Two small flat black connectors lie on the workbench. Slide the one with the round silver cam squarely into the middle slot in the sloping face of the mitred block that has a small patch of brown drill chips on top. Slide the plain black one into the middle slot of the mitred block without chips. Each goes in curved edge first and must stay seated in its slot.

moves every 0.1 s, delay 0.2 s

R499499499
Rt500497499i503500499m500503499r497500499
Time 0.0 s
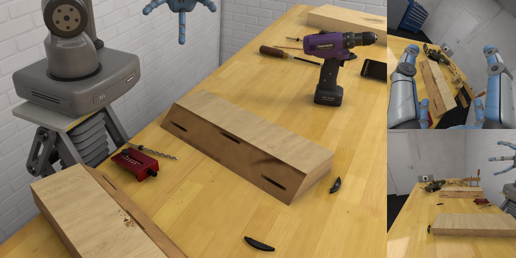C533 R491570474499506400400505501127t500427623i572500623m500572623r428500623e446519513

Rt500488494i513500494m500513494r487500494
Rt500477485i524500485m500524485r476500485
Rt500473480i527500479m500527479r473500479
Rt500479482i521500481m500521481r479500481
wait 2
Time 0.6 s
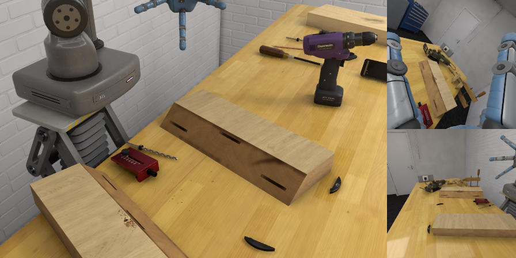C533 R491570474499506400400505501127t500399604i599500606m500599606r401500606e446519513

Rt500498498
hold
R498501500
R498507500e500508500
R499514499e499516500
R499521499e500523500
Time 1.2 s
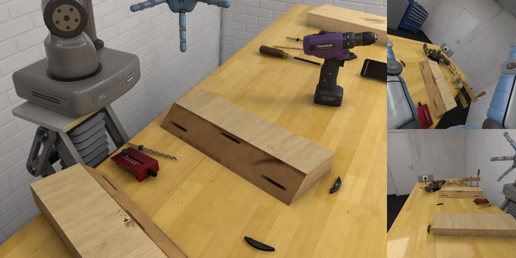C533 R491571475499506400400505501127t500396600i604500600m500604600r396500600e447519514

R499525499e502524501
R498524500e502523501
R499520500e500521500
R499518499e499520500
R499518499e499520499
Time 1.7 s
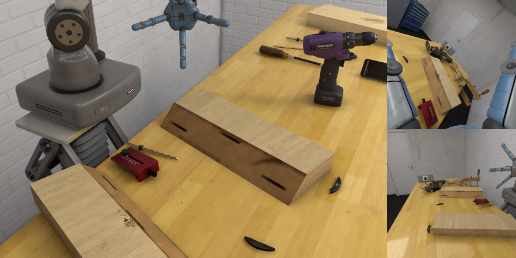C533 R491583475499506400400505501127t500396600i604500600m500604600r396500600e448532514

R498519499e499520500
R498519499e499520500
R499519500e500520500
R499518500e500520500
R499515499e498519499
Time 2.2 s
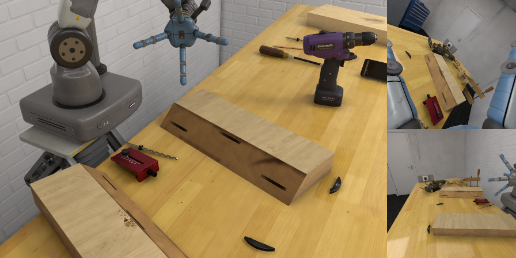C533 R491594474499506400400505501127t500395600i604500600m500604600r396500600e448543514

R499509499e496515498
hold
hold
hold
hold
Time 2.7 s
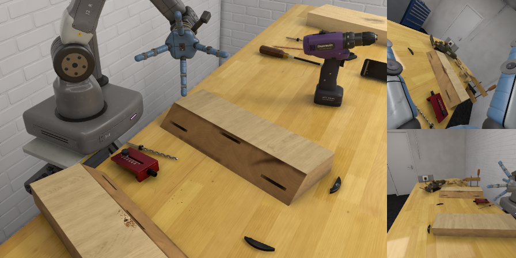C533 R491600475499507400400505501127t500395599i604500600m500604600r396500600e446549513

hold
R508504496504500494500
R519508493509500488500
R530510489513500482500
R538510486515499477500
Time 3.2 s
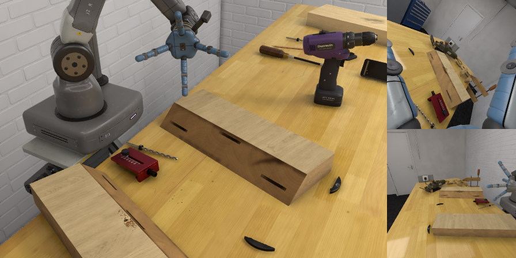C533 R494601474499511401401511502127t500395599i604500600m500604600r396500600e448549513

R542507484516499474500
R543503483516499473500
R544499481515499472500
R545496479514499472500
R545494477513499473500
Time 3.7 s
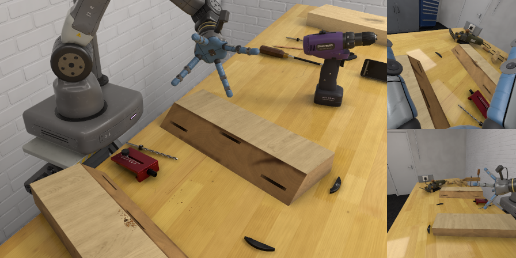C533 R516606466510536407414550510127t500395599i604500600m500604600r396500600e452551508

R544493476512499474500
R543493475511499474500
R542493473510498475500
R541494470510498476500
R539495468510498476500
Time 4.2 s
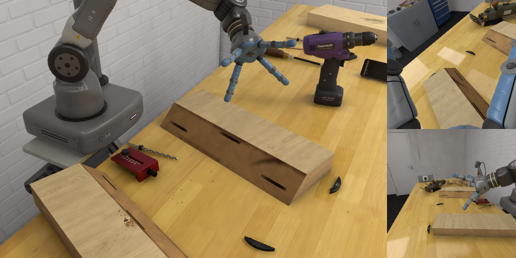C533 R541603454531547417446580526127t500395599i604500600m500604600r396500600e459555501

R537499465509498477500
R535503464509498478500
R533507462510498479500
R529510460510497480500
R526514458509497480500
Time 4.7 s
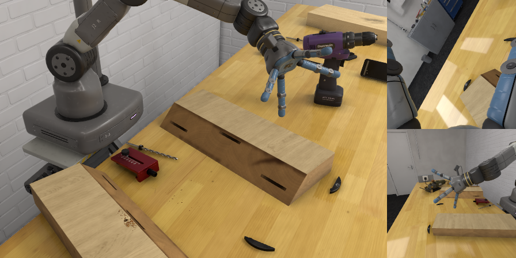C533 R563603437552544427481589541127t500395599i604500600m500604600r396500600e469565491

R523518459508497481500
R521526464507497485500
R518533471505498489500
R513535481503499493500
R509532491501499497500
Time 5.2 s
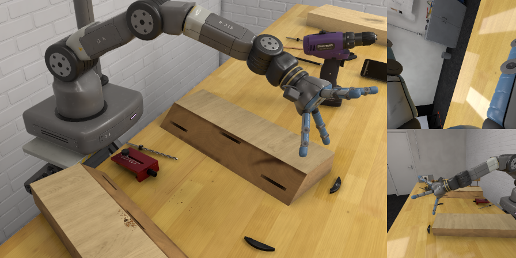C533 R577614417567537436506584554127t500395599i604500600m500604600r396500600e477583478

R505524496
R502517498
R500509499
hold
hold
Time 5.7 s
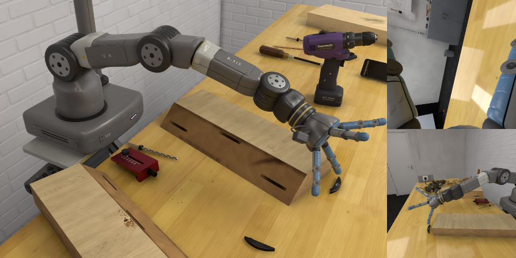C533 R581628413569535437509583556127t500395599i604500600m500604600r396500600e480595475

hold
hold
hold
R497497500
hold
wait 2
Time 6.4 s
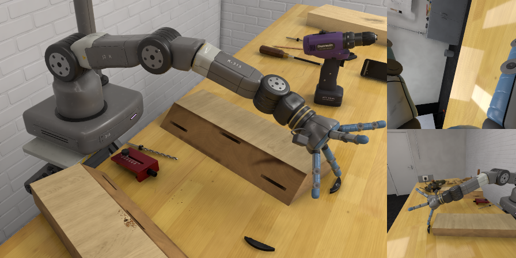C533 R581628413570535437509583556127t500395599i604500600m500604600r396500600e480594475

hold
R499501501
R499503501
R500504500
R500504500
R500504500
R499505500
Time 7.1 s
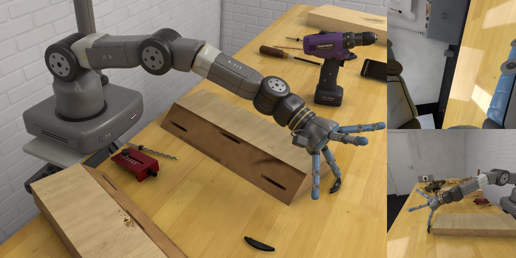C533 R582630413570535437509583556127t500395599i604500600m500604600r396500600e480596475

R499505500
R499504500
R498504500
R498504500
R498503500
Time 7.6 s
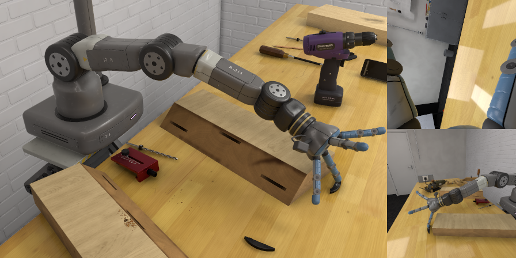C533 R582633413570535437509583556127t500395599i604500600m500604600r396500600e481599475

R498502500
R498502500
R498502500
R498499500
Rm500502497
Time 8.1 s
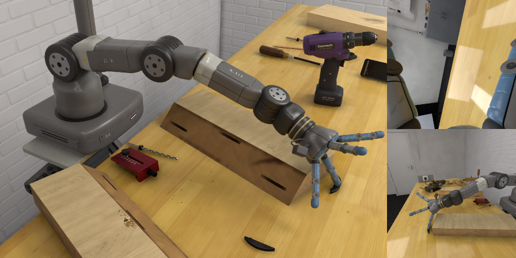C533 R582635413570535437509583556127t500395599i604500600m500604601r396500600e481600475

hold
Rm500503496
hold
Rm500504495
Rm500504495
R498500500m500504495
R498502500m500504495
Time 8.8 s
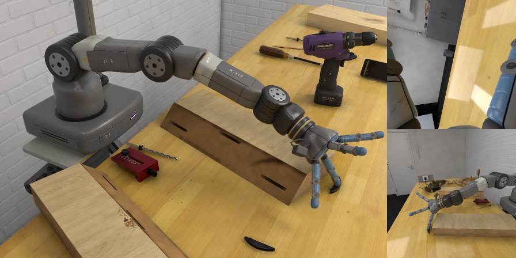C533 R582635413570535437509583556127t500395599i604500600m500604600r396500600e481600475

R497502498500501501500m500504494
R494502495m500505493
R489502489500502501500
R483502482500503502500m500505493
R480502479500504502500
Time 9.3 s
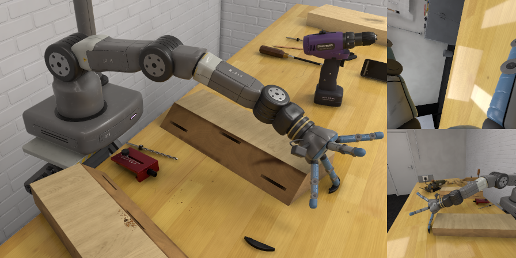C533 R581635412569536437509582557127t500395599i604500600m500604600r396500600e480598474

R480502479500504502500
R480502479500504502500
R479502479500504502500
R479502480500504502500
R479502480500504502500
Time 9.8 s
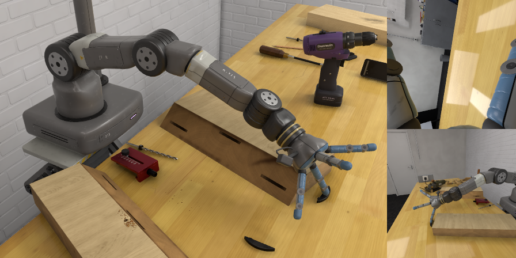C533 R571635402563539433511581558127t500395599i604500600m500605599r396500600e477593470

R479502480500504502500
R478502480500504502500m500505493
R478502480500504502500
R478502481500504502500
R478502481500504502500
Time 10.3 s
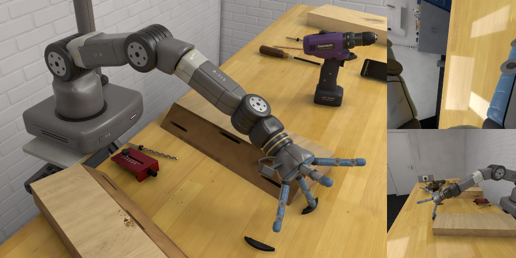C533 R560636392557543430514579559127t500395599i604500600m500605599r396500600e473589466

R477502482500504502500
R476502484500504502500
R475502486501504502500
R474502490502503503500
R473502495503503504500m500505492
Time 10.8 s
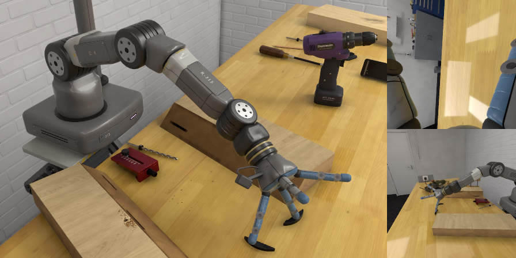C533 R549637384551546427516578561127t500395599i604500600m500605599r396500600e468585463

R474502502504502505500
R475503508505501505500
R478502511506500504500
R482502511505500504500
R486501509504500503500m500505492
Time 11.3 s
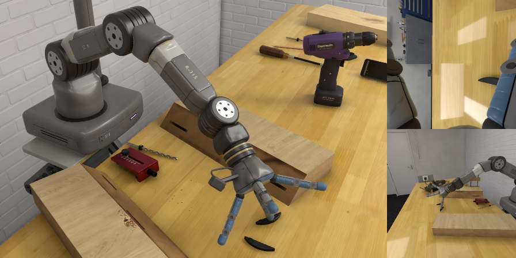C533 R536638384545555430513573567127t500395599i604500600m500605599r396500600e463575463

R489501507503500502500m500502497
R493500504502500501500m500502498
Rm500501499
R498499501
hold
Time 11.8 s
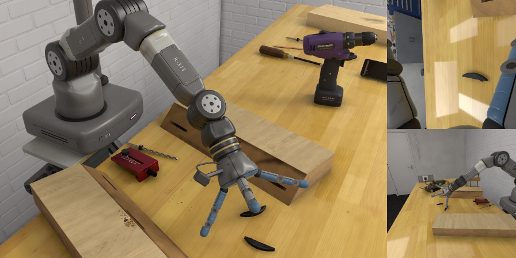C533 R530640387543561434510570571127t500395599i604500600m500604601r396500600e461572464

hold
R499488499501503499500m500502497
R499478499503506496500
R498481500508514490500
R496489500512522483500m500502498
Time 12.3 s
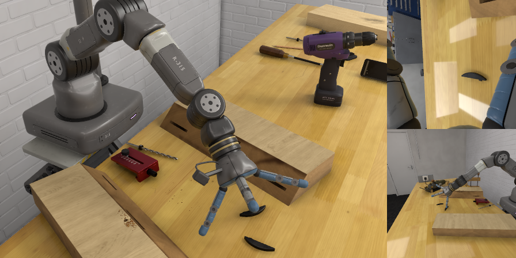C533 R530637387541562433513569572127t500395599i604500600m500604600r396500600e460570465

R496496501515526480500
R497499502515527480500
R497502503515527481500
R497502504515527481500
R497503506514527481500
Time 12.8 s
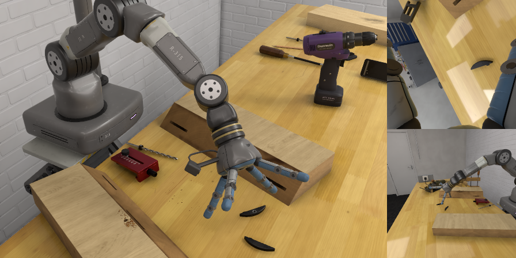C533 R529634388533566433561539569127t500395599i604500600m500604600r396500600e461570466

R497503507514527481500
R498504508514528481500
R498504508514528482500
R499505510515528482500
R499504511515528482500
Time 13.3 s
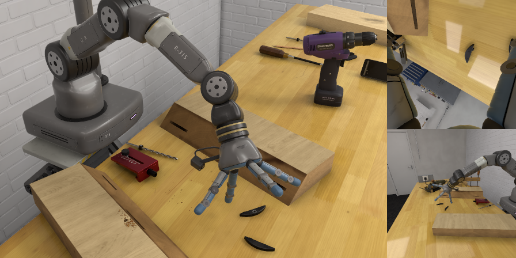C533 R528636392525574437595495532127t500395599i604500600m500604600r396500600e463572467

R500504512514529483500
R500504513514529484500
R501505515514529484500
R501505516515530484500
R502504517515530485500
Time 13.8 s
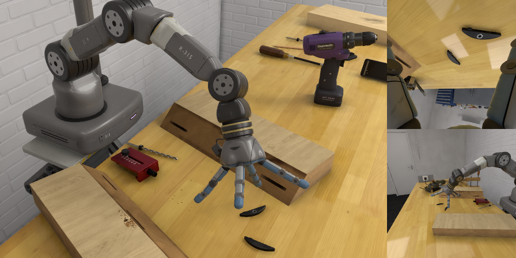C533 R528639398519583447590464474127t500395599i604500600m500604600r396500600e465573467

R502503518515529486500
R502503517513526489500
R502502515511522491500
R502502511509517493500
R501501508506512495500
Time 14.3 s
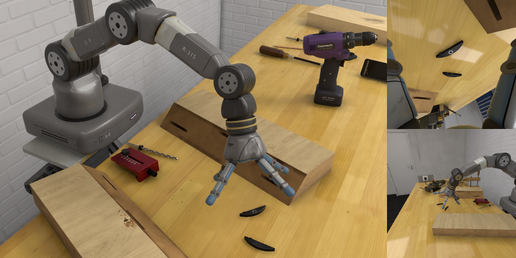C533 R529642408516591461552459425127t500395599i604500600m500604600r396500600e466575468

R500500504503506498500
hold
hold
hold
Rt500512512i492500508m500492508r508500508
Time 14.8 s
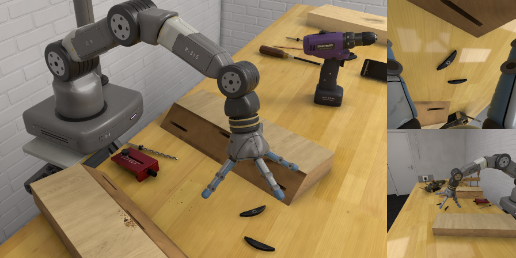C533 R530643411515593466538463416127t500395599i604500600m500604600r396500600e466575468

Rt500522520i489500511m500489511r511500511
Rt500521517i489500511m500489511r511500511
Rt500520513i488500510m500488510r512500510
Rt500524511i487500509m500487509r513500509
Rt500523509i487500508m500487508r513500508
Rt500526507i490500506m500486508r510500506
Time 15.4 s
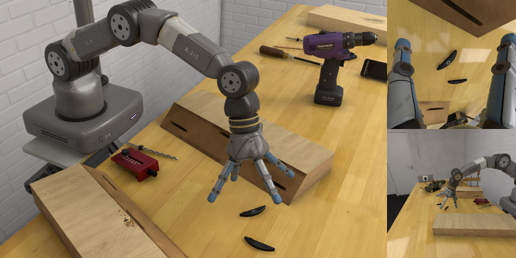C533 R530643411515593466539463416127t500421621i589500614m500589614r411500614e466575468

Rt500528504i491500505m500486507r509500505
Rt500528502i491500504m500485506r509500504
Rt500527498i494500502m500485505r506500502
Rt500527495m500485504
Rt500527492i496500501m500485504r504500501
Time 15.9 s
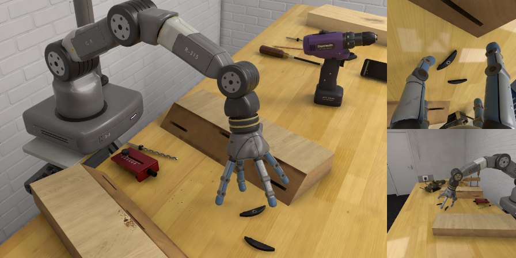C533 R530643411515593466539463416092t500463630i573500624m500568626r427500624e466575468

Rt500526488i495500501m500485502r505500501
R498503501t500524484i494500502m500485502r506500502
R498508501t500522481i495500501m500485501r505500501
R499509500t500519479i495500501m500485500r505500501
R499508500t500515479m500485499
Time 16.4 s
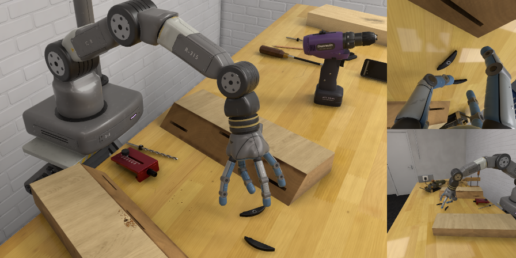C533 R530644411515593466539463416030t500504614i567500625m500547630r433500625e467575468

R499507500t500511484i496500500m500485498r504500500
R499506500t500506491i496500500m500485497r504500500
Rt500502494i496500500m500485497r504500500
Rt500500495i496500500m500486496r504500500
Ri496500500m500486495r504500500
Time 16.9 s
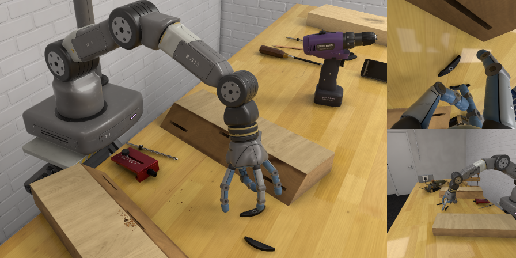C533 R530648411515593466539463416000t500524590i560500626m500525628r440500626e467577468

Rt500500497i496500500m500486495r504500500
Ri496500500m500487494r504500500
Rt500500498i496500499m500487493r504500499
Ri496500499m500487493r504500499
Rt500501499i496500499m500488492r504500499
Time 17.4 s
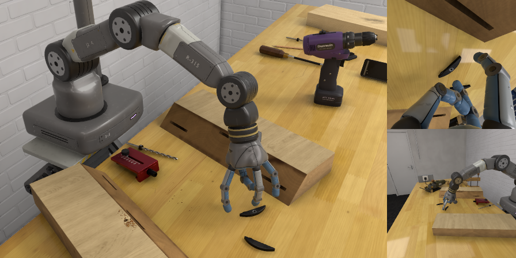C533 R530648411515593466539463416000t500523585i555500626m500510623r445500626e467577468

Ri496500499m500488492r504500499
Ri495500499m500488492r505500499
Rt500502501i496500499m500488492r504500499
Ri496500499m500489491r504500499
Rm500489491
Rm500489491
Rt500501502m500489491
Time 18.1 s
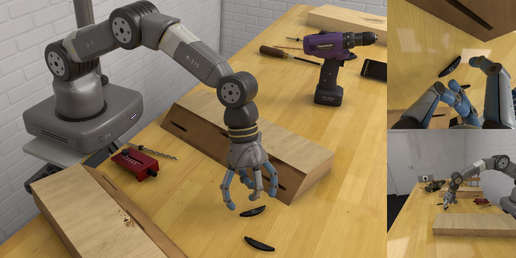C533 R530648411515593466539463416000t500523583i545500623m500500614r455500623e467577468

Rm500490491
Rm500490491
Rm500490491
Rm500490491
Rm500491491
Rm500491491
Rm500491490
Rm500491490
Rm500492491
R500502501m500492490
R501505501500499499500m500492490
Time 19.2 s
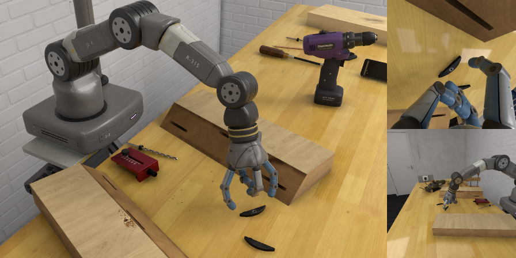C533 R530648411515593466539463416000t500522582i545500623m500495604r455500623e467577468

R501506501m500492490
R499506500m500493490
R499505500m500493490
R499504500m500493490
R499503500m500493490
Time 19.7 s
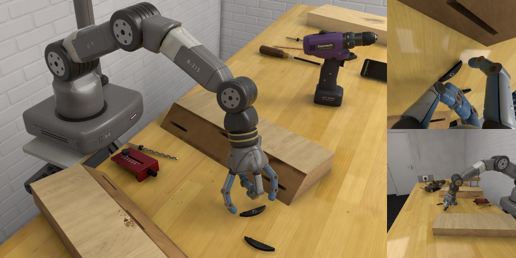C533 R531652411516593466539462416000t500523580i545500623m500494599r455500623e468578467

R499502500m500493490
R499501500m500493490
R499501500
hold
hold
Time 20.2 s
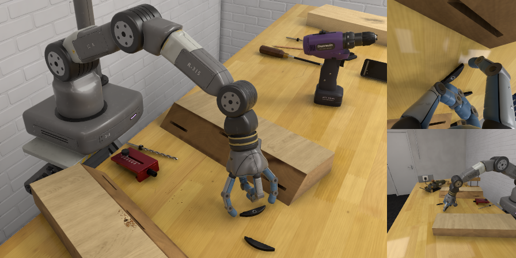C533 R531654411516593466539462416000t500523580i545500623m500494598r455500623e468579467

Rm500494490
hold
Rm500494490
hold
Ri492500500r508500500
Ri490500501r510500501
Ri490500500r510500500
Ri490500500r510500500
Ri490500499r510500499
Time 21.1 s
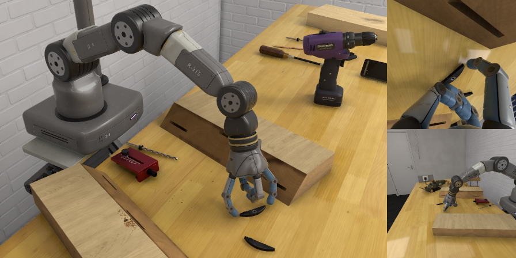C533 R531654411516593466539462416000t500524580i538500624m500494597r462500624e468579467

Ri490500499m500494490r510500499
Ri491500499m500494490r510500499
Ri490500499
hold
Ri489500498r510500498
Rm500494490
hold
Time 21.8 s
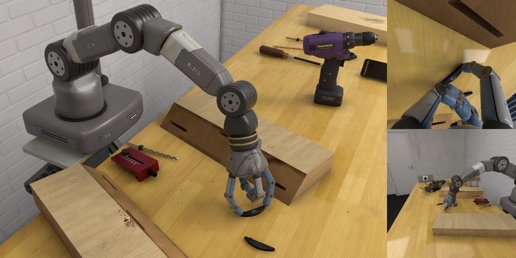C533 R531653411516593466539462416000t500524580i532500625m500495598r469500625e468579467

hold
R498489500
R497478500501502500500
R488473497504509499500
R477474494508516498500
R471481493510521498500
R469488493511523498500
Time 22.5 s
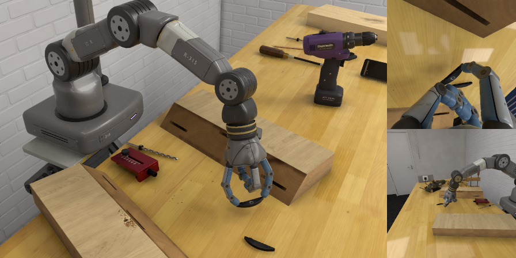C533 R526644410514594470528467410000t500524580i531500625m500495597r469500625e465574467

R468492492511523497500
R468493492511523497500
R468493492510523498500
R467493493510523498500
R467493493511523497500
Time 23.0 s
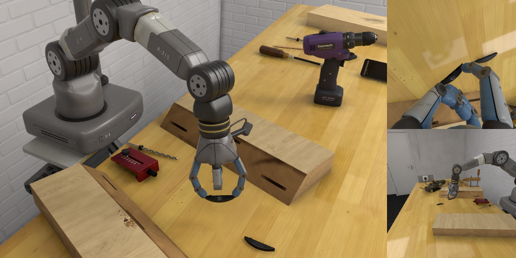C533 R509639406508598485485486402000t500524580i531500625m500495597r469500625e457571462

R467493492511522497500
R466493492511522497500
R466493492512523497500
R466493493512523497500
R466494492511522497500
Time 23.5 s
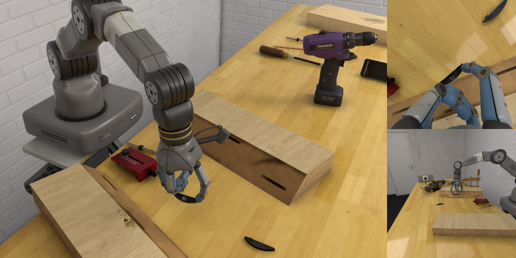C533 R492636402511599502446507416000t500524580i531500625m500495597r469500625e448569457

R467496491509518497500
R471499490507513498500
R478502490505507499500
R485504491
R492503495
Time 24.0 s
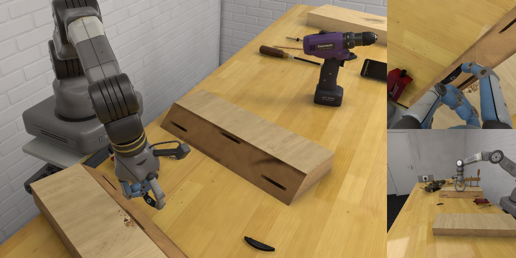C533 R477635397517598513425522438000t500524580i531500625m500495597r469500625e440570451

hold
hold
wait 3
R500499501
hold
hold
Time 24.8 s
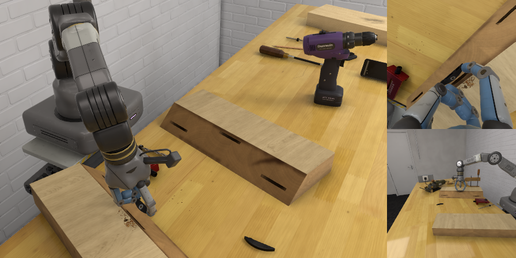C533 R475636395517598514425522438000t500524580i531500625m500495597r469500625e439571450

hold
hold
hold
R499501500498500501500
R499502500497500502500
R498503501497500503500
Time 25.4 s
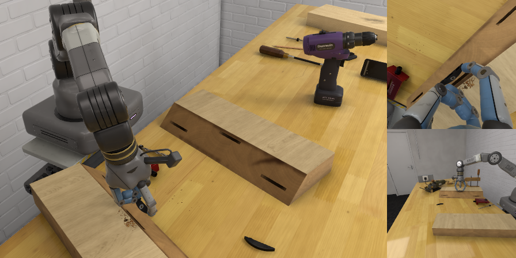C533 R475637395516598513425521438000t500524580i531500625m500495597r469500625e440571450

R498503500498500503500
R498503500498500503500
R499503500497499503500
R499503501497499503500
R498503501497500503500
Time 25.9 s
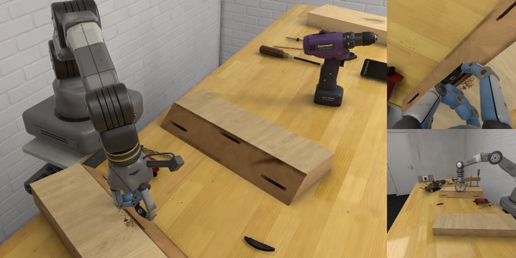C533 R475639395511599508424513436000t500524580i531500625m500495597r469500625e441570451

R497502500
R497501499
hold
R499500500
hold
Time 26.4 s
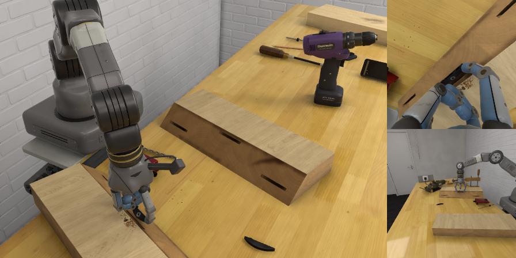C533 R474641395508600505424510436000t500524580i531500625m500495597r469500625e441570452

R499499500
R498499500
R498500500
hold
hold
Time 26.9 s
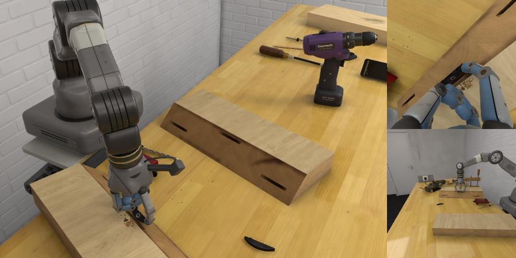C533 R474641394508600505424510436000t500524580i531500625m500495597r469500625e441570452

R499499500
R498499500
R498500500
R499499501
hold
hold
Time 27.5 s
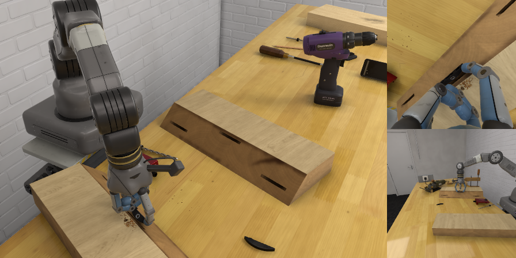C533 R474641394508600505424510436000t500524580i531500625m500495597r469500625e441570452

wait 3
R499498500
hold
R499497500501499500500
R498496500
R497496499500500500500
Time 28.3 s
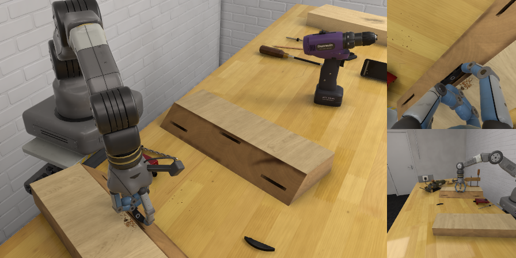C533 R474641394508600505424510436000t500524580i531500625m500495597r469500625e441570451

hold
R498499500
R498500500
R498501499
R499500500501500499500
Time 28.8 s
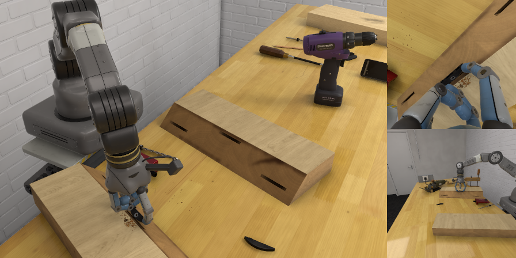C533 R473640394508600506424510436000t500524580i531500625m500495597r469500625e441570451

R499500501502500498500
R499500501502500497500
R499500500503500496500
R498499500504500495500
R497499499505500493500
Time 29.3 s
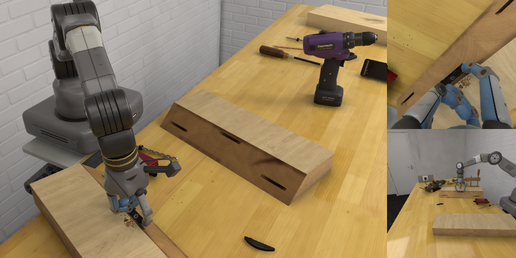C533 R473641394511599509424514436000t500524580i531500625m500495597r469500625e440572450

R497499499506500493500
R497499499506500493500
R497499499506500493500
R497499499505500492500
R497499499505500493500
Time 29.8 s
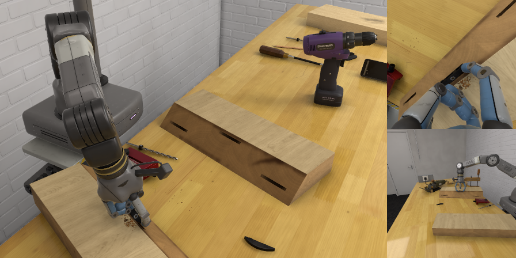C533 R472641393523596519427529438000t500524580i531500625m500495597r469500625e437577445

R497499499505500494500
R497500499504500495500
R498500500503500496500
hold
hold
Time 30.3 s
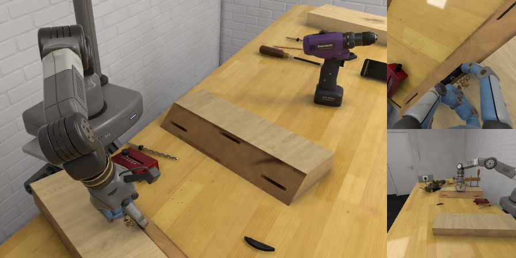C533 R471641392533591527431543441000t500524580i531500625m500495597r469500625e434582442

hold
hold
hold
R499499500500501500500
hold
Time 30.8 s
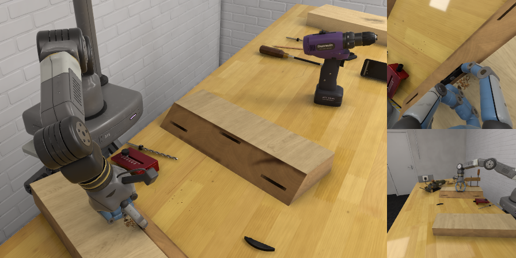C533 R471641392534590528432544442000t500524580i531500625m500495597r469500625e434582442

R498500500
hold
hold
R498499500
hold
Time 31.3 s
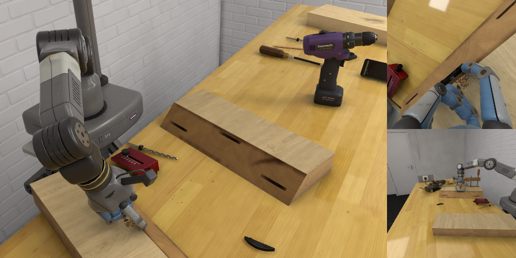C533 R471641392534590528431544442000t500524580i531500625m500495597r469500625e434582442

hold
hold
Ri511500500r489500500
R499499501499500500500i512500501r488500501
Ri514500501r486500501
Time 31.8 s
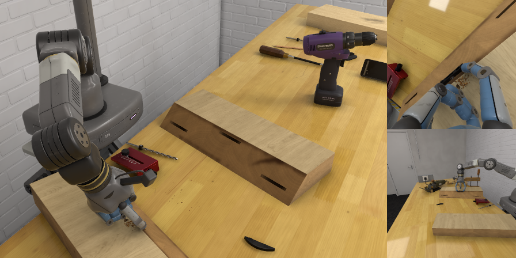C533 R471641392534590528431544442000t500524580i531500625m500495597r469500625e434582442

Ri513500500r488500500
Rr490500499
R499499500i501500499m500494490r492500498
Ri497500500r496500498
Ri495500500r503500499
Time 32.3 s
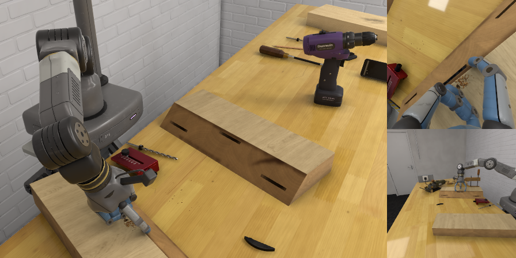C533 R471642392534590527431543442000t500524579i547500626m500495596r452500625e434582442

Ri493500500r506500500
Ri492500499r506500501
Ri492500499
hold
Ri501500500r503500501
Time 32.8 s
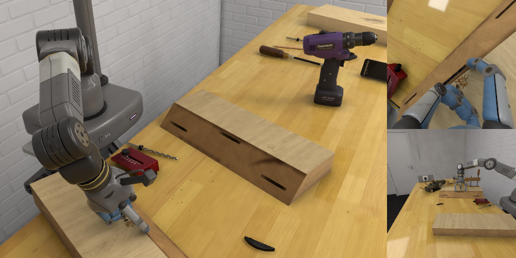C533 R471642392534590527431543442000t500524580i540500625m500495596r455500624e434582442

R501497502i505500501
R502495503r504500502
Ri505500500r501500500
Ri503500498r499500498
Rr496500498
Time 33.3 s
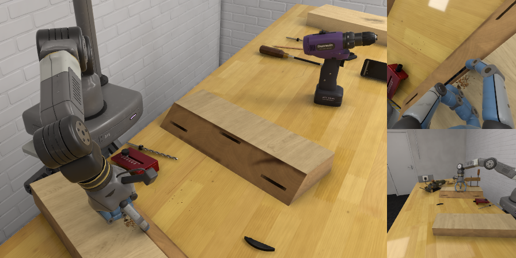C533 R471641392534590527431543442000t500524580i541500626m500495597r458500626e434581442

R500498501i502500498r497500498
R500497502
R498498507498500503500r499500499
R495499513497501507500
R493500517496501509500
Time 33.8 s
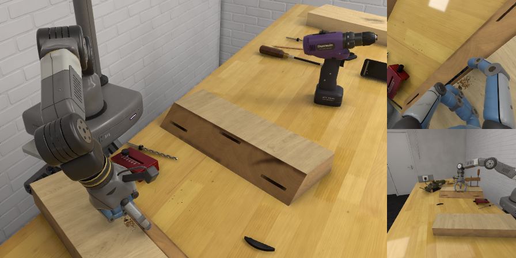C533 R472640393533590527431543442000t500524579i544500623m500495596r456500624e434579444

R492500518495501509500
R491500517495501509500
R491500517495501509500
R493501512497501507500
R495502504
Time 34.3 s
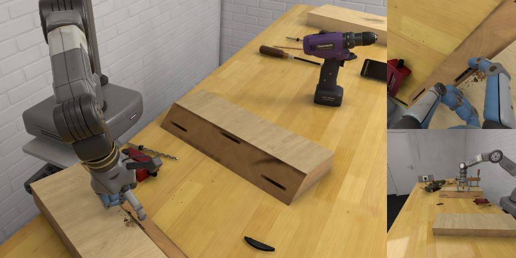C533 R467641401519596518424526440000t500524580i545500623m500495596r455500623e435565453

hold
R498500499
hold
hold
hold
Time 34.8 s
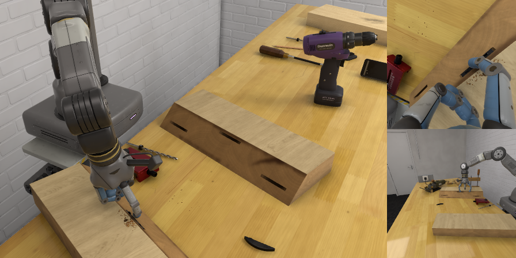C533 R466642403515598516423522441000t500524580i545500623m500495596r455500623e435565454

R499500500
R498501499
R497501499
R497501499
R498501500
R499499501
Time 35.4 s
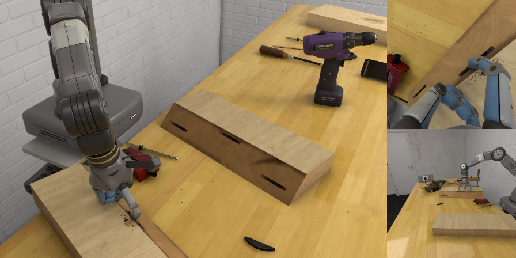C533 R465643402515598516423522440000t500524580i545500623m500495597r455500623e435565453

Ri500500501
Ri500500501
hold
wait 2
R502496502i500500499
R505492505
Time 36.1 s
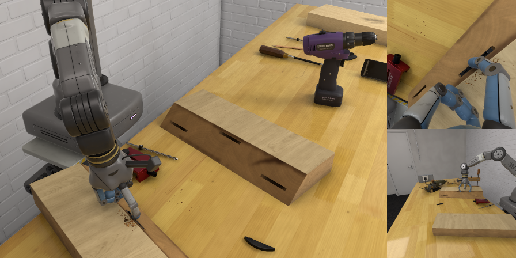C533 R465643402515598516423522440000t500524580i545500624m500495597r455500623e435565454

R508485508
R509481509
R506487506
hold
hold
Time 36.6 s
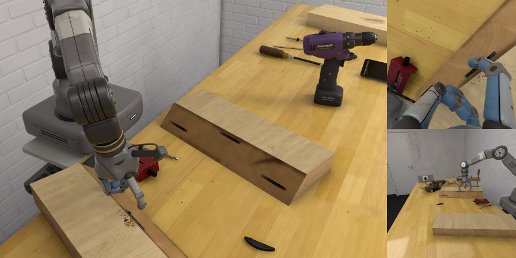C533 R469637405515598516423521440000t500524579i545500623m500495596r455500623e436562457

R499499500
R500497500499499500500
R506492499497496499500
R514488497495492498500
R528494493490485497500
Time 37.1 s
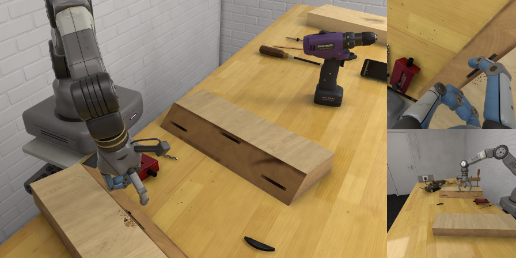C533 R470636405515598515423521439000t500524580i545500623m500495596r455500623e436562457

R542502490486477496500
R549506489484474495500
R550507489483473495500
R548507489483473495500
R548507488482474496500
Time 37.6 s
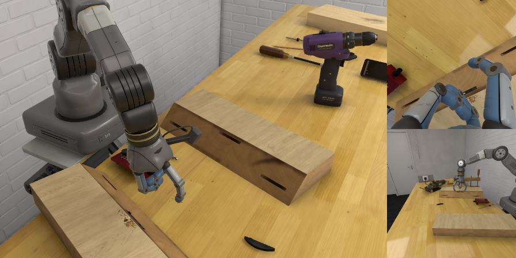C533 R489636401519598500451509413000t500524580i545500623m500495597r455500623e446566458

R548507488482474496500
R548507489482474496500
R548507488482474496500
R547507488482475497500
R542506489483478498500
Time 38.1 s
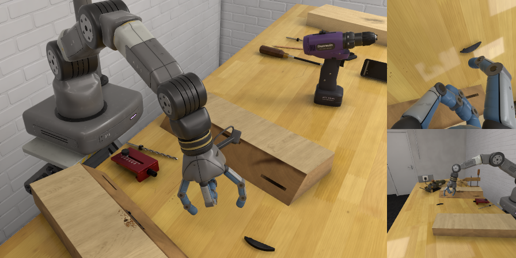C533 R516640394530593481498481402000t500524580i545500623m500495597r455500623e457577456

R535505491485482498500
R526503493489486498500
R518502495492490498500
R509501497
hold
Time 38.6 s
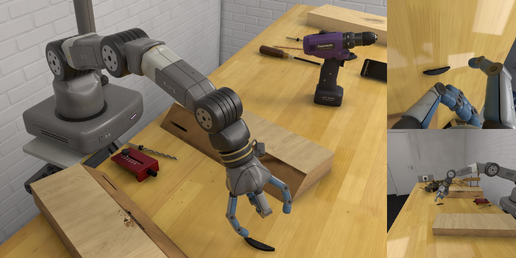C533 R536643390542586470529456415000t500524579i545500623m500495596r455500623e464591455

hold
hold
R503503506499499500500
R507508511
R507511511
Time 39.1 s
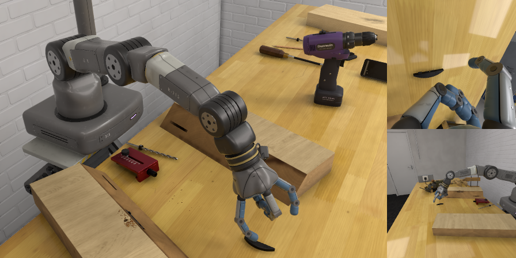C533 R538643389543585469531454417000t500524580i545500623m500495596r455500623e465592455

R503511506
R500507502
hold
hold
hold
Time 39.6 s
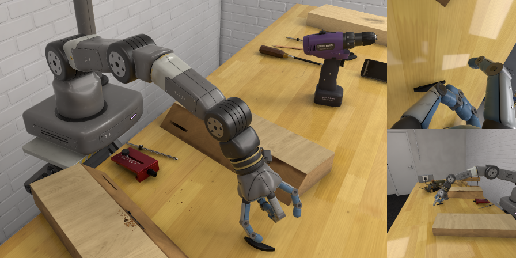C533 R541649393543585469531454417000t500524580i545500623m500495597r455500623e466592456

R499500501
R499502501
R499503501
R498504500
R498504500
R499503500
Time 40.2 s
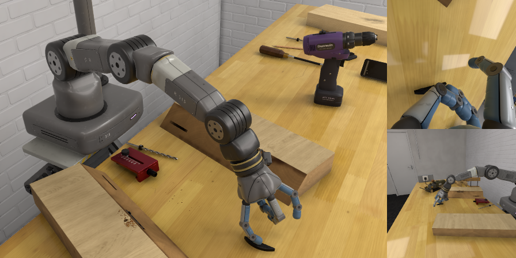C533 R541650393543585469532454417000t500524580i545500623m500495597r455500623e466592456

R499498501
Rr498500500
hold
Rr499500500
hold
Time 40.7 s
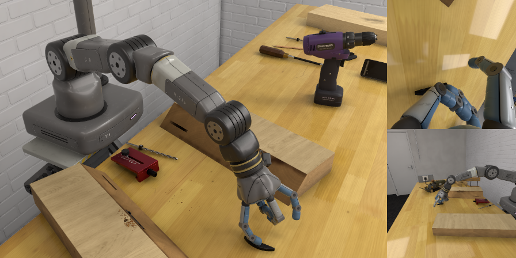C533 R540650393543585469532454417000t500524580i545500623m500495597r455500623e466592457

R499499500
R499500500
R497502502501501500500r501500500
R494503504502501500500
R490503508502500501500r500500501
R487502511503500502500r497500502
R484502513503500503500r495500502
R483503514503501503500r491500501
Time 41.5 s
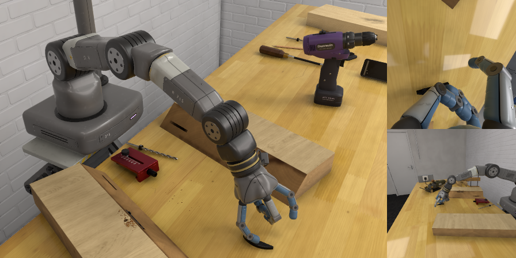C533 R538651395542586470532455416000t500524579i545500623m500495596r459500623e465586458

R481503515504501504500r487500500
R480503517504500504500r486500500
R478503518504500504500r486500499
R478503518504500504500r486500499
R480503515504500504500
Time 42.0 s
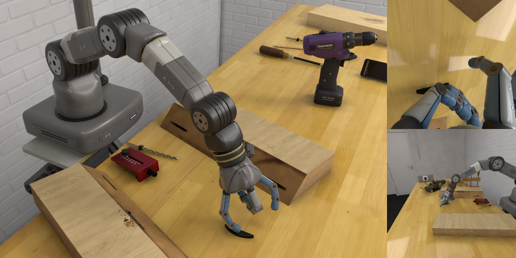C533 R529651402537589474534461415000t500524579i545500623m500495596r456500623e461575461

R483503513504501503500r493500501
R486503510504501502500r499500502
R490503507r506500502
R494503504502500501500r507500502
Rr508500501
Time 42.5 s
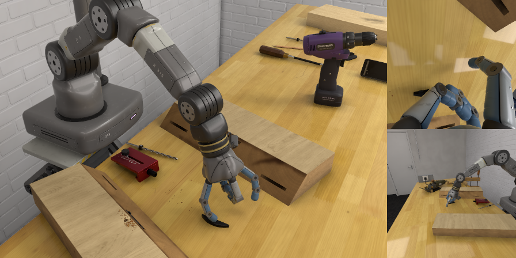C533 R520651409531592477536466413000t500524580i545500623m500495597r451500623e458569464

Rr508500501
Rr507500501
Rr504500500
Rr499500499
Rr494500498
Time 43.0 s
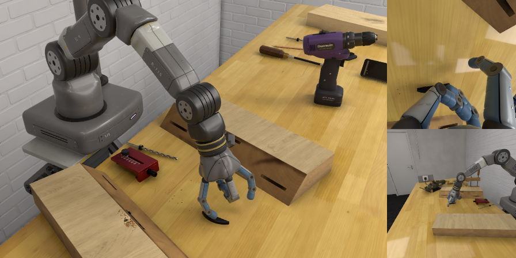C533 R519651409530593478537467413000t500524580i545500623m500495597r460500624e458569464

Rr491500498
R499500501501501499500r489500499
R498492500502503500500r486500500
R496484499503507502500r490500501
R495486498504516505500r498500502
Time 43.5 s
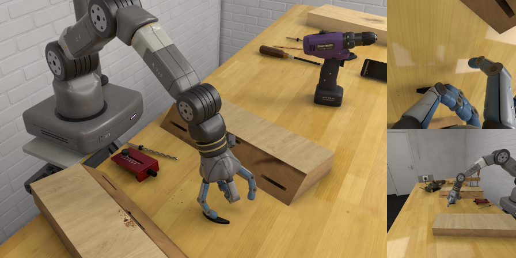C533 R520652410530593479536468412000t500524579i545500623m500495596r455500622e458569464

R493493497506526508500r505500501
R493499497504530509500r507500500
R492501497501531509500r506500500
R492501497498532508500r504500500
R493501498495531507500
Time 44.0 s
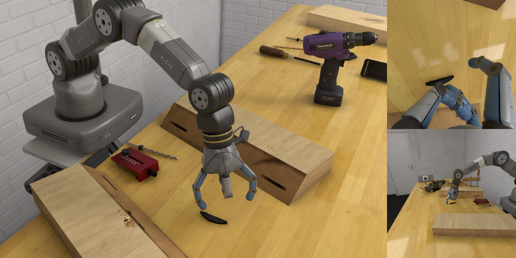C533 R516648408510597477502477403000t500524580i545500623m500495596r452500623e462574464

R494501498493527506500
R495501498493522505500
R496500499494517503500
R497500500496512502500
R498499500498507501500
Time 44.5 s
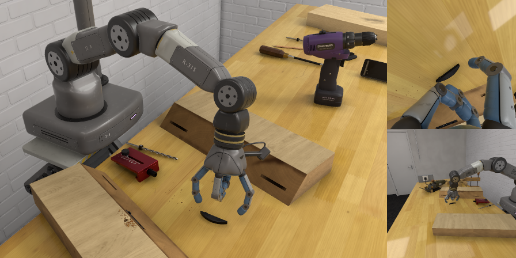C533 R513649406486594469459466415000t500524580i545500623m500495597r455500623e468582464

R498500500499502500500
hold
hold
R495503500500498501500
R492507499501496501500
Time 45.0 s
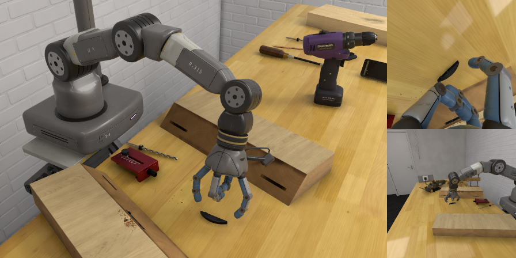C533 R512649406482593467452463420000t500524579i545500623m500495596r455500623e469583464

R494508500
R497507500
R498505500
R499503500
R499502500
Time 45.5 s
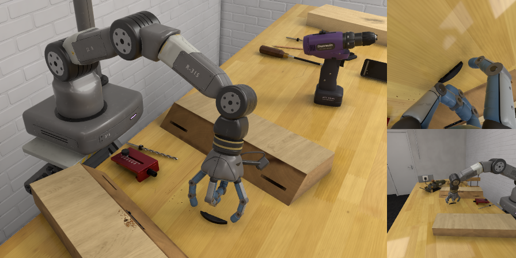C533 R510653406482593468455463418000t500524579i545500623m500495596r455500623e468582464

R499501501
hold
R499499500
hold
hold
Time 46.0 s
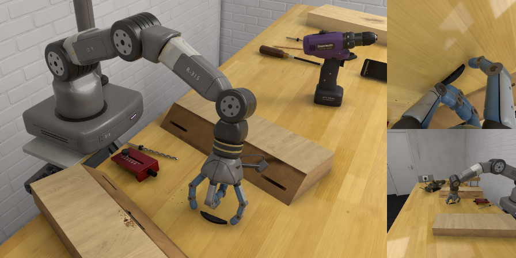C533 R510654406482593467455463419000t500524580i545500623m500495596r455500623e468582464

Ri490500500r509500500
Ri491500501r509500501
Ri492500501r509500501
Ri492500500r509500500
Ri491500500r510500500
Ri491500500r510500499
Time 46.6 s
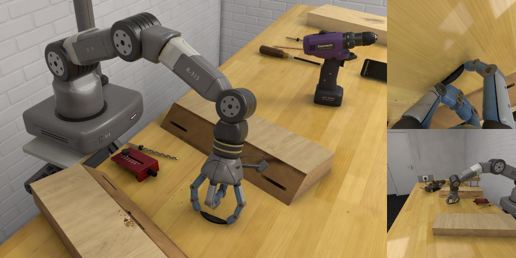C533 R510654406482593468455463419000t500524580i535500624m500495597r465500624e468582464

Ri491500500r510500499
Ri491500499r510500498
Ri490500498r511500498
Ri490500498
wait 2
R499489500
R499478501500498501500
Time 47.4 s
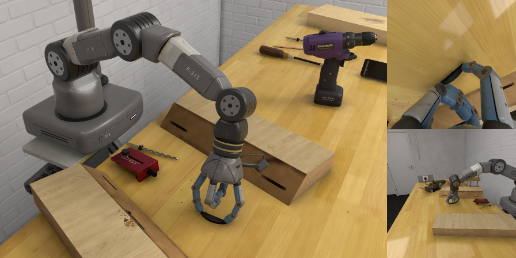C533 R510653406482593467455463419000t500524580i532500625m500495597r469500625e468582464

R499474507503489504500
R500478514505479506500
R501485517506475507500
R501490516507474508500
R500493516507474508500
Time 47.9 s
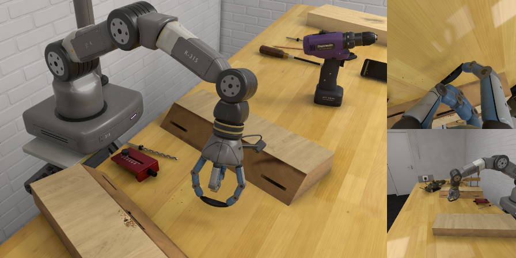C533 R511643411483593468480465408000t500524580i532500625m500495597r470500625e466575468

R500495516507474508500
R500495517507474507500
R501496517507474507500
R501495516506474507500
R500495516506474507500
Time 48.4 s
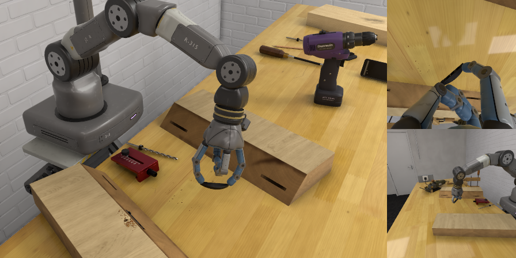C533 R512641420484595472531478408000t500524580i532500625m500495596r470500625e465570472

R500495517506474507500
R500496517507475507500
R501495516507474507500
R501495516506474506500
R500495516506474506500
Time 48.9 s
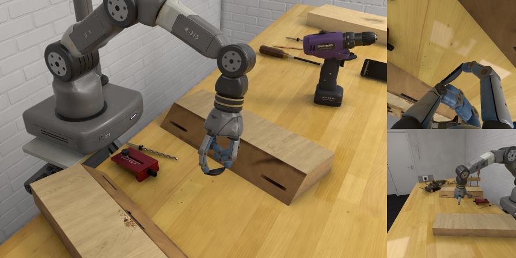C533 R512639429484596475573495432000t500524580i532500625m500495597r470500625e464567475

R500496516506474506500
R501496516507474506500
R501495516507473506500
R500495516506473506500
R500495516506474505500
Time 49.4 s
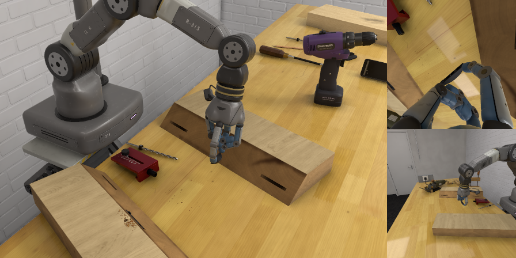C533 R513637438485597479596510475000t500524580i532500625m500495597r470500625e463564479

R500495516506474505500
R500496516506474505500
R501496517506473505500
R501495516506473505500
R501495516507474505500
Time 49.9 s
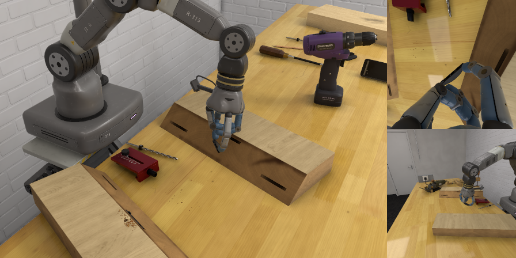C533 R514635447485597482595519526000t500524580i532500625m500495597r470500625e462561483

R501496516507474505500
R503498517505477504500
R505500517504481503500
R508503514503489501500
R509504511
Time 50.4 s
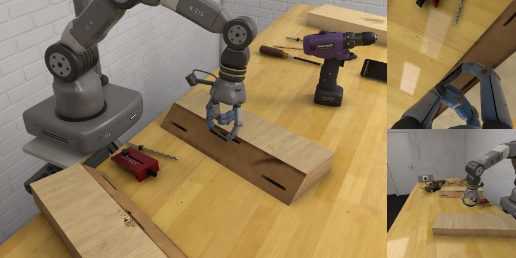C533 R516634456484598485572522565000t500524580i532500625m500495597r470500625e463561486

R505503506
R501500502500500500500
hold
hold
hold
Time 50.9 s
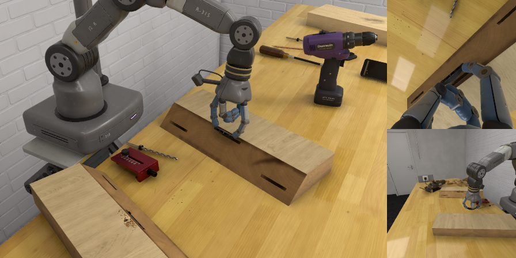C533 R519636459484598485570521568000t500524580i532500625m500495597r470500625e465562487

hold
R498499499
hold
R498499499
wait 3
R499501500501500499500
R499504500502500497500
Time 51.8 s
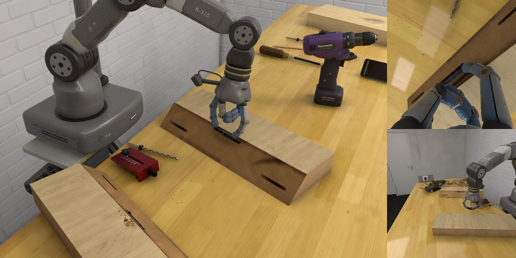C533 R518636459484598485570521568000t500524580i532500625m500495597r470500625e465562487

R499504500503500496500
R499503500504500497500
R500504500504500497500
R500504500503500496500
R499504501503500496500
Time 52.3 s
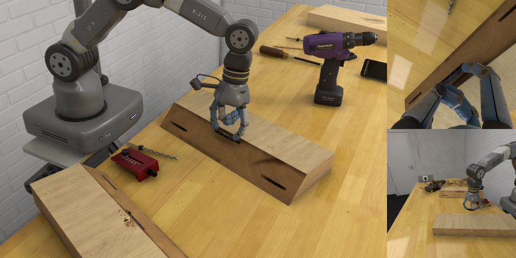C533 R519638459489599490571515569000t500524580i532500625m500495597r470500625e464561486

R499503501503500497500
R500502501
R500501500501499499500
R500501500
hold
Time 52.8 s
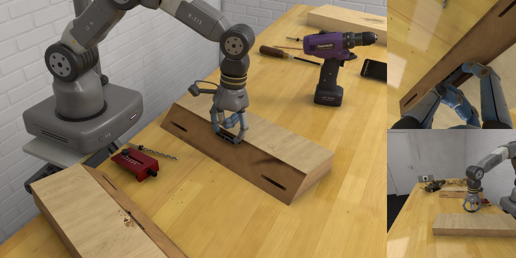C533 R520641460494600495571508570000t500524580i532500625m500495597r470500625e463561485

R499500501
hold
R499499500
R499499500
hold
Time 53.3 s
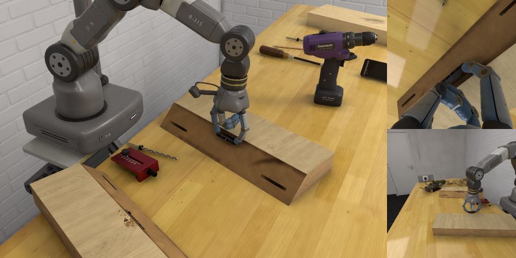C533 R520641460494600495571508570000t500524580i532500625m500495597r470500625e463561485

R499500500
R500500500
hold
R499499500
hold
hold
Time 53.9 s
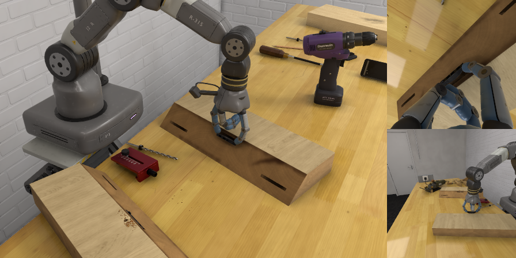C533 R520642460494600495571508570000t500524580i533500625m500495597r470500625e463561485

hold
hold
hold
R499498500
R499497500500501500500
R499496501
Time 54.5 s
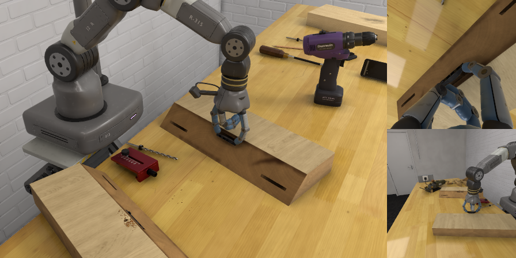C533 R520642460494600495571508570000t500524580i532500625m500495597r470500625e463561485

R499496501
R500497501
R501498501
R500499501
R500499501
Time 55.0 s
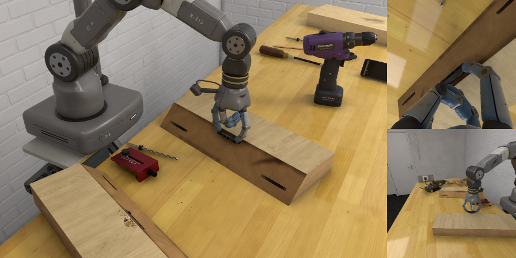C533 R521640461494600495571508570000t500524580i532500625m500495597r470500625e464561486

R499500501
R499500500499500501500
R499500500
R499500500498500502500
R499499500496500503500
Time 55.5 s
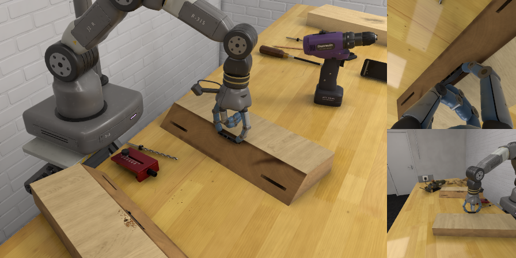C533 R521641461493600494571509570000t500524580i532500625m500495597r470500625e464562486

R500499501495500505500
R500499501495500506500
R500499501494500506500
R500500501494500507500
R500500502493500507500
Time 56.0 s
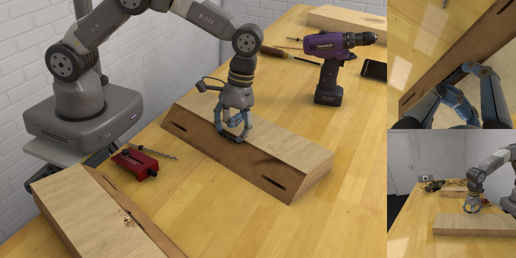C533 R521641461484598485570522568000t500524580i532500625m500495597r470500625e468565488

R501499502493500506500
R501499502494500506500
R500500501495500506500
R500500501496499505500
R500499501497500503500
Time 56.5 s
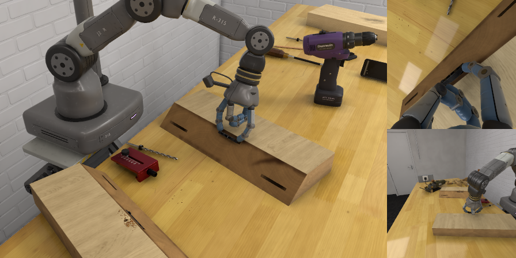C533 R522641462472593474566538565000t500524580i532500625m500495597r470500625e473571490

hold
hold
hold
R499499500500499500500
hold
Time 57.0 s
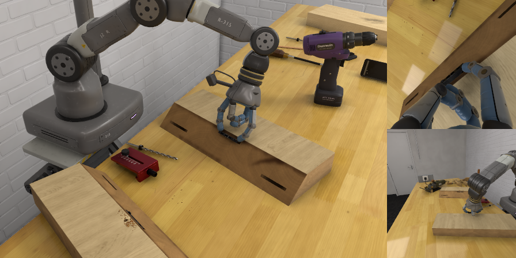C533 R522641462470591471565542563000t500524580i532500625m500495597r470500625e474572491

R499500501
hold
hold
R500499500
R500499501
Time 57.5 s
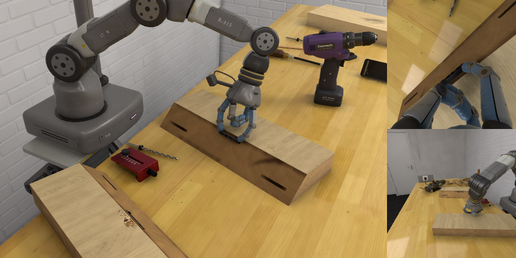C533 R522641463470591471565542564000t500524580i532500625m500495597r470500625e475572491

hold
R499499500
hold
hold
Ri511500500r489500500
R499499500i513500500m500494490r488500500
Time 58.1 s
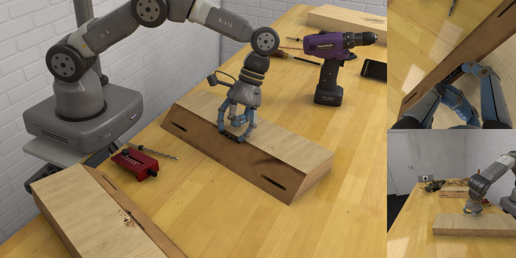C533 R523642463470591471565542564000t500524580i532500625m500495597r470500625e475573491

Ri514500501r487500501
Ri509500500r485500501
Ri501500500r485500500
Rr486500499
Ri497500500r490500498
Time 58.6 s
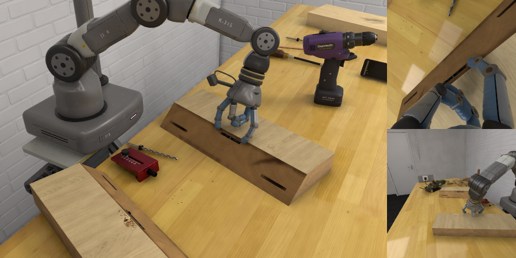C533 R523641463470591471565542564000t500524580i546500626m500495597r457500626e475573491

Rr498500498
Ri498500500r506500499
Ri497500500r508500500
Ri495500499
Ri495500499r504500500
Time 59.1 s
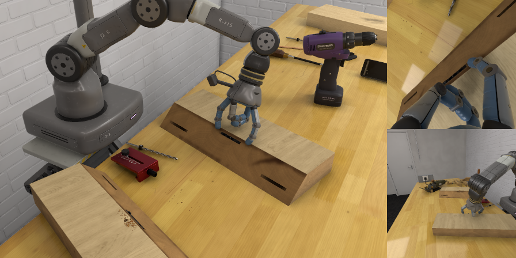C533 R523642463470591471565542564000t500524579i544500626m500495596r450500624e475573491

Ri496500499
R497497498i501500500
R495495497501499500500i503500501
R495495498i504500500
Ri503500499
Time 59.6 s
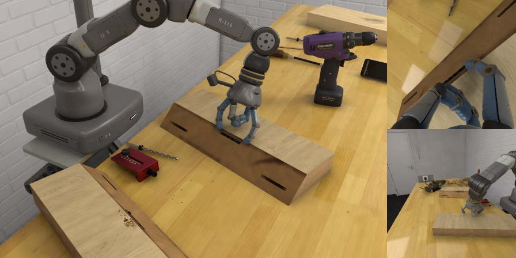C533 R522641463470591471564542564000t500524579i540500625m500495596r455500624e474572491

Ri503500499
Ri502500499
hold
R499499499i501500499
R494499501501500498500
R488499506505500496500
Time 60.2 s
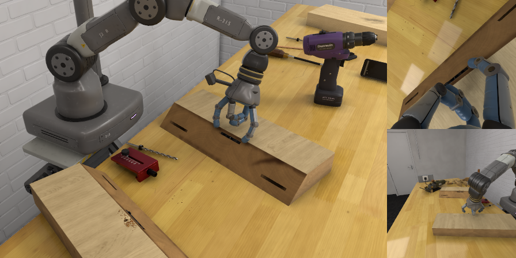C533 R522640462470591472564541565000t500524579i544500624m500495596r455500624e474571491

R483499509507499494500
R482500508508499494500
R483500508508499495500
R484500509508499495500
R489501507505499496500
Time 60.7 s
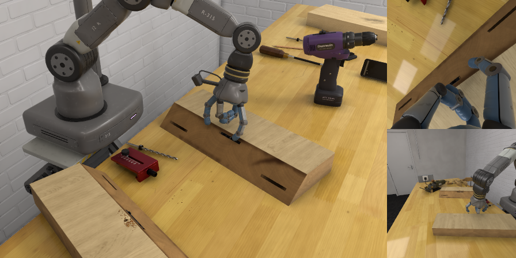C533 R515641467479596482566528570000t500524580i545500623m500495597r455500624e465561491

R496502504
hold
R500500501501500500500
hold
hold
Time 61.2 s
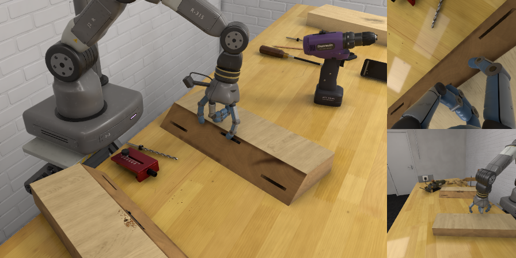C533 R513642469482597487566522572000t500524580i545500623m500495596r455500624e462559491

hold
R499500500
R500501500
R500501501
R500501501
R500501502
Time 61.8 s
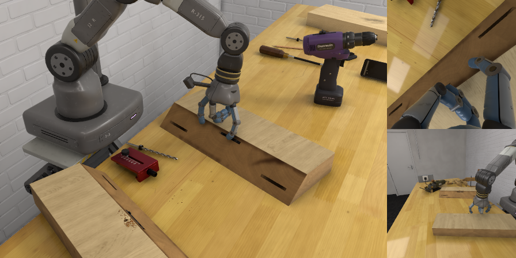C533 R513643469482598487566522572000t500524579i545500623m500495596r455500624e463559491

R499499500
Rm500494490
Rr501500500
R498499500
hold
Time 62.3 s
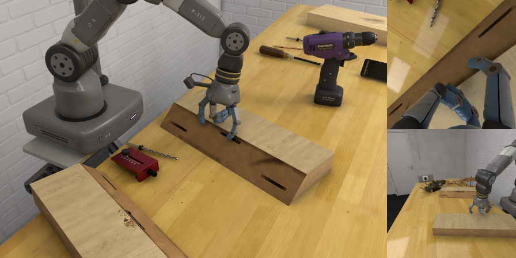C533 R513643469482598487566522571000t500524579i545500623m500495596r455500624e463559491

hold
R496495498
R493491495
R491485492
R490482491
R492486494
R496494497
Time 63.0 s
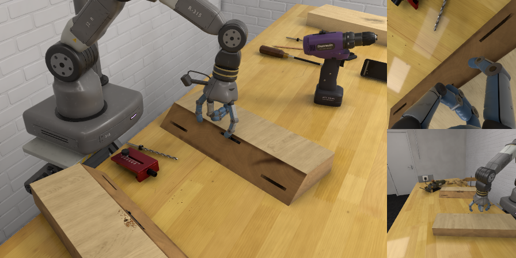C533 R510639467482598487566522572000t500524580i545500623m500495596r456500624e459556491

hold
hold
R497489499t500491519i485500500m500507511r515500499
R495477497t500466537i497500500m500544526r503500499
R491465497t500436543i511500500m500550525r489500500
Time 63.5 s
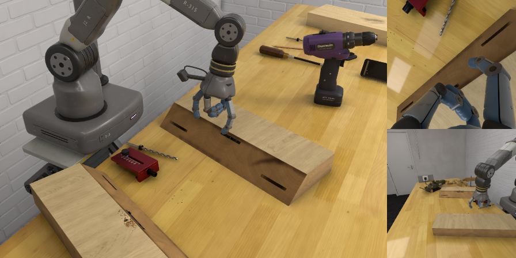C533 R509636466482598487566522572000t500524580i544500623m500495597r456500624e458555491

R489459498t500427533i527500500m500558515r472500500
R487462500t500437511i536500497m500553501r464500497
R487469503t500444491i539500488m500549489r461500488
R488477504t500452481i540500479m500545478r460500479
R491484503t500460475i531500479m500533478r470500480
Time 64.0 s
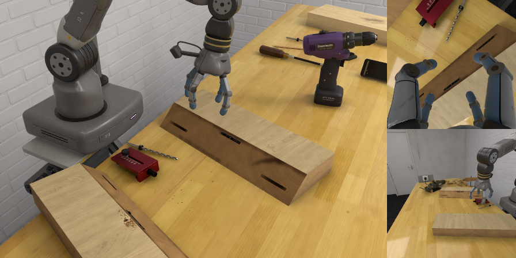C533 R504618465483598487566521572109t500443625i567500623m500564624r433500623e450550493

R494491501i520500483m500521482r480500483
R497496500t500490490
hold
hold
hold
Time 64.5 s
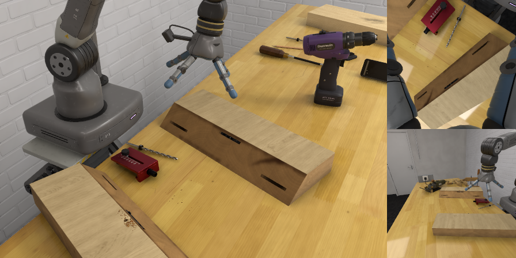C533 R502613466482598487566522572127t500396600i604500601m500604600r397500601e447549493

hold
R499499500499500500500
hold
R499499500500500500500
hold
hold
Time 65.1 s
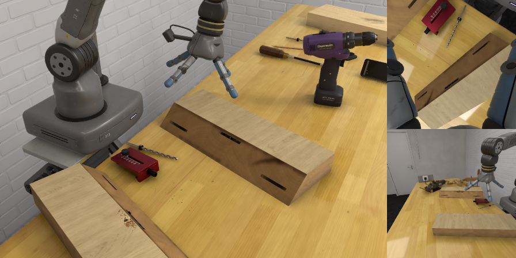C533 R502613467482597486566522572127t500396600i604500600m500604600r397500601e447549494

hold
hold
hold
hold
hold
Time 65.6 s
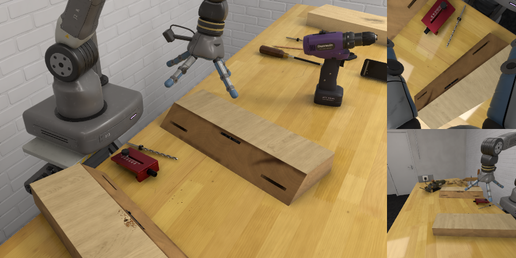C533 R502613466482597486566522572127t500396600i604500600m500604600r396500601e447549493

hold
hold
hold
hold
hold
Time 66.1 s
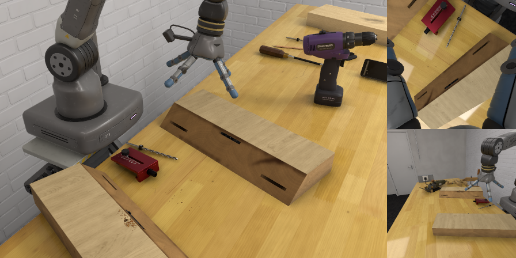C533 R502613466482597486566522572127t500396600i604500600m500604600r396500601e447549493

done
